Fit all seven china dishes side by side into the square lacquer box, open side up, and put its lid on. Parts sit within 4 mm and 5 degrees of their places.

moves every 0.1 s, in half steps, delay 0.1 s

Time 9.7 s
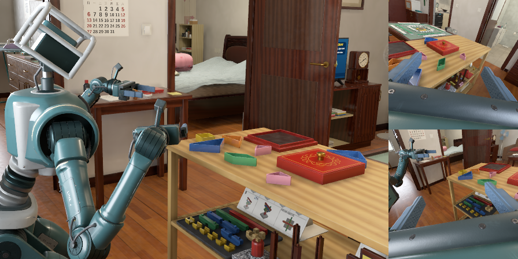C514 R475579565508507599599489492110e433640506 L452575694595508469469504405110e350625726

hold
R500496500 L500496500
R500488500e500488500 L500488500e500488500
R500474500e498474500 L500476500e500474498
R500464500e498462500 L500464500e500464498
R500454500e502456500 L500454500e502454502
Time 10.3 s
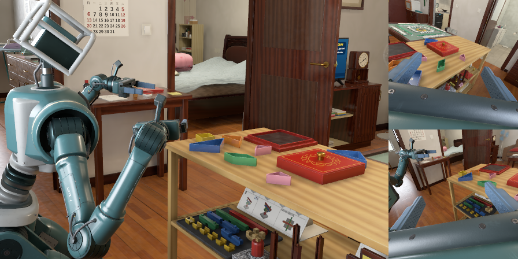C514 R475575565509507599599489492110e434637506 L452571694595508469469504405110e350622726

R500446500e507450497 L500446500e503446507
R500450500e506452497 L500450500e503450506
R500458500e500458500 L500458500e500458500
R500462500e498460500 L500460500e500460498
R500460500e498460500 L500460500e500460500
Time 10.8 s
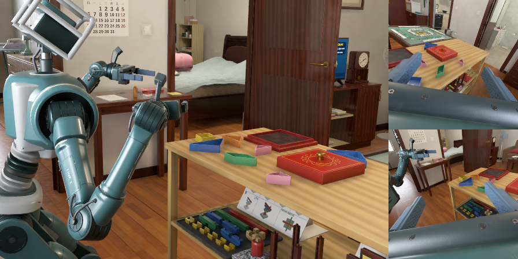C514 R475562565508507599599489492110e435624506 L452558694595508469469504405110e350609727

R500458500e500460500 L500458500e500460500
R500458500e500460500 L500460500e500460500
R500460500e500460500 L500460500e500460500
R500462500e498462500 L500460500e500460500
R500462500e500460500 L500460500e500460500
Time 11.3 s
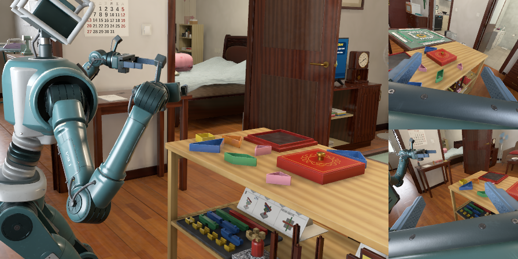C514 R475551565508507599599489492110e434613506 L452546694595508469469504405110e350598727

R500462500e500462500 L500462500e500462500
R500464500e500462502 L500464500e500464498
R500462500e498462502 L500462500e500462498
R500466500e494464503 L500466500e497466494
R500476500e493472505 L500478500e495476493
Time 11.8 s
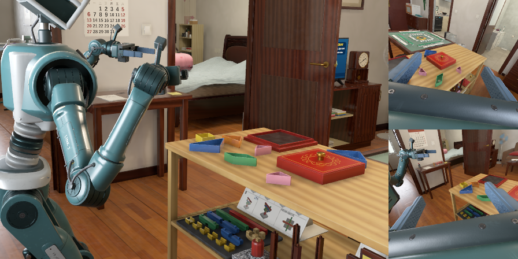C514 R475540565508507599599489492110e434602506 L452536694595508469469504405110e350587727

Re494488503 L500490500
hold
hold
hold
hold
R500498500
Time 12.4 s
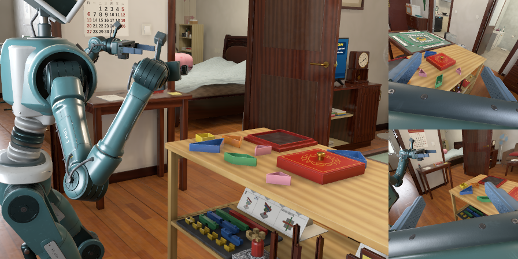C514 R475538565509507599599489492110e433598506 L452534694595508469469504405110e350584726

B502501496
B507503487
B512506477
B518508466
B523510457
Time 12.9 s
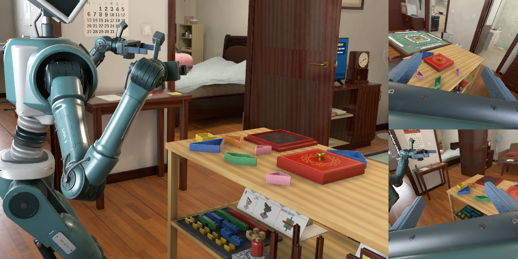C514 R476538563513507599599489487110e432598507 L459534693593508464464504407110e356584729

B528512448
B531513441
B535514434
B538515429
B540516425
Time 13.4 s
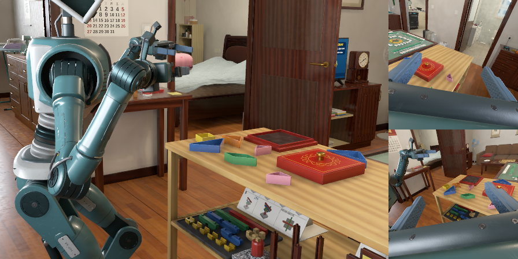C514 R478538554535507593593489466110e423598509 L490534685583508445444504417110e395584742

B541517422
B542517421
B542517422
B541516424
B539516427
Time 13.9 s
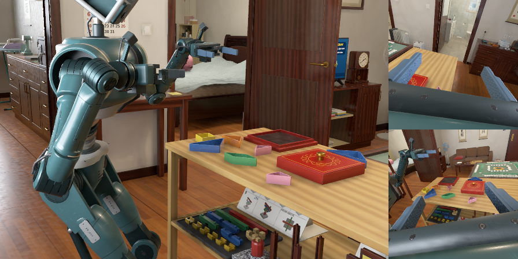C514 R477538542561507579579489440110e411598515 L528534663563508423422504437110e453584746

B536515432
B533513437
B529512444
B525511453
B520509462
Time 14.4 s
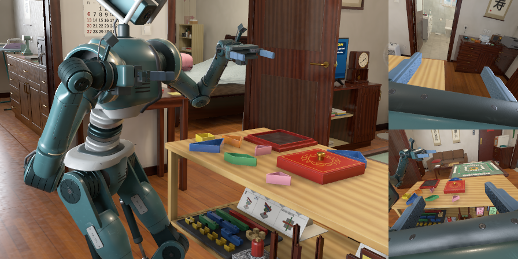C514 R474538532578507562562489423110e403598522 L552534638543508410410504458110e502584736

B515506472
B509504482
hold
hold
hold
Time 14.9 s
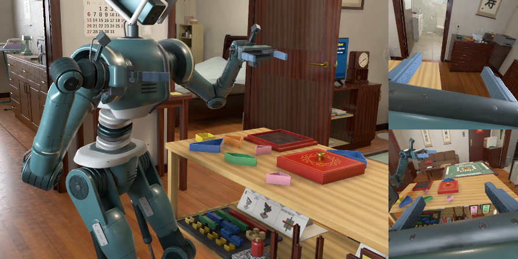C514 R473538529583507556556489418110e401598525 L559534629536508407407504465110e519584729

hold
hold
hold
hold
L504518497507498503460
L507538497516498507460
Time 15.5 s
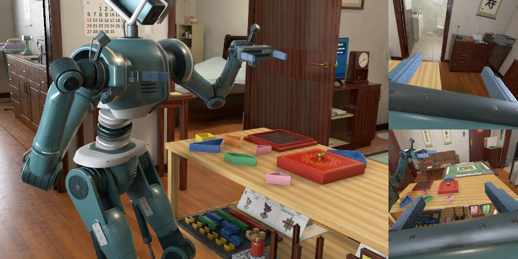C514 R473538530582507556557489418110e401598525 L558534630536508407407504464110e518584729

L511560494525498512460
L515576493531496512460
L517584493533494514460
L515584493534494516460
L515584493534494516460
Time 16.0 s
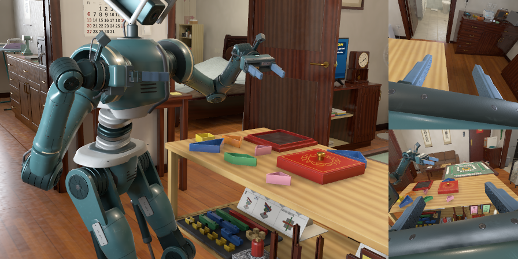C514 R473538530582507556557489418110e401598525 L562551628537533413408503462071e520577733

L513582495534494516460
L513582495534496518464
L513582495534496518500
L513582495534494518500
L513582495534494518500
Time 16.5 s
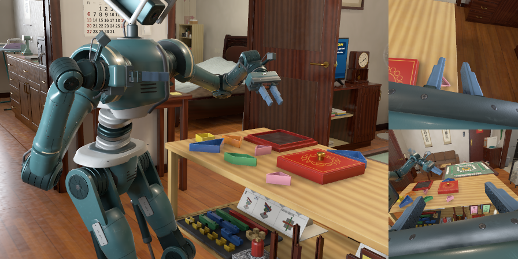C514 R473538530582507556557489418110e401598525 L566574627533564431409502458026e527573728

L511582496532496518500
L511582496532496518500
L512580498532494518500
L510574498530494517500
L506556499521496512500
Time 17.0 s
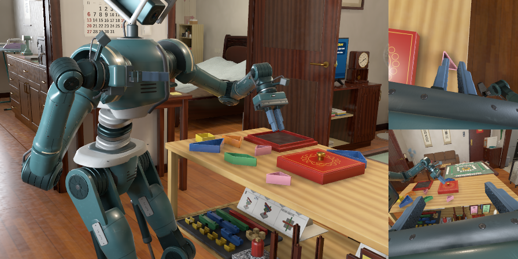C514 R473538530582507556557489418110e401598525 L569596626523587456411500454017e534578715

L504536499512498508500
L502518500507500503500
hold
hold
hold
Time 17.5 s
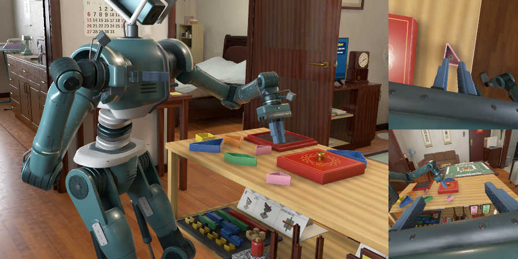C514 R473538530582507556557489418110e401598525 L570605626518592467412500452017e536580710

L505522503500498500500
L509546506
L514572510498498500500
L518582511498496500500
L514568510
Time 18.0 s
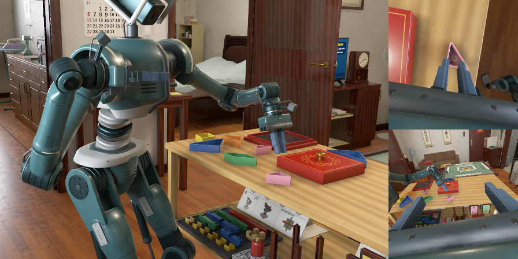C514 R473538530582507556557489418110e401598525 L573617627519592466413500451017e534583712

L509544506
L505520503
hold
hold
L504510491
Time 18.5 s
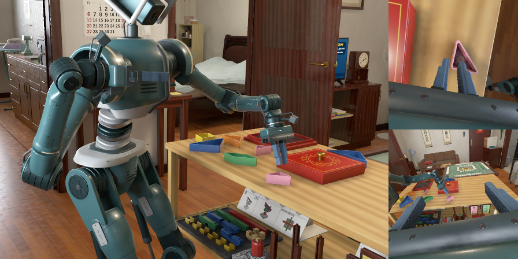C514 R473538530582507556557489418110e401598525 L575625628519592466413500450017e531585713

L509522484
L507536484
L503544493502500500500
L500538498
L502524498
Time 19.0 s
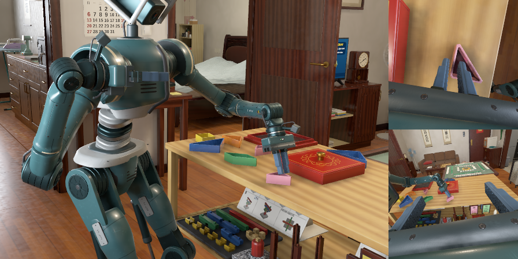C514 R473538530582507556557489418110e401598525 L576633625519593467413500450017e531588710

L500514500
hold
hold
L500498500500500500483
hold
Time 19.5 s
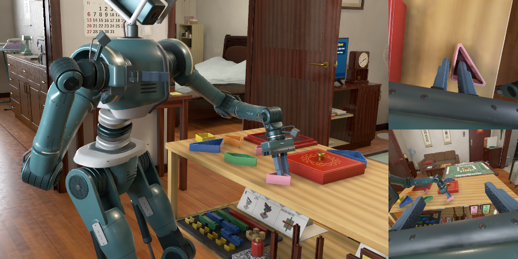C514 R473538530582507556557489418110e401598525 L576636625519593467413500450016e530589709

hold
hold
hold
hold
L502482502500498500500
L505464505500496500500
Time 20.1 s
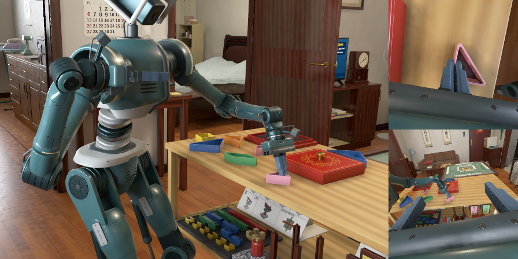C514 R473538530582507556557489418110e401598525 L576636625519593467413500450003e530589709

L515448524500486500500
L528442541500474500500e502482520
L537452554500468500500
L538470558500464500500
L538484560500462500500
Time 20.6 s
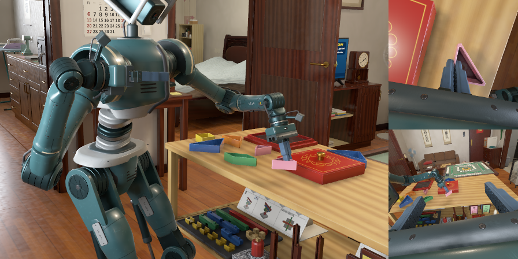C514 R473538530582507556557489418110e401598525 L582623633524593471423500436003e531585713

L538492560500462500500
L539496564500462500500
L535500565500464500500
L532500563500464500500
L531500563500462500500
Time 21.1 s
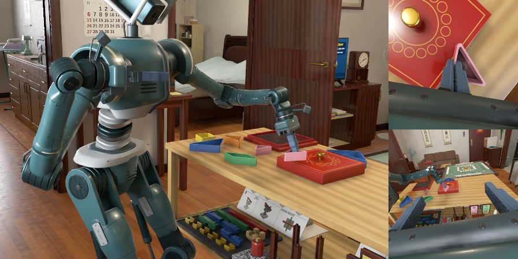C514 R473538530582507556557489418110e401598525 L591621649532592480448500415003e529581720

L529500566500462500500
L527500566500464500500
L525500568500464500500
L521500569502462500500
L519500570502462500500
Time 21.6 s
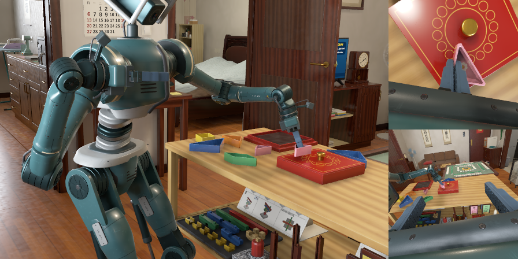C514 R473538530582507556557489418110e401598525 L600621668537593493484499401003e527578725

L518500570500464500500
L514500573500464500500
L512500573500462500500
L510500573500462500500
L506500574500464500500
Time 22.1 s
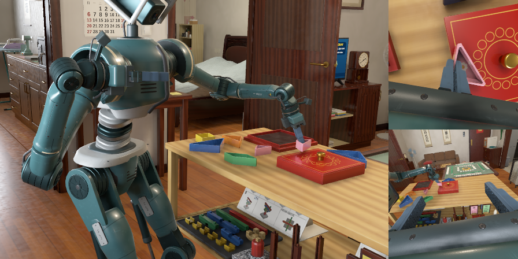C514 R473538530582507556557489418110e401598525 L605621688537592507520500402003e525575730

L503500579502464500500
L501500577502464500500
L499498578500462500500
L497500580500462502500
L495500580500464502500
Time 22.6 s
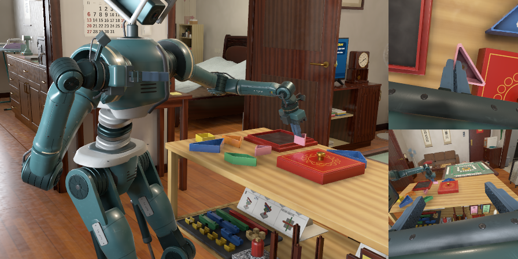C514 R473538530582507556557489418110e401598525 L606621707533592519550500413003e522571734

L491500581500464500500
L490498583502462500500
L487500582500462500500
L487500582500462500500e490490510
L486500584502464500500e493494507
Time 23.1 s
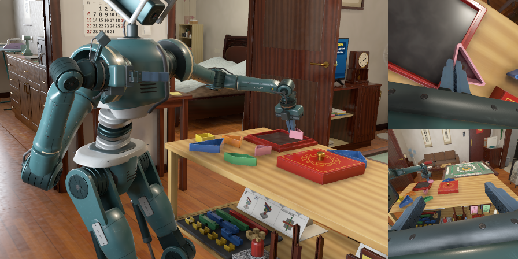C514 R473538530582507556557489418110e401598525 L604621732523593530579500439003e520566738

L484500585502464500500
L483502583500464500500
L483512581500464500500
L483520572502466500500
L489526549502478500500
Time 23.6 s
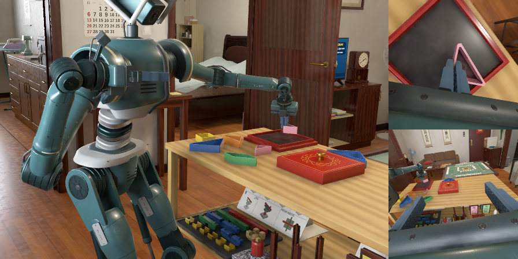C514 R473538530582507556557489418110e401598525 L600622755511592536595500470003e519565739

L495524525500488500500
L496514511
hold
hold
hold
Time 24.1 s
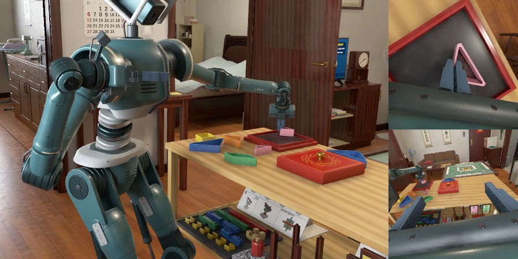C514 R473538530582507556557489418110e401598525 L598627762507592538598500481003e520567738

L502500500
L504500497502500500500
L505500495
L503504495
L502508498
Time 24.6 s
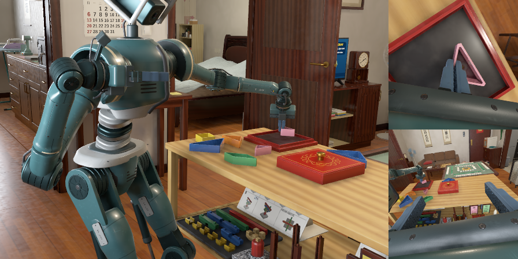C514 R473538530582507556557489418110e401598525 L599627761507592538598500481003e520567737

L500510500
L500512500
L500512500
L500510500
L500508500
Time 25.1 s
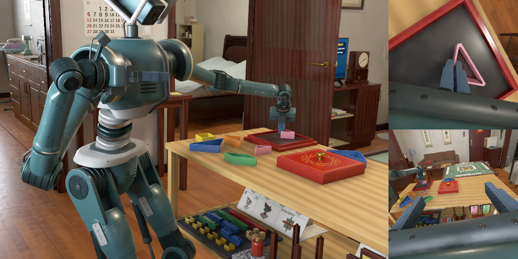C514 R473538530582507556557489418110e401598525 L599630761507592538598500481003e521569736

hold
hold
hold
L500500500500500500511
hold
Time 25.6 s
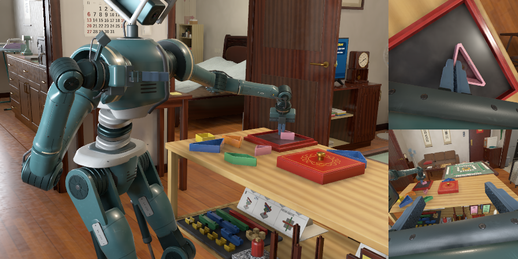C514 R473538530582507556557489418110e401598525 L599631761507592538598500481003e521569736

L500500500
hold
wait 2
L500482500
L498466500
L484462499500506498500
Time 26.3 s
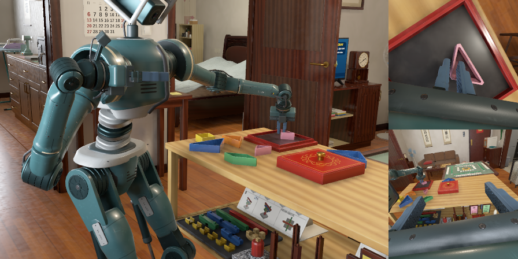C514 R473538530582507556557489418110e401598525 L599629761507592538598500481014e520569736

L467468496500512498500e467410549
L460468491500514500504e477356541
L456476484500516500500e496322511
L448488482498518500500e507332484
L438494485496518503500e503372475
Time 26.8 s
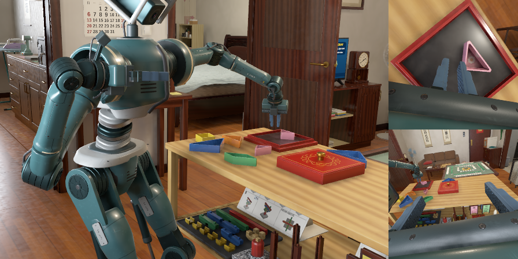C514 R473538530582507556557489418110e401598525 L591621759512592538596499471018e516540744

L430494487498520502500e489398476
L415494484498526500500
L403496482498530500500
L399498481500532500500
L398500479500532502500
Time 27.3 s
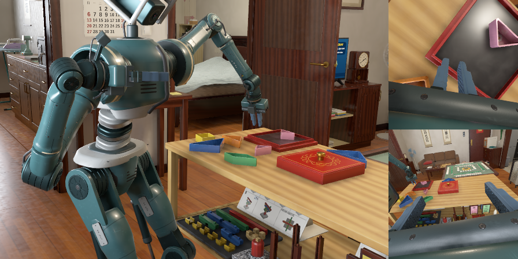C514 R473538530582507556557489418110e401598525 L566619755521592533585500448018e512510738

L398500477498532502500
L398502477498532502500
L400502476498532502500
L398502479500532502500
L399502481500532502500e386502524
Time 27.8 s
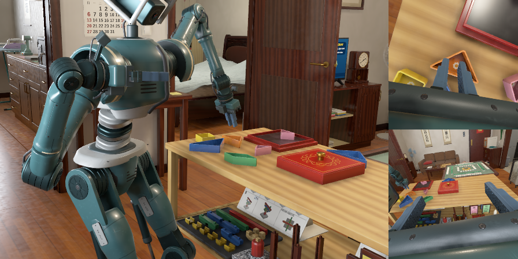C514 R473538530582507556557489418110e401598525 L541619749528592526568500426018e495500739

L401506480500532502500e376514520
L407514481500530500500e378522511
L422520484500524500500e397528505
L451524489498516502500e432530507
L477520494498508502500
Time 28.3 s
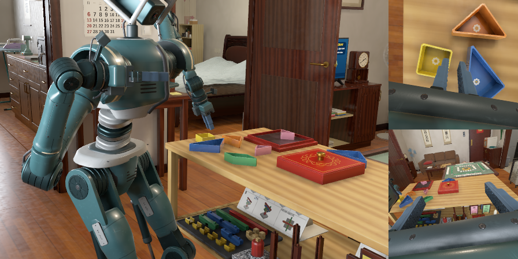C514 R473538530582507556557489418110e401598525 L514623744535592516544500410018e463505743

L492510500
hold
hold
L500500500
L500502500
L503510504500498500500
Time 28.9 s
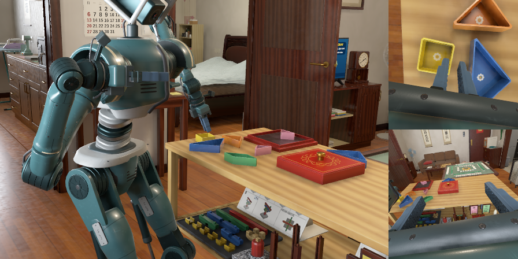C514 R473538530582507556557489418110e401598525 L512625743534593515542499409018e459508744

L508522509
L508536509500498502500
L505544503
L502538502e489548516
L500524500
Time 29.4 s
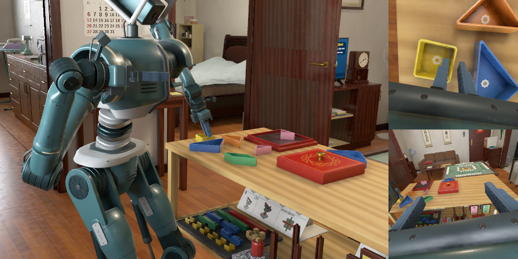C514 R473538530582507556557489418110e401598525 L514632745533593516543500410018e460516748

L498512500
L500504500
hold
L500500500500500500483
hold
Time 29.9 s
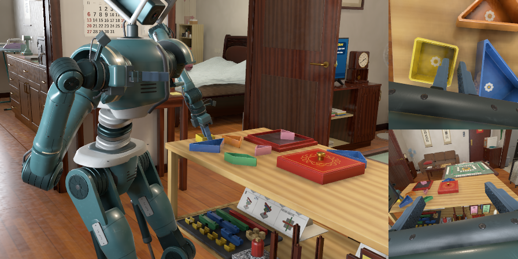C514 R473538530582507556557489418110e401598525 L514636745533593516543500410018e459521750

hold
hold
hold
hold
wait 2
L502482500
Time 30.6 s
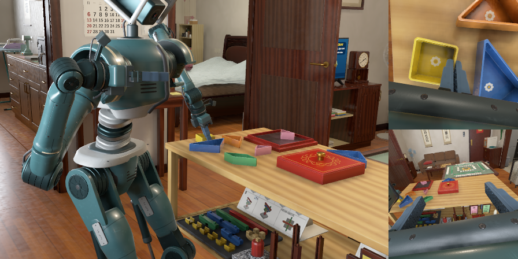C514 R473538530582507556557489418110e401598525 L514636745533593516543500410003e459521750

L508462498
L529446494500504500500
L557440489500510500500
L578446483500514500500
L592456482500514500500e586458483
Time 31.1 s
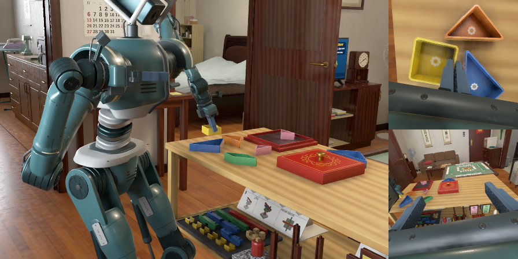C514 R473538530582507556557489418110e401598525 L520625744533593514540500408003e465509746

L601468483502516498500e593468484
L604476482500518498500e596476480
L605484484500518498500e595486478
L605490484500518498500
L599494485502518500500
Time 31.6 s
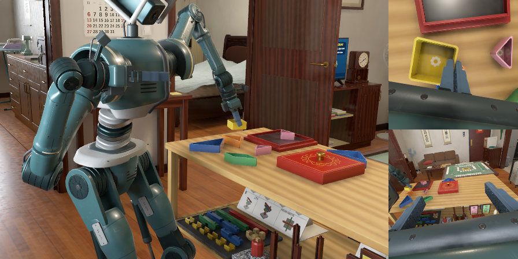C514 R473538530582507556557489418110e401598525 L547617739535593509525500403003e491501741

L593496488502516500500e574504472
L594498492502518498500e534536508
L601496497500522498500e507564537
L606496498500524498500e506582544
L606496500500526498500
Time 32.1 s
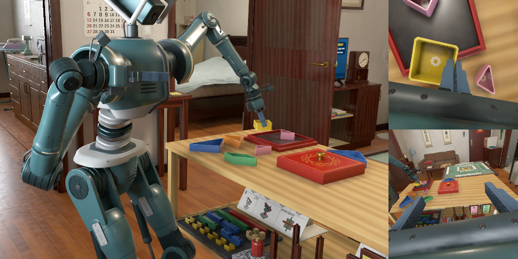C514 R473538530582507556557489418110e401598525 L577616736537593502505500400003e507508739

L603502505502528498500
L595512508502528500500
L571520509502520500500
L540524507502512498500
L517518503
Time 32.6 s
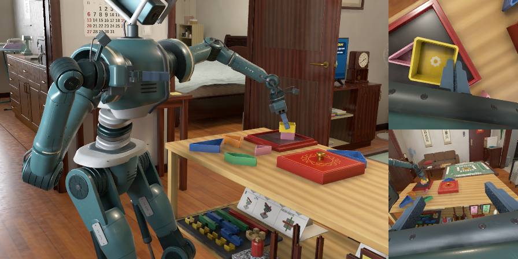C514 R473538530582507556557489418110e401598525 L601619736536593494483500401003e513535745

L504508501502502500500
hold
hold
hold
L498502500
L498508500
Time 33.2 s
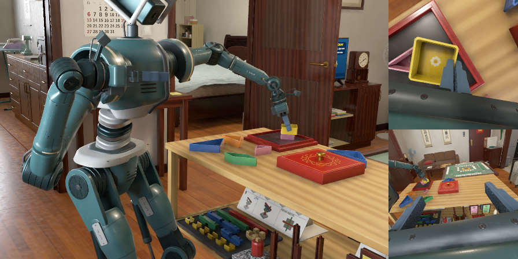C514 R473538530582507556557489418110e401598525 L603621737537593494481501402003e514539745

L500510500
L500510500
L500510500
L500510500
L500510500
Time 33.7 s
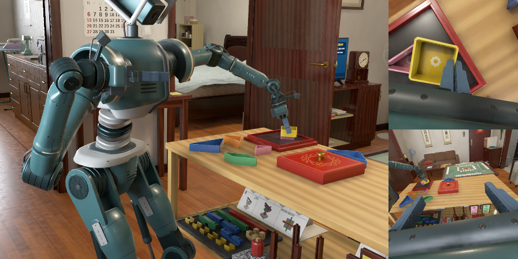C514 R473538530582507556557489418110e401598525 L602624737537593494481501402003e514541745

L500510500
L500512502
L500510502
L500510500
L500510498
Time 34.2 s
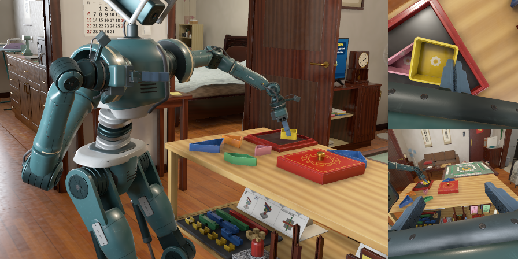C514 R473538530582507556557489418110e401598525 L603626737537593494481501402003e515543745

L500512500
L500510500
L500510500
L500510500
L500510500
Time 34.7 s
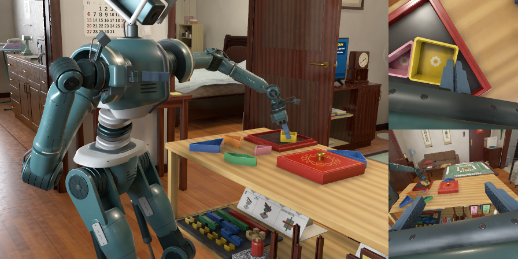C514 R473538530582507556557489418110e401598525 L603630737537593494481501402003e515546745

L498508500
hold
hold
L500500500500500500511
L500502500
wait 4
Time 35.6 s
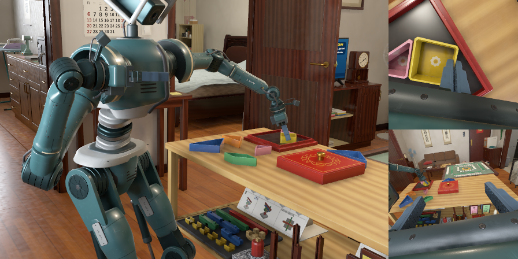C514 R473538530582507556557489418110e401598525 L602631737537593494481501402003e515547744

hold
hold
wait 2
L500482500
L497466496500502500500
L484456481500508500500
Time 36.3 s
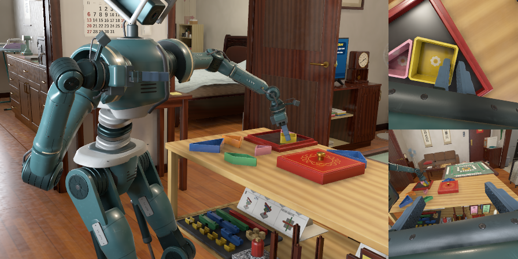C514 R473538530582507556557489418110e401598525 L602631737537593494481501402014e515546745

L465456458500518500503
L449466438500526498500
L437480427500530498500
L432490421498534500500
L432494419498534500500
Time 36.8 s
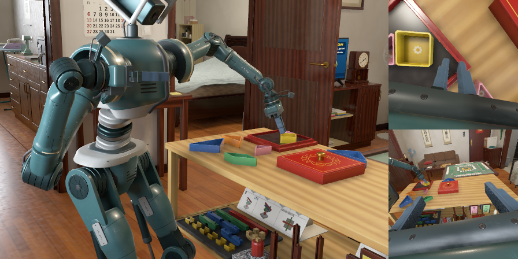C514 R473538530582507556557489418110e401598525 L592620724536592487464502407017e511528745

L432498419498534498500
L430500420498534498500
L432500419498534498500
L432500419498534500500
L430502420498534500500
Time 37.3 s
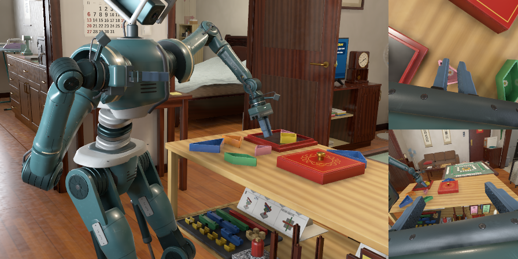C514 R473538530582507556557489418110e401598525 L572620703531592475436501423017e508517743

L430504420498534500500
L435512425498532500500
L442518434498528500500
L458522453498518500500
L477520474498510500500
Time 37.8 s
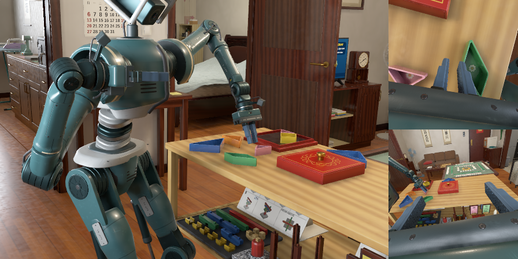C514 R473538530582507556557489418110e401598525 L554622682522591466416500446017e511518742

L492512489
hold
hold
hold
L505510493
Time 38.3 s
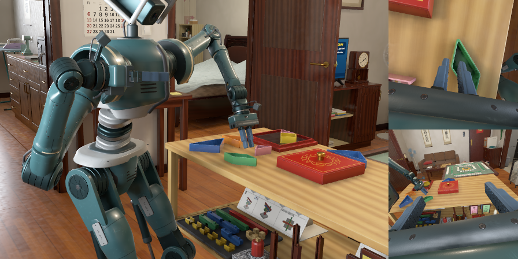C514 R473538530582507556557489418110e401598525 L551625679521591464414500450017e512522743

L508522486
L508536486
L504544491
L501538496
L500526500
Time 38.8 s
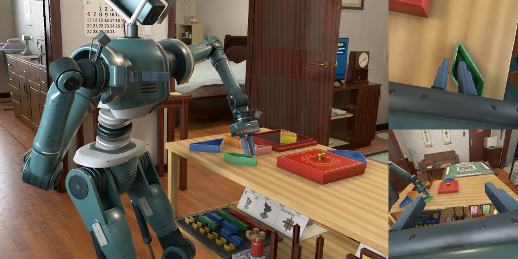C514 R473538530582507556557489418110e401598525 L553632676520591464414500450017e513532745

L500512502
hold
hold
L500500500500500500483
hold
hold
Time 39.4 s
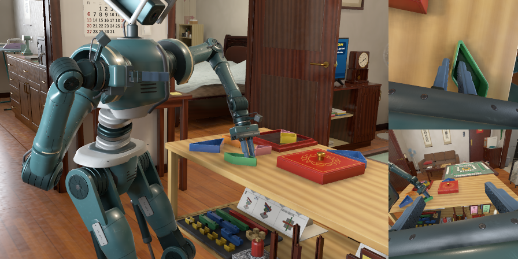C514 R473538530582507556557489418110e401598525 L552635676521591464414500450012e514536745

hold
hold
hold
L500480500
L503460504500498500500
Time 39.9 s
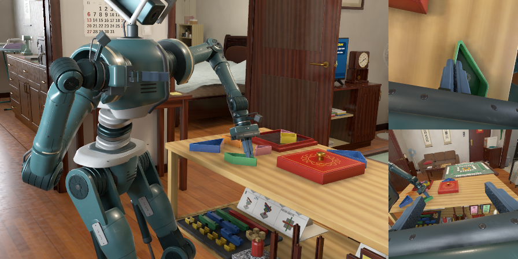C514 R473538530582507556557489418110e401598525 L552635676520591464414500449003e514536745

L512436518500488500500
L519424533500476500500
L525434544500468500500
L526456552500464500500
L531476555500464500500
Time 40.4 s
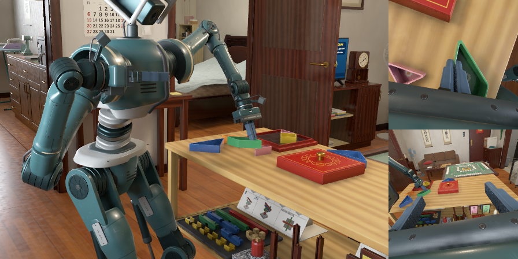C514 R473538530582507556557489418110e401598525 L557619684527591469425500434003e509517743

L531486555500464500500
L529494554500462500500
L529498556500462500500
L527500556500464500500
L529500556500464500500
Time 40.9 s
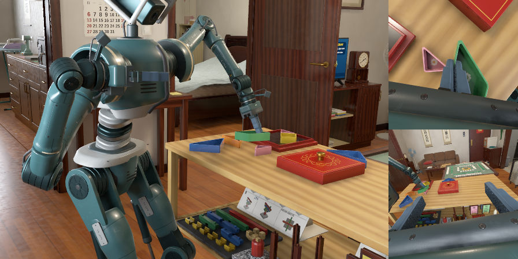C514 R473538530582507556557489418110e401598525 L565616699537591480453500412003e505512743

L529498554500462500500
L527498554502462500500
L527500556502464500500
L527500556500464500500
L525500554500462500500
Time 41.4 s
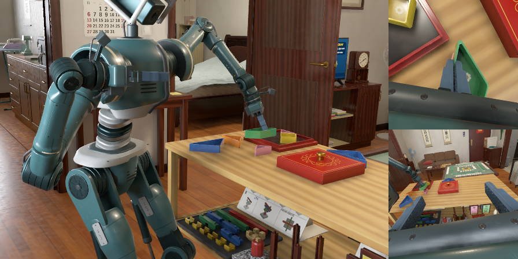C514 R473538530582507556557489418110e401598525 L572616713541591493483501401003e503514744

L525498554500462498500
L527498556500462498500
L527498556500464500500
L525500554500464500500
L525500554500462500500
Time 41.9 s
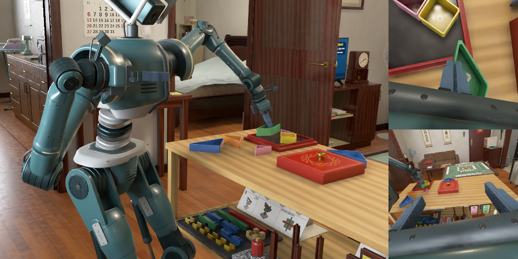C514 R473538530582507556557489418110e401598525 L580616730541591509522500402003e504517745

L525498554500462500500
L525498554500464500500
L523498557502464500500
L523500555502462500500
L525500554500462500500
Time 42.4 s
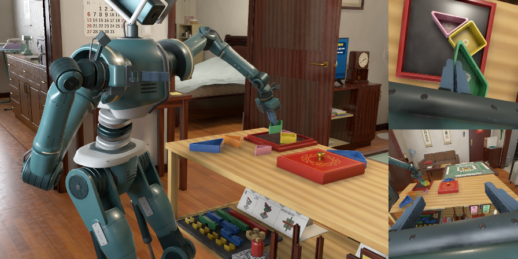C514 R473538530582507556557489418110e401598525 L587616745535591524555501417003e507523746

L525498554500464498500
L523498555500464498500
L523498555502462500500
L523498555502462500500
L522500553500464498500
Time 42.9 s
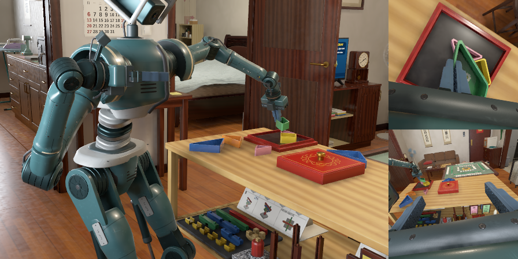C514 R473538530582507556557489418110e401598525 L594615760525590535581501441003e512534746

L522500553500464498500
L522500553502464500500
L522508553502464500500
L519516545500468500500
L514522530500476500500
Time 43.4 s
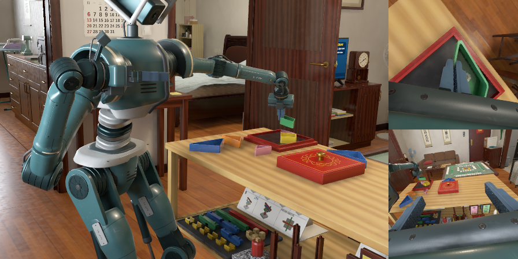C514 R473538530582507556557489418110e401598525 L600617774512591541596500472003e519553742

L509522517502486500500
L505512507
L503502504
hold
hold
hold
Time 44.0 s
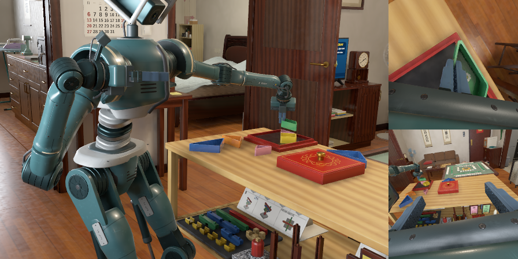C514 R473538530582507556557489418110e401598525 L602620778508590542598500481003e526561735

L500502500
L500506500502500498500
L500510500
L500510500500500500500
L500512500
L500510500
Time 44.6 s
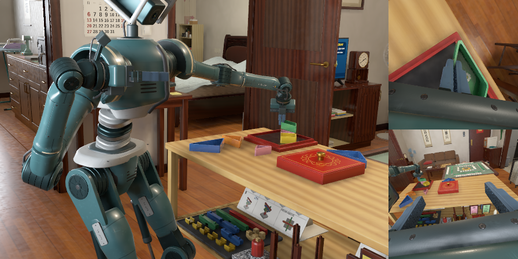C514 R473538530582507556557489418110e401598525 L602623778508590543598500481003e525562735

L500510500
L500510500
L500510500
L500510498
L500512500
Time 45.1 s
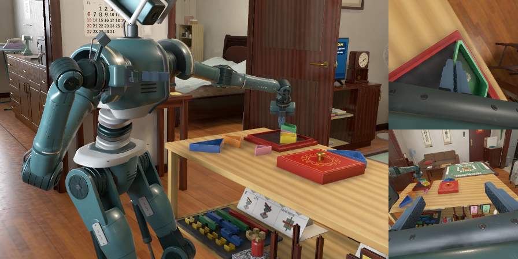C514 R473538530582507556557489418110e401598525 L602626778508590543598500481003e526563734

L500512500
L500510500
L500510500
L500510500
L500510500
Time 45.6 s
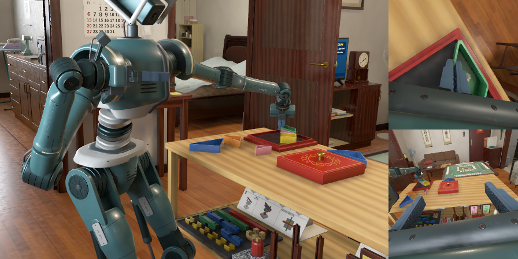C514 R473538530582507556557489418110e401598525 L602629778508590543598500481003e527565733

L500508500
hold
hold
L500500500500500500511
hold
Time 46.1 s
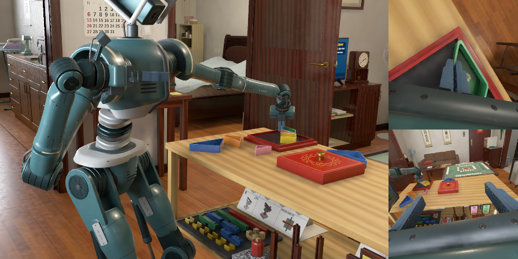C514 R473538530582507556557489418110e401598525 L602630778509590542598500481004e527565732

hold
hold
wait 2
L500482500
L500462500
L500446500
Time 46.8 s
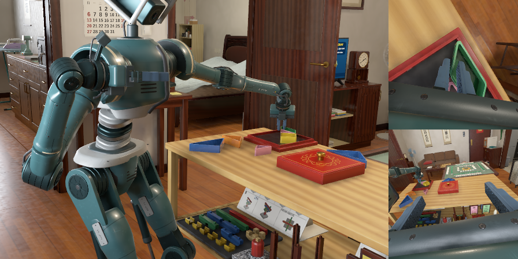C514 R473538530582507556557489418110e401598525 L602629778509590542598500481014e527565733

L500442500
L500448500
L500462500
L500480500
hold
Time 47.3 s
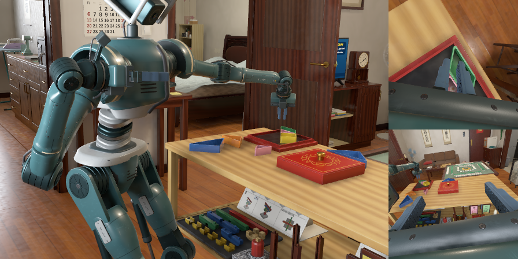C514 R473538530582507556557489418110e401598525 L602615778509590543598500481014e524559737

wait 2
B502498502
B510494507
B521488514
B532483522
B542478528
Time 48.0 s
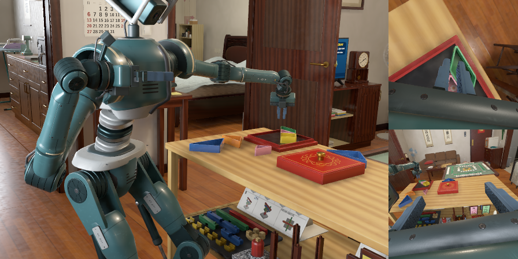C514 R477538527581507558558489419110e406598520 L601615777508590542599499483014e525558734

B549474532
B553472535
B555471537
B555471537
B552473535
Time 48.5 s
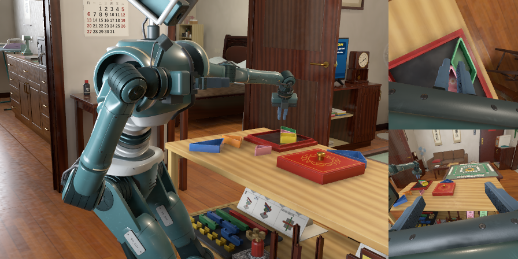C514 R509538508573507568568489427110e438598493 L600615772502590543600500495014e529558720

B547476532
B539479527
B530483521
B520489514
B509495506
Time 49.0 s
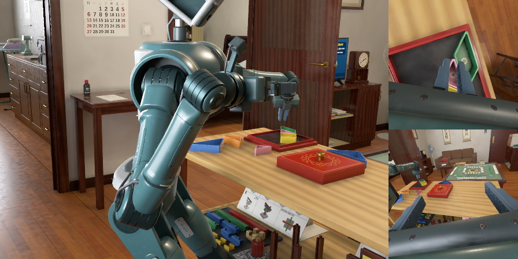C514 R539538494565507576576489436110e470598472 L599615767497590543600500507014e535558708

hold
hold
hold
hold
hold
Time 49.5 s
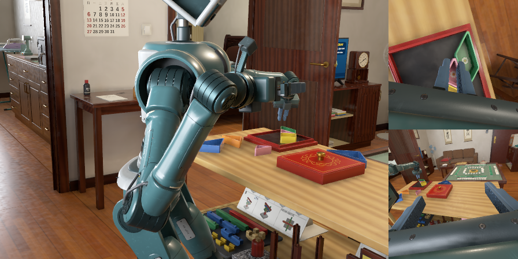C514 R541538494564507576576489436110e473598470 L599615767497590543600500508014e536558707

hold
L484502493500502500500
L468504484500506500500
L446502472502510500500
L429506459500512500503e439362520
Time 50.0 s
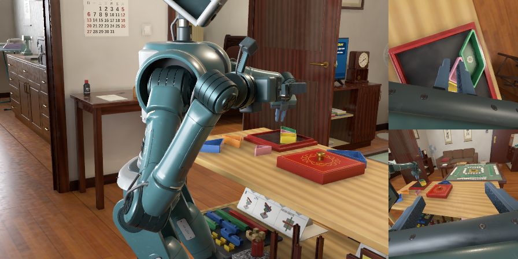C514 R541538493564507576576489436110e473598470 L595616765499590544600499505014e530554710

L419512450498512500500e456366502
L413514451496512501500
L414514453496512501500
L414512453498512500500
L414510453498512500500
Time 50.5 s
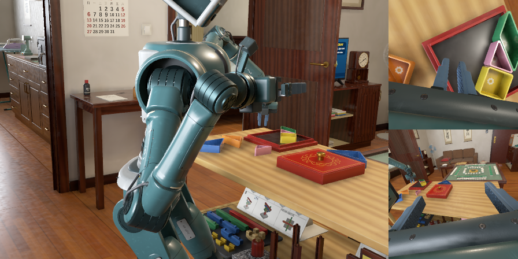C514 R541538493564507576576489436110e473598470 L574618753503590544600500494017e518522710

L418508455498512500500
L423512458498512500500
L432518462498510502500
L454520474500508502500
L477518486500504500500
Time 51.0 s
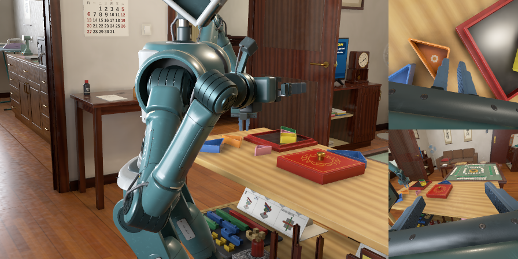C514 R541538493564507576576489436110e473598470 L551622741507590543598500483017e512509706

L491512494
hold
hold
hold
L500510510
L501522518
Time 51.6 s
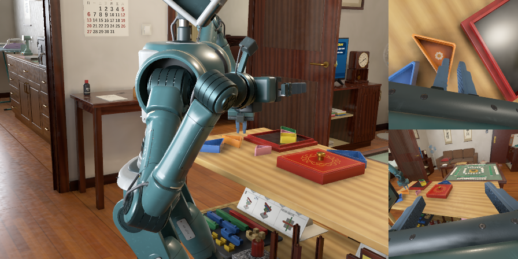C514 R541538493564507576576489436110e473598470 L549624740508590543598500482017e510509706

L501538516
L502544510
L501538504
L500524502
L500512500
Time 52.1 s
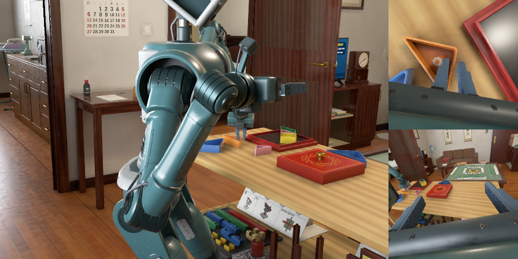C514 R541538493564507576576489436110e473598470 L550633743508590542598500481017e513518710

hold
hold
L500498500500500500483
hold
hold
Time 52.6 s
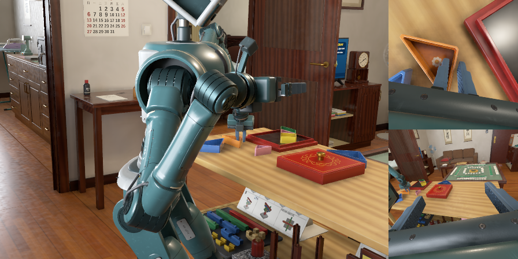C514 R541538493564507576576489436110e473598470 L550635743508590542598500482017e513519710

hold
hold
hold
L502482502
L507464505500502500500
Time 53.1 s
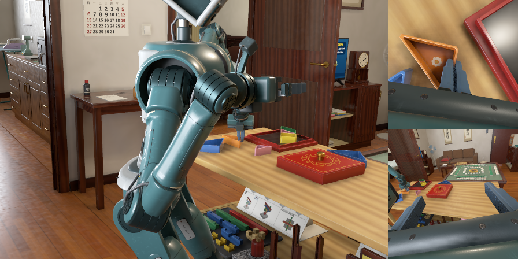C514 R541538493564507576576489436110e473598470 L550635743508590542598500482003e513519710

L528446517500508500500
L553438531500514500500
L573442541500520500500
L586454545500524500500
L596468545500526500500
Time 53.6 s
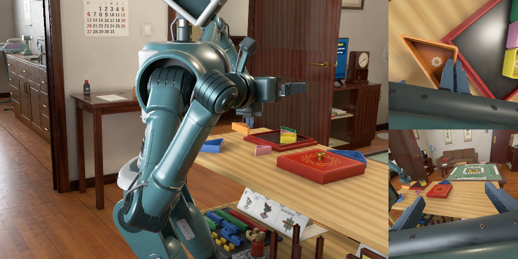C514 R541538493564507576576489436110e473598470 L563620751513590541595500470003e514511707

L599478540502528500500
L604486531502530500500
L606490520502532500500
L609496506502534500500
L608500489502534500500
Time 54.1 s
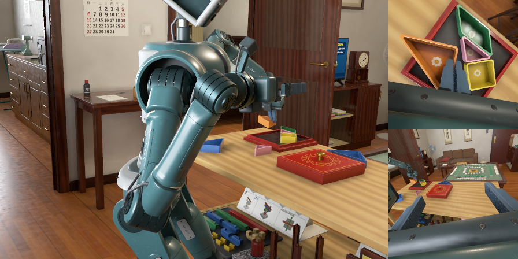C514 R541538493564507576576489436110e473598470 L588616758522590536585500447003e519526711

L605500474502534500500
L600502460502534500500
L593510452502532500500
L582516450502528500500
L558520462502520500500
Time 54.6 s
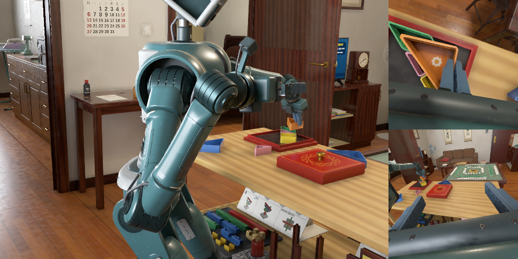C514 R541538493564507576576489436110e473598470 L618617749533590527562501422003e529553710

L533520479500510498500
L511512492500504498500
hold
L500498500
hold
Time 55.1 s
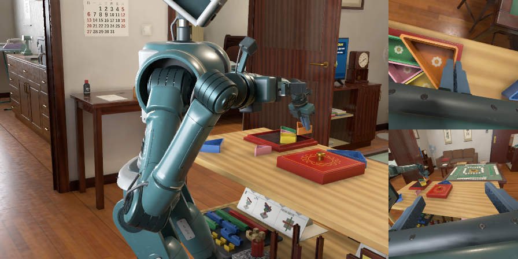C514 R541538493564507576576489436110e473598470 L624621745536590525556500417003e534561707

L500500500
L500504500
L498508500
L498510500500500502500
L500510500
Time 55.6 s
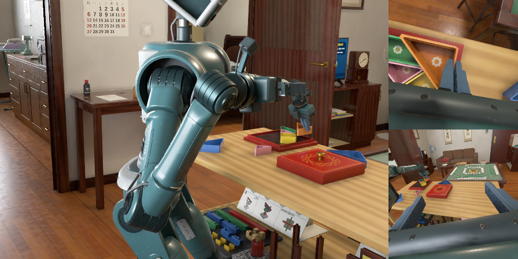C514 R541538493564507576576489436110e473598470 L624622745536590525556500417003e535561707

L500510500
L500510500
L500512500
L500512500
L500510500
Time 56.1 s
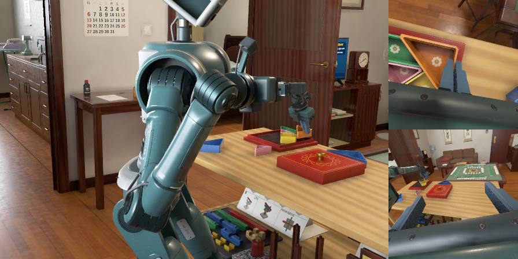C514 R541538493564507576576489436110e473598470 L624625745535590525556501417003e536563706

L500510500
L500510500
L500510500
L498510500
L498512500
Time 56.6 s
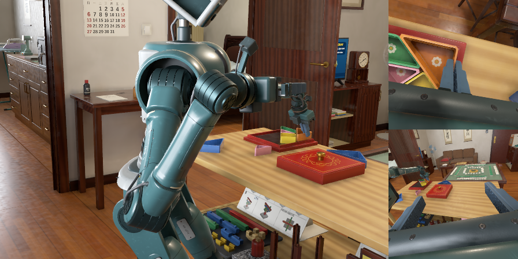C514 R541538493564507576576489436110e473598470 L624628745535590525556501417003e536564705

L500512500
L500510498
L500506500
hold
hold
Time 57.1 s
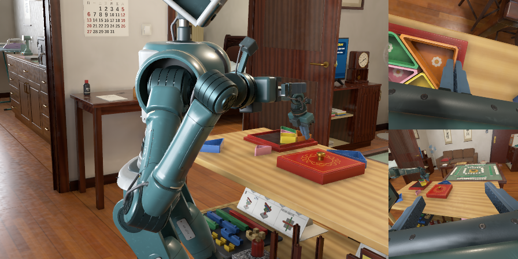C514 R541538493564507576576489436110e473598470 L624631745535590525556501417003e537566704

L500500500502500500511
hold
L500502500500500500500
hold
hold
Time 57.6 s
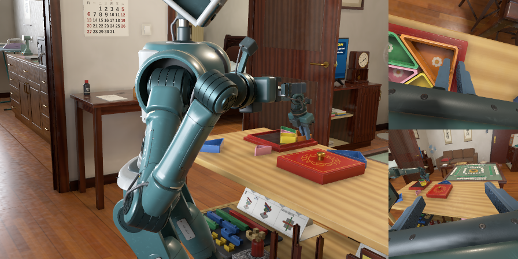C514 R541538493564507576576489436110e473598470 L624631745535590525556501417014e536566704

hold
L500484500
L502468498500502500500
L513456483500508500500
L526456465500516500503
L539466448500526500500
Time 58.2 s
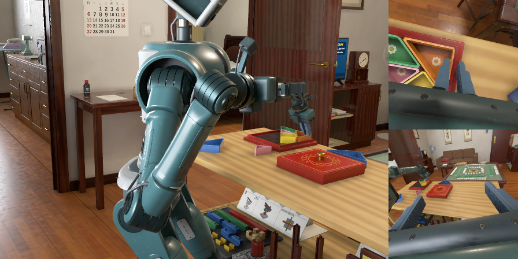C514 R541538493564507576576489436110e473598470 L625626744536590525555501416014e536563706

L546478434500532500500
L550488429500534498500
L549494427500534498500
L547498428500534500500
L548500430498534500500
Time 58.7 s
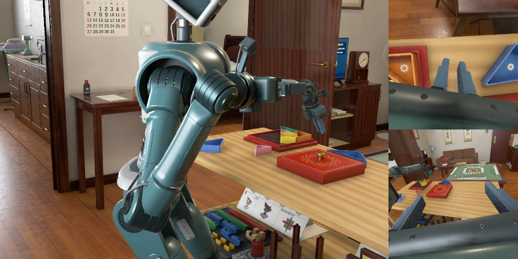C514 R541538493564507576576489436110e473598470 L637619726542590513528501404017e541565702

L548502432498534498500
L546504430500532498500
L542510433500530500500
L540518441500528500500
L527522460500520500500
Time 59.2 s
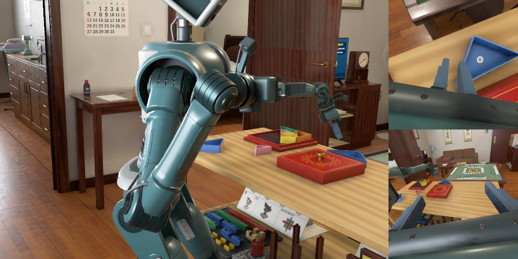C514 R541538493564507576576489436110e473598470 L650620707544590499497500400017e552569694

L514520477500510500500
L504512491
hold
hold
hold
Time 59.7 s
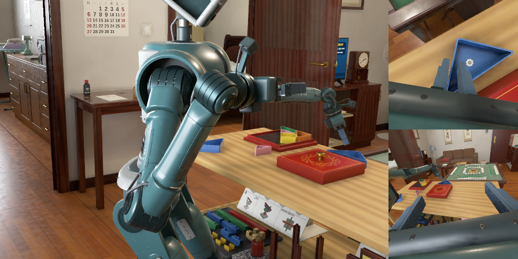C514 R541538493564507576576489436110e473598470 L654624701544590494487500401017e556571689

hold
hold
hold
L500500502
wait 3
L509510496500502500500
L517522495
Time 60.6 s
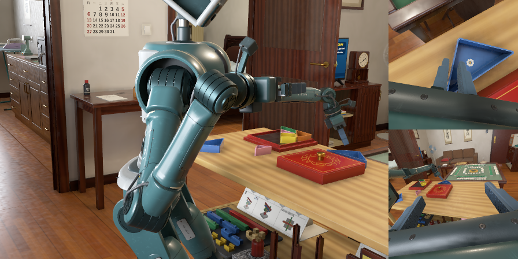C514 R541538493564507576576489436110e473598470 L654624701543590494487500401017e556570689

L517536495
L510544498
L504536499
L502526500
L500512502
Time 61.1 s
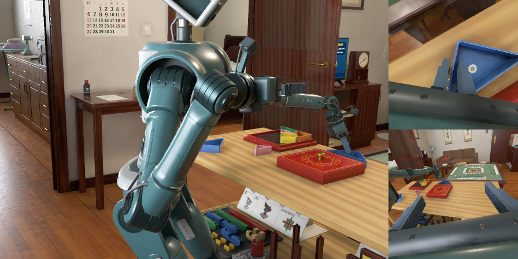C514 R541538493564507576576489436110e473598470 L657633700543590494486500401017e562572681

L500504500
hold
L500500500500500500483
hold
hold
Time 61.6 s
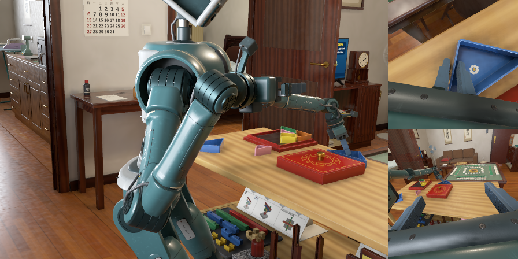C514 R541538493564507576576489436110e473598470 L657635700544590494486500401010e563572680

hold
hold
hold
L498482502
L493462505
L475442519
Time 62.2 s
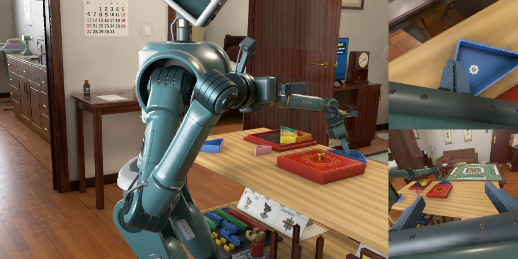C514 R541538493564507576576489436110e473598470 L657634700543590494486500401003e562572681

L451432534
L432438548
L421452556498502498500
L416468559
L410476562500502500500
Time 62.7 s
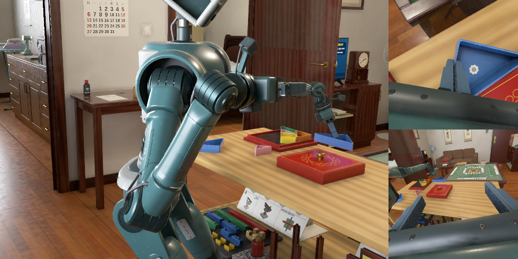C514 R541538493564507576576489436110e473598470 L643619710544590494486500401003e545567699

L410486564
L411492566498502500500
L413496566498504500500
L415496565
L415496565500502500500
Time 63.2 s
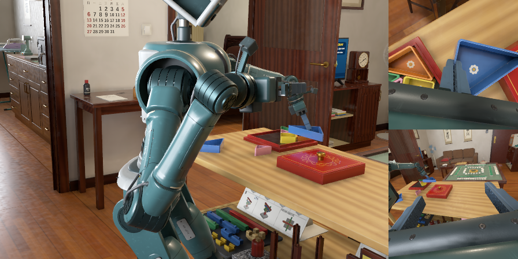C514 R541538493564507576576489436110e473598470 L621616725544590493484500401003e526546712

L416496569
L418498573500500500500
L420500572500502500500
L423508568
L432516560
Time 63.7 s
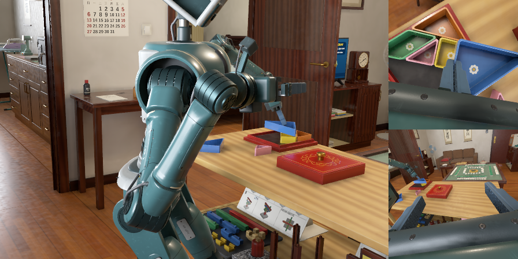C514 R541538493564507576576489436110e473598470 L596616747544590492482500402003e520530712

L453522542500502502500
L474522521
L489514508
hold
hold
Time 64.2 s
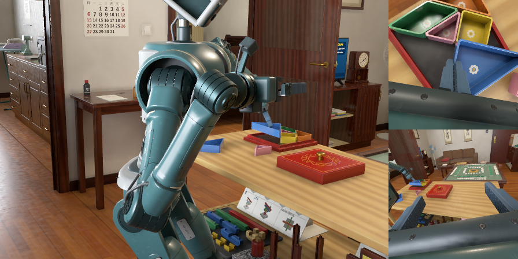C514 R541538493564507576576489436110e473598470 L585621757543590492481501402003e518534713

hold
hold
L500500498
L500504498498500498500
L500508500496500499500
L500510500
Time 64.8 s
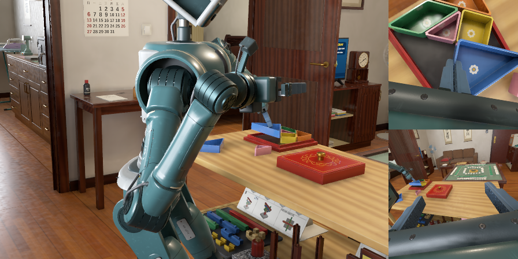C514 R541538493564507576576489436110e473598470 L585621757544590492481500402003e519534713

L500510500
L500510498
L500510498
L500510500
L500510500
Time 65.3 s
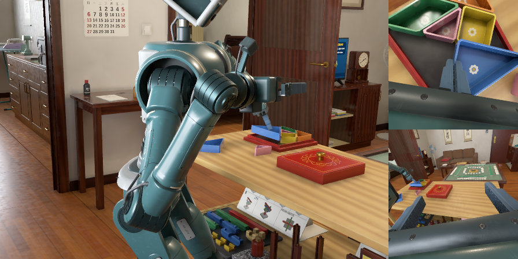C514 R541538493564507576576489436110e473598470 L585625757544589491481499402003e519537713

L500508500
L500508500
L500510500
L500512500
L498510500
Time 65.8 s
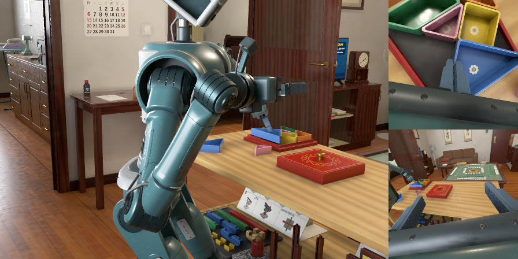C514 R541538493564507576576489436110e473598470 L585628757544589491481499402003e520539713

L498508500
L500510500
L500510500
L500510498
hold
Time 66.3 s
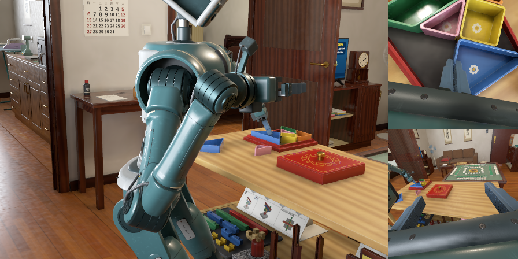C514 R541538493564507576576489436110e473598470 L585630757544589491481499402003e521541713

hold
hold
L500502500500500500511
hold
hold
hold
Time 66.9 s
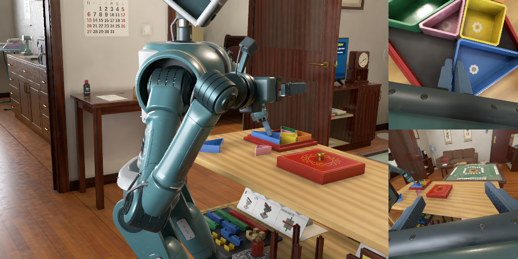C514 R541538493564507576576489436110e473598470 L585631757543590491481499402012e521542713

hold
hold
L500482500
L500466500
L500452500
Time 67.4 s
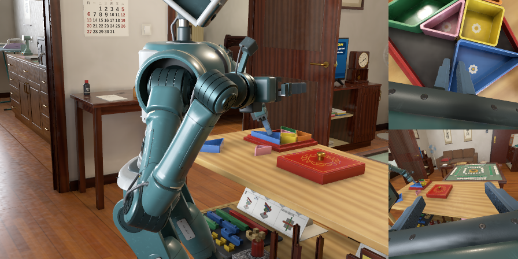C514 R541538493564507576576489436110e473598470 L585629757543590491481499402014e521541713

L500444500
L500440500
L500440500
L500440500
L500442500
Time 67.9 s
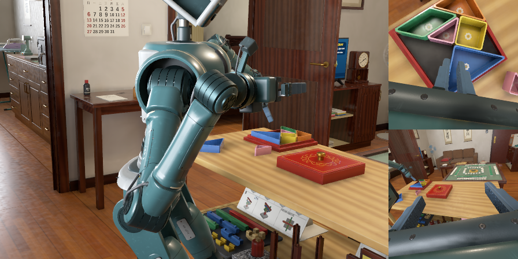C514 R541538493564507576576489436110e473598470 L585615757543590491481500402014e517530712

L500454498
L500468500
L500482500
hold
hold
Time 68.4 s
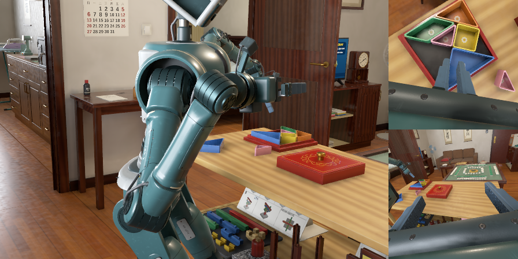C514 R541538493564507576576489436110e473598470 L585604757543590491481499402014e515524711

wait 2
L504502497
L511502494498502498500
L518502486496502499500
L523500481493502497500
L528502476493504495500
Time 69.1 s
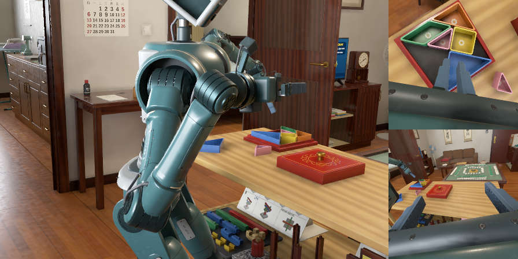C514 R541538493564507576576489436110e473598470 L587604755544589489480498402014e516525711

L535502471491506496500
L538502464489506496500
L541502460489506494500
L545502457486506492500
L546502452482506493500e520526500
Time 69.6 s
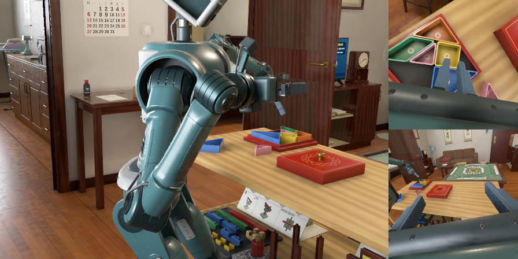C514 R541538493564507576576489436110e473598470 L598605745547585478474489404014e519530712

L545502449480506494500e520528500
L545502447480506492500e518532501
L545498449480504490500e514532499
L539498448476504490500e512536498
L535494450474502491500
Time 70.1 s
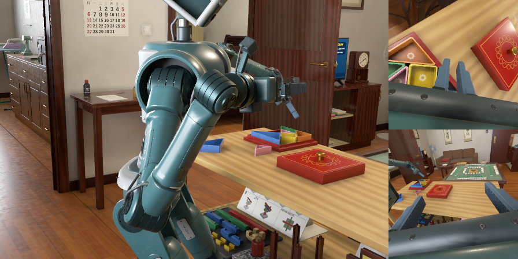C514 R541538493564507576576489436110e473598470 L609605732551577462469475408014e523538712

L530494454474502491500
L525492459473500489500
L518492466469498490500e503546495
L512490475469498490500e495558495
L501494485470496492500e493556495
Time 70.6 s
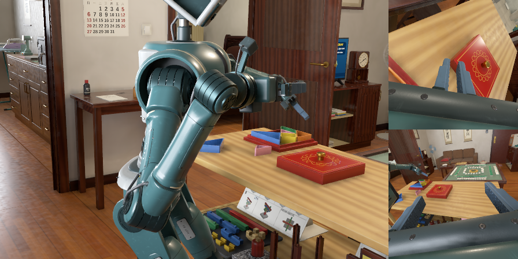C514 R541538493564507576576489436110e473598470 L617603719557557441464453419014e525549712

L495490493468494490500e486552492
L486490503468490490500e483550495
L479494508469490490500e476550492
L475494509468490490500e473552489
L474498501466488492500e467558488
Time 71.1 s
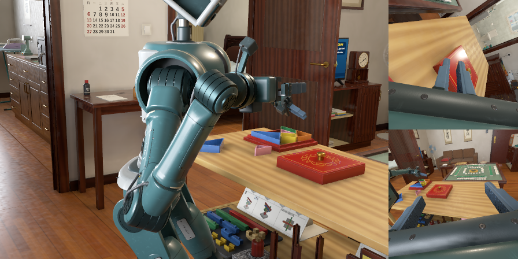C514 R541538493564507576576489436110e473598470 L614600719566533432464434433014e521564710

L476502490466490494500e464564481
L483500477469490496500e463572475
L495494462471490497500e463580464
L500482457475488497500e465584454
L499474462479486498500e469580447
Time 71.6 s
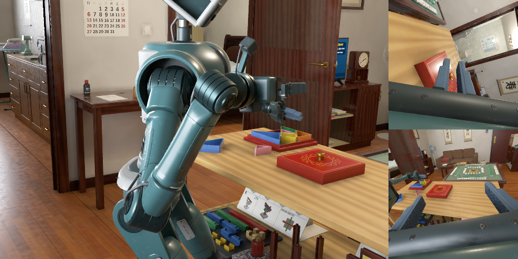C514 R541538493564507576576489436110e473598470 L610600713574510433468418452014e511582704

L489472474487482498500e469574443
L473480485496480499500e464566442
L453494497503480504500e456556441
L430512507512480510500e447544445
L407528516524480518500e433532448
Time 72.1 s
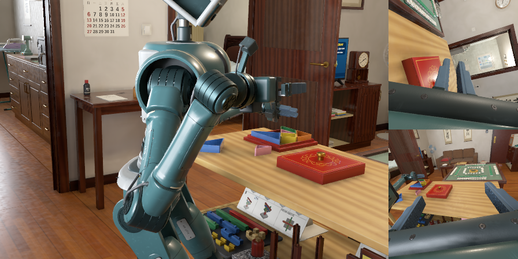C514 R541538493564507576576489436110e473598470 L604595708584506446476415453014e501601689

L388542521532480527500e423520450
L372550525535482534500e416508455
L361552527538484540500e413496460
L353546530539486545500e414486464
L353534530538486548500e418478467
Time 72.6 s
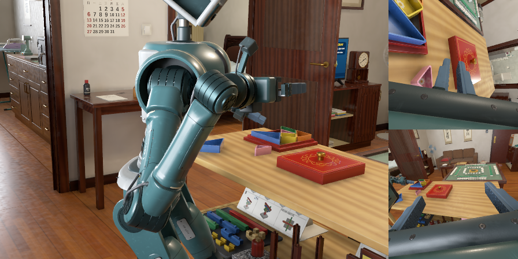C514 R541538493564507576576489436110e473598470 L568607716584546473512435425014e479606675

L359522529535486546500e425474470
L364510526533486545500e434470472
L376500522528488541500e442470474
L385492518524488538500e451470477
L401486515521488535500e458470482
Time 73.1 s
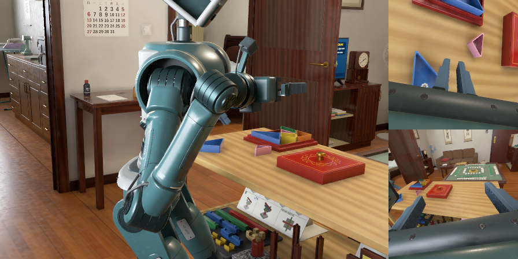C514 R541538493564507576576489436110e473598470 L531611724560580504543472414014e459599666

L415482512518490531500e464472484
L430484507515492526500e473478487
L446486506512492520500e479482488
L462488503509494515500e484486493
L478492502e491492498
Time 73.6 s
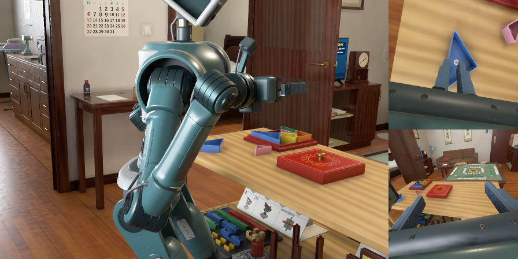C514 R541538493564507576576489436110e473598470 L511606727538590522555498417014e450593661

L490498502501500504500
L498500500
L502500500500500500500
hold
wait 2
L502522498
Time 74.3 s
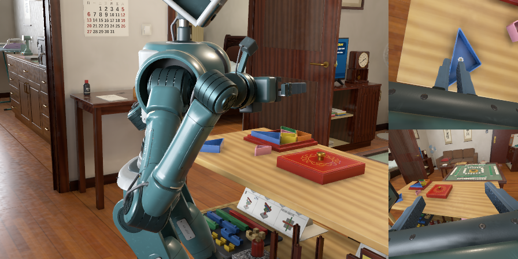C514 R541538493564507576576489436110e473598470 L509605727535590524556500417014e449592661

L504546497
L504568499
L506580499500502500503
L506566499
L502542500
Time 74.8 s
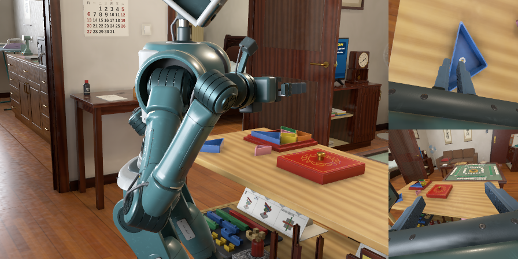C514 R541538493564507576576489436110e473598470 L510619726536590523555500417017e451596655

L500518500
L500504498
hold
L500500500
L500502502
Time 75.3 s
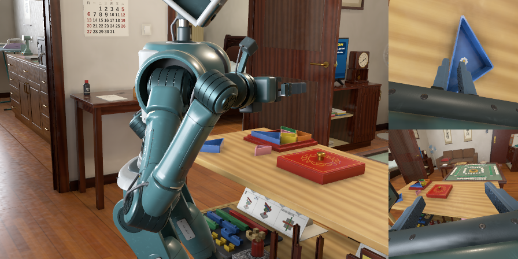C514 R541538493564507576576489436110e473598470 L511625726536590523555500416017e451598653

L507510505e511508504
L514520510e517514505
L514536508498500498500
L509544504
L502536502
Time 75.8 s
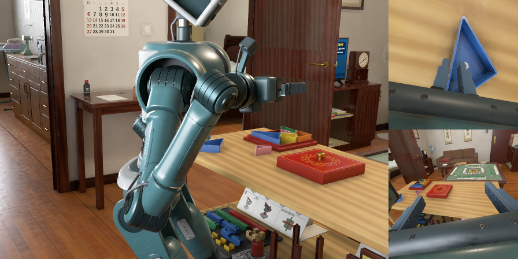C514 R541538493564507576576489436110e473598470 L513631728536590523555499416017e454600653

L500524500
L500514500
hold
hold
L500498500500500500483
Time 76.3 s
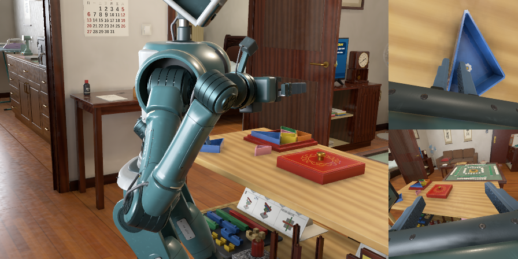C514 R541538493564507576576489436110e473598470 L513635728536590523555499416017e455601652

hold
hold
hold
hold
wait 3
L500484500
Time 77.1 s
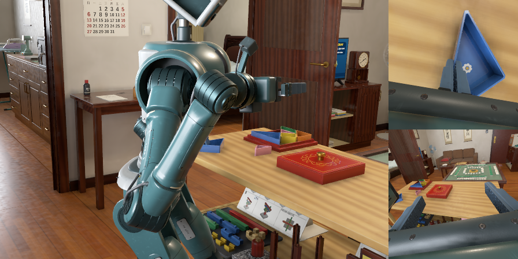C514 R541538493564507576576489436110e473598470 L513635728536590523555499416003e455601652

L505464503
L521444516
L540432529
L560438539e532492581
L573450549
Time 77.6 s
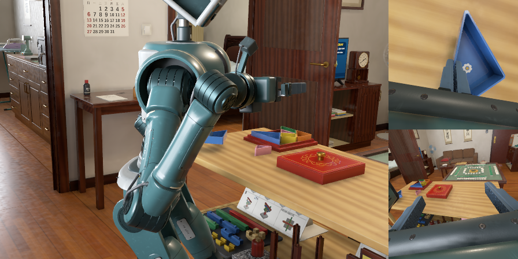C514 R541538493564507576576489436110e473598470 L518624731536590523555499416003e456599661

L580466556
L584478557
L584486557
L586494557
L584498557
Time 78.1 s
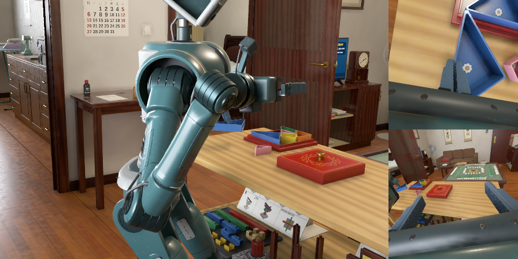C514 R541538493564507576576489436110e473598470 L537616744536591522555499416003e471595684

L585498559e576480555
L587498559
L586500557
L586500557
L586502557
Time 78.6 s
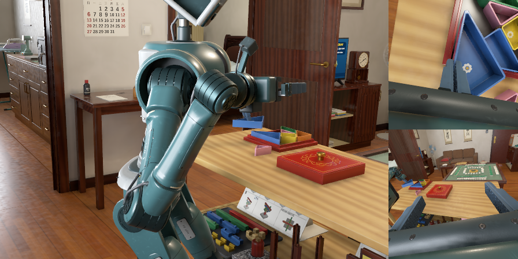C514 R541538493564507576576489436110e473598470 L563615761535591522555499417003e491588699

L582510554
L572518547
L549520533
L524518518
L509512506
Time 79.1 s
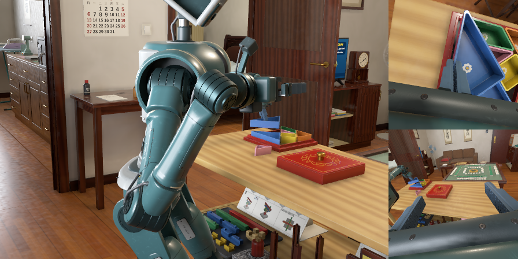C514 R541538493564507576576489436110e473598470 L583618774535591523555499417003e512576707

hold
hold
hold
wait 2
L502500498
hold
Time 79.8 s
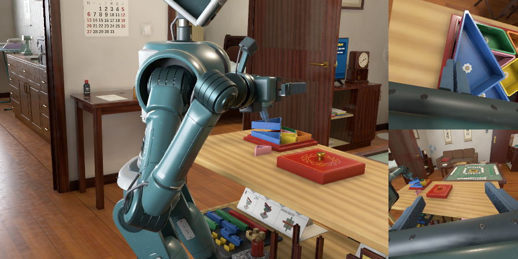C514 R541538493564507576576489436110e473598470 L584620776536590523555499417003e514575707

hold
hold
L500502500
L500506498
L500510498498500500500
L498510500
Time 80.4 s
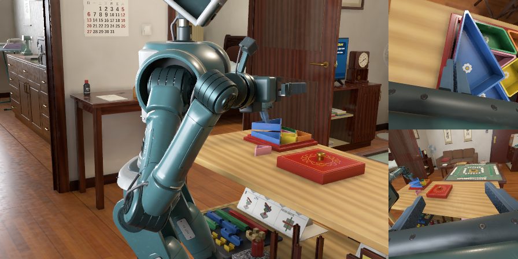C514 R541538493564507576576489436110e473598470 L585621775536590523555499417003e514576707

L500508500
L500510500
L500510500
L500510500
L500510500
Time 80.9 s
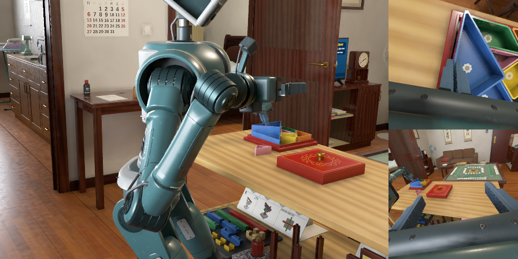C514 R541538493564507576576489436110e473598470 L585624775536591523555499417003e515576707

L500510498
L500510498
L500510500
L500510500
L500508500
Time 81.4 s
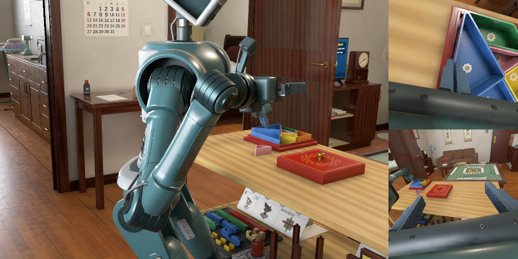C514 R541538493564507576576489436110e473598470 L585628775535591523555499417003e515577706

L500510500
L500510500
L500510498
L500506498
hold
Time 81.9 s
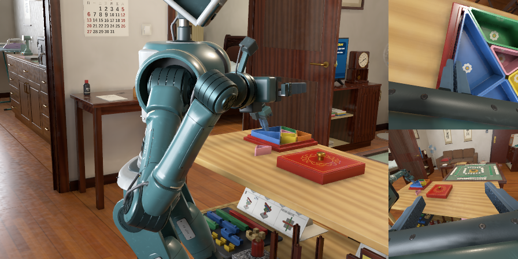C514 R541538493564507576576489436110e473598470 L585630775536591523555499417003e516578706

hold
L500502500500500502511
hold
hold
hold
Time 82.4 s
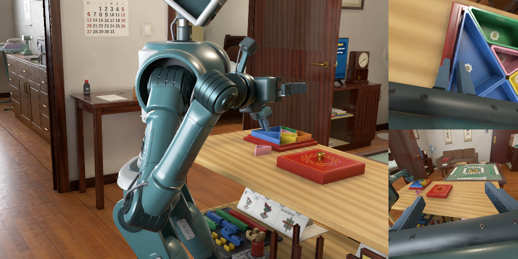C514 R541538493564507576576489436110e473598470 L585631775535591523555500417014e516578706

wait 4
L498498502
hold
L500500500
hold
hold
L500484500
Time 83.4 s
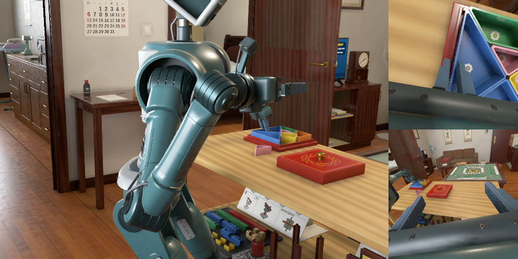C514 R541538493564507576576489436110e473598470 L584631776535591523555500417014e516578706

L499468496
L495458474e471510499
L488458449498502500503e454526493
L482468426498502502500e442534485
L481480410498502502500e441538479
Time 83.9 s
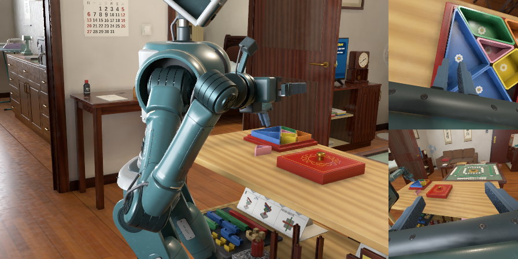C514 R541538493564507576576489436110e473598470 L583622770535591523555499416017e509580705

L479490402498502502500e444538474
L479494400496502503500e450534473
L481498400496504503500e456530472
L481502400e460528471
L481504400496502503500e462526473
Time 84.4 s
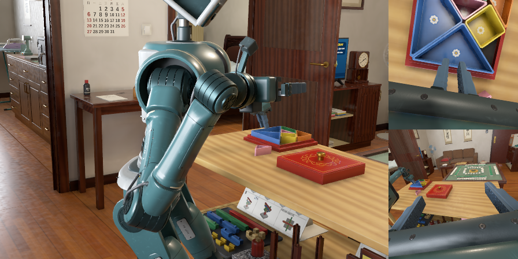C514 R541538493564507576576489436110e473598470 L578619744534592521553500415017e494590699

L481504400496504503500e466522472
L481504400496504503500e470520473
L481506400498504502500e472518473
L482514404498504502500
L484520416496502503500
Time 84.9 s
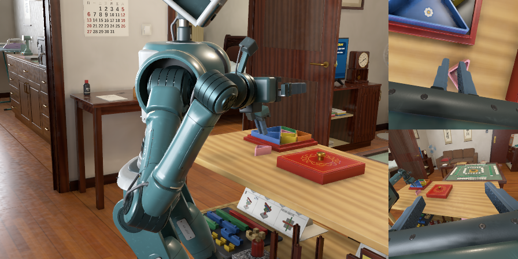C514 R541538493564507576576489436110e473598470 L571620714533593519550500413017e485596691

L491524443496502503500
L496522470
L497514486
hold
hold
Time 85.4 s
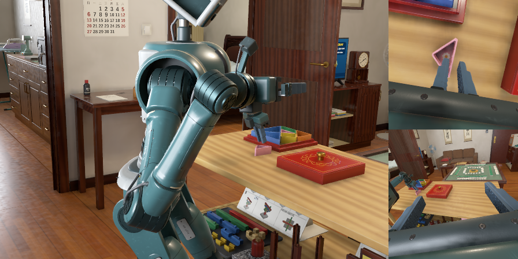C514 R541538493564507576576489436110e473598470 L569625703532593517549500413017e480598686

hold
L507510505
L514522510
L512534508
L507542503
L502536502
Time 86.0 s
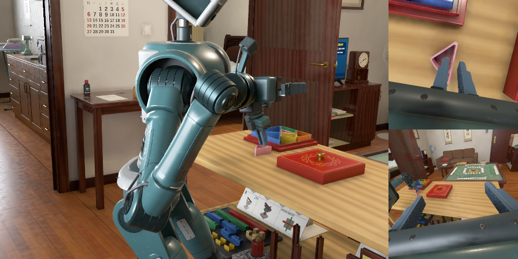C514 R541538493564507576576489436110e473598470 L571629705532593517549499413017e482599686

L500524500
L500512500
hold
hold
L500500500500500500483
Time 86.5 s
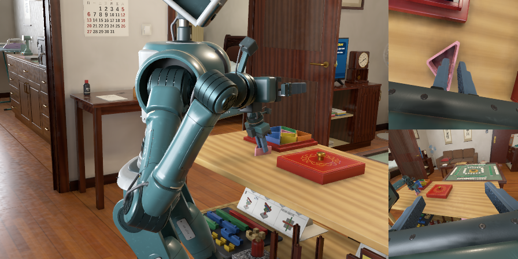C514 R541538493564507576576489436110e473598470 L571635705532593517549499413017e481600684

hold
hold
hold
hold
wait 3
L500484500
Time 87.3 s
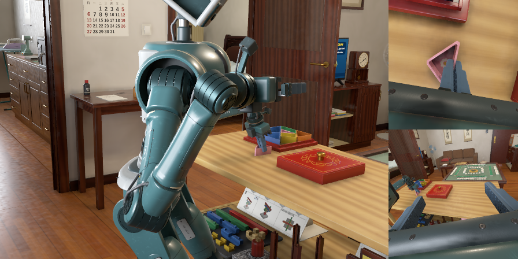C514 R541538493564507576576489436110e473598470 L571635705532593517549499413003e481600684

L503466504
L514446511500498500500
L531434523
L550440537500496500500
L565454551
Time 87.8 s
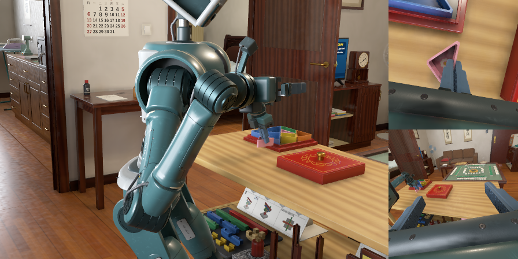C514 R541538493564507576576489436110e473598470 L575624707532593518550499413003e486598690

L572474557500496500500
L576490559502494500500
L574502557502494500500
L567508552502494498500
L546512538
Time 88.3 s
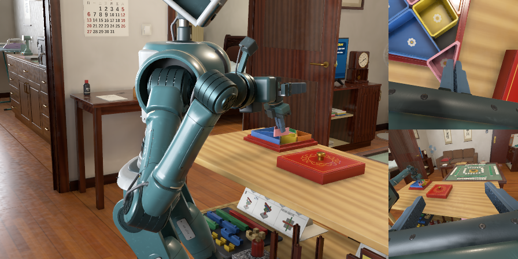C514 R541538493564507576576489436110e473598470 L594618722530594519554500416003e507589700

L527514521
hold
hold
L500500500
hold
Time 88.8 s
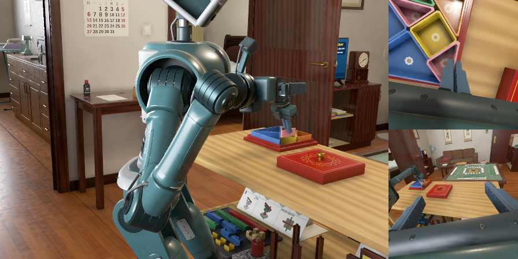C514 R541538493564507576576489436110e473598470 L601620728530593520556500417003e512587701

L500502500
L500506498e503508493
L500510498
L500510500
L500512500
L500512500
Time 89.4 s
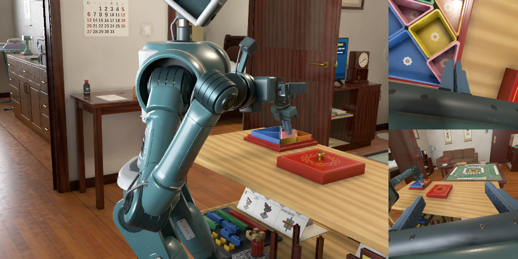C514 R541538493564507576576489436110e473598470 L601622728530593520556500417003e513588700

L500512500
L500510500
L500510500
L500510500
L500512500
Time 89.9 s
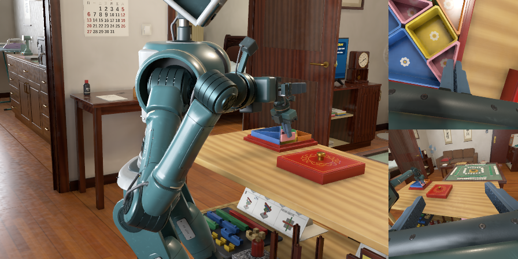C514 R541538493564507576576489436110e473598470 L601625728530593520556500417003e512589699

L500512500
L500510500
L500510500
L500510500
L500510500
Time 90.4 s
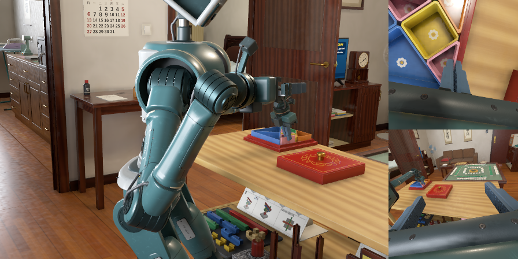C514 R541538493564507576576489436110e473598470 L601629728530593520556500417003e512590699

L500510500
L500510498
hold
hold
hold
hold
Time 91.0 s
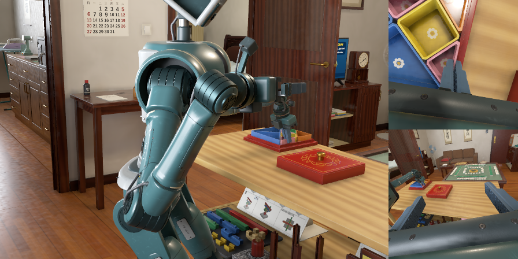C514 R541538493564507576576489436110e473598470 L601631728531593520556500417003e512591698

L498502500500498500512
hold
hold
hold
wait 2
L500484500
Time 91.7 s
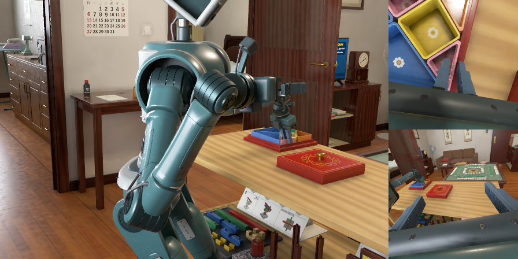C514 R541538493564507576576489436110e473598470 L601631728530593521556500417015e512591698

L502464498
L503444485
L508432468500500500536
L513438442
L519452419e522500498
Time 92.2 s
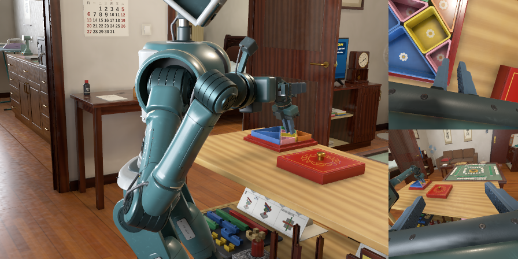C514 R541538493564507576576489436110e473598470 L602620724531593521556500417017e513588700

L523468406
L522480402500502500500
L524488400502502498500e527484505
L523494398e532480506
L523498398e542476504
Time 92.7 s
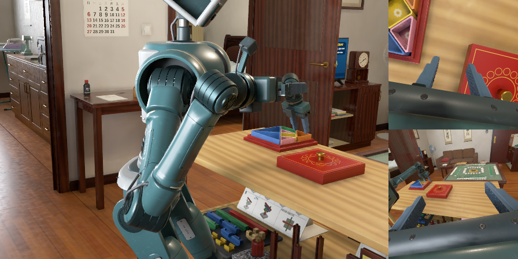C514 R541538493564507576576489436110e473598470 L607612696531592522556501417051e520586700

L523500398e549476501
L523500398500502498500e555486489
L524504400e557496479
L522510404e556502473
L518518415498502500500e550498476
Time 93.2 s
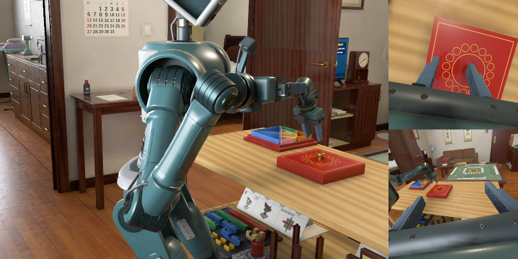C514 R541538493565507576576489436110e473598470 L613612669532592522556501417051e534582698

L513522440e534496485
L508520470e515500491
L502514487
hold
hold
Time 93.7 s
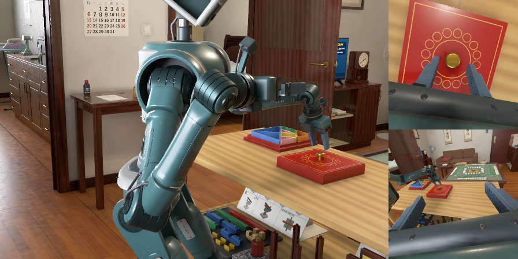C514 R541538493564507576576489436110e473598470 L615617658532592522555500417051e542582693

hold
L507510507
L514524510
L512538508
L507544505
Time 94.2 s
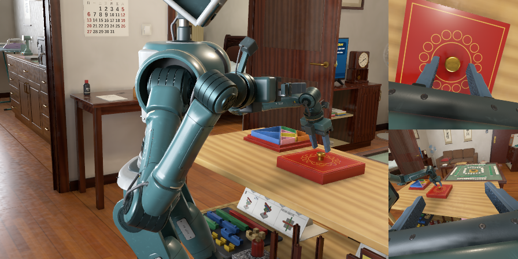C514 R541538493564507576576489436110e473598470 L617620659532592521555500416051e541583693

L503538504
L500526500
L500512498
hold
hold
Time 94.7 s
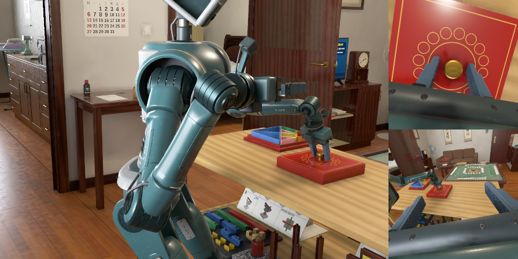C514 R541538493564507576576489436110e473598470 L618628659532592521555500416051e540585692

L500500500500500500460
L500500500500500500460
L500500500500500500460
L500500500500500500463
hold
hold
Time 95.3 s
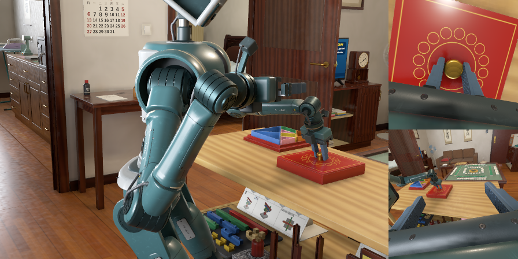C514 R541538493564507576576489436110e473598470 L617628659532592521555500416032e540585692

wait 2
L500482502
L499462506
L497442525
L491432549
L485436572
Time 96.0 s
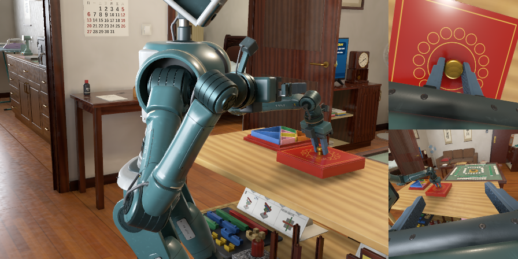C514 R541538493564507576576489436110e473598470 L617623661532592521555500416031e540582694

L482450587
L480466596
L478476598502498500500
L481486583
L488492563e477372527
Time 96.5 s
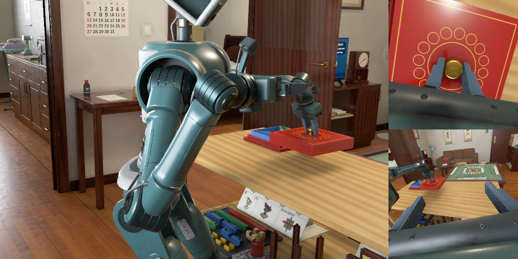C514 R541538493564507576576489436110e473598470 L612609685532592521555500417031e528562709

Re500498498 L490496553e494344509
L487494561e497356494
L482498577e490396490
L480494599e480430492
L477496604
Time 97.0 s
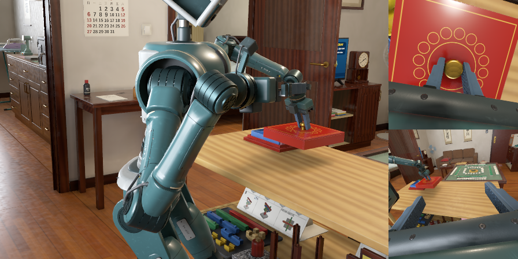C514 R541538493564507576576489436110e473598470 L609609703532592521555500417031e525529710

L477498604
L477496602
L477498602
L477500602
L478504600
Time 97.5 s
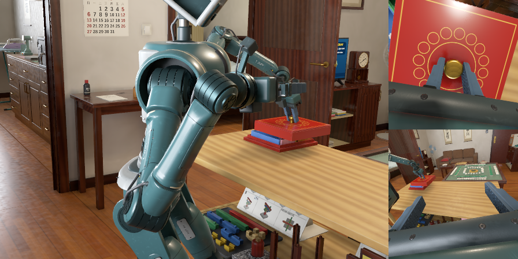C514 R541538493564507576576489436110e473598470 L604608729532592521556500417031e520522710

L479510594
L482516577
L489518549
L495516525
L498508509
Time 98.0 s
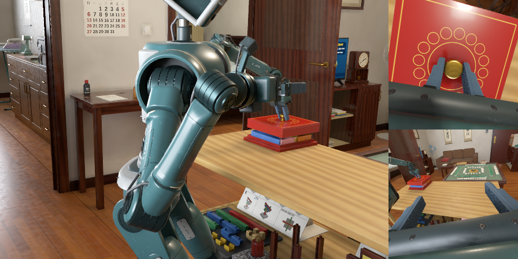C514 R541538494564507576576489436110e473598470 L599612754532592521556500417031e520530712

hold
hold
hold
hold
L496500501
L494504501
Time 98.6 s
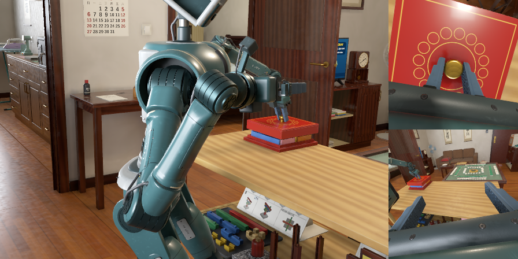C514 R541538493564507576576489436110e473598470 L599613755532592521556500417031e521531712

L494506501500498500500
L496506501
L498508500
L498510500
L500510500
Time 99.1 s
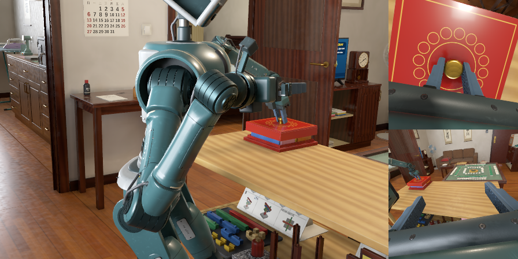C514 R541538493564507576576489436110e473598470 L597616756531592522557500418031e521532712

L500508500
L500508500
L500508500
L500510498
L500508500
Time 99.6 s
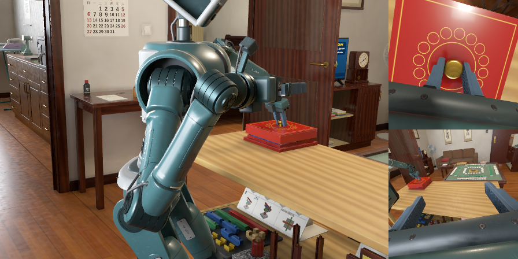C514 R541538493564507576576489436110e473598470 L598619756531592522556500417031e521534712

L500508500
L500508500
L500510498
L500510500
L500508500
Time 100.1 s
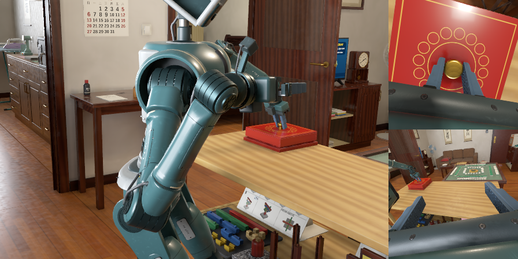C514 R541538493564507576576489436110e473598470 L598622756531592522556500417031e522536712

L500506500
hold
hold
hold
L500500500500500500511
L500498500500500500539
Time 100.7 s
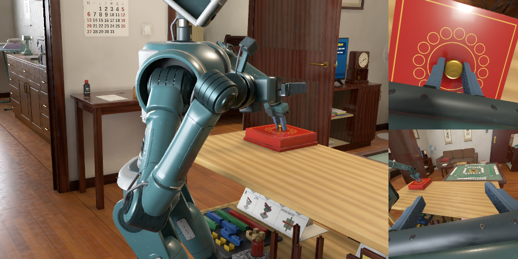C514 R541538493564507576576489436110e473598470 L598623756532592522557500418031e522537712

L500484498
L497466496
L492442491
L487424484
L481420473
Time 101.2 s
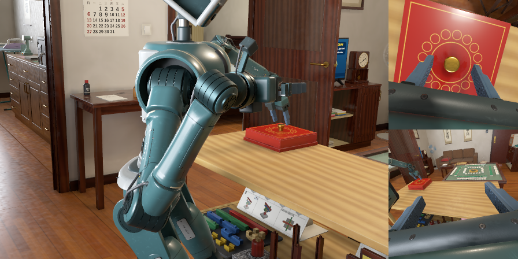C514 R541538493564507576576489436110e473598470 L597614755532592522557500418070e521531712

L472426463
L467440455
L465456454
L473474464
L483486477
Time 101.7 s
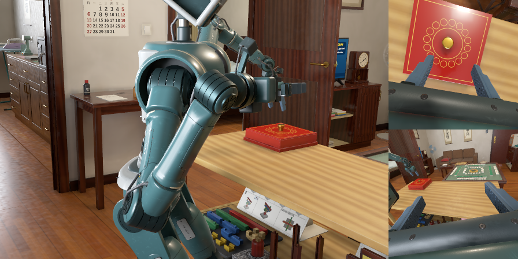C514 R541538493564507576576489436110e473598470 L588597744532592522557500418070e512511707

L492496489
hold
L500500500
hold
hold
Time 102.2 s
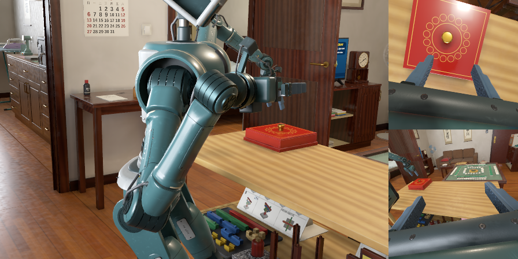C514 R541538493564507576576489436110e473598470 L587596742531592522557500418070e510507705

hold
hold
hold
hold
hold
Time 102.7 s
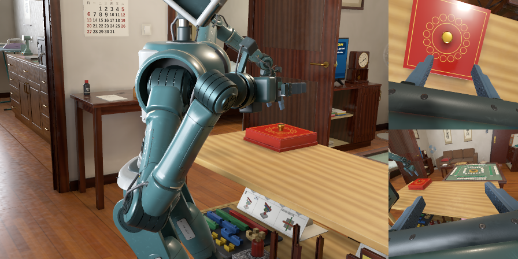C514 R541538493564507576576489436110e473598470 L587596742531592522557500418070e510507705

done
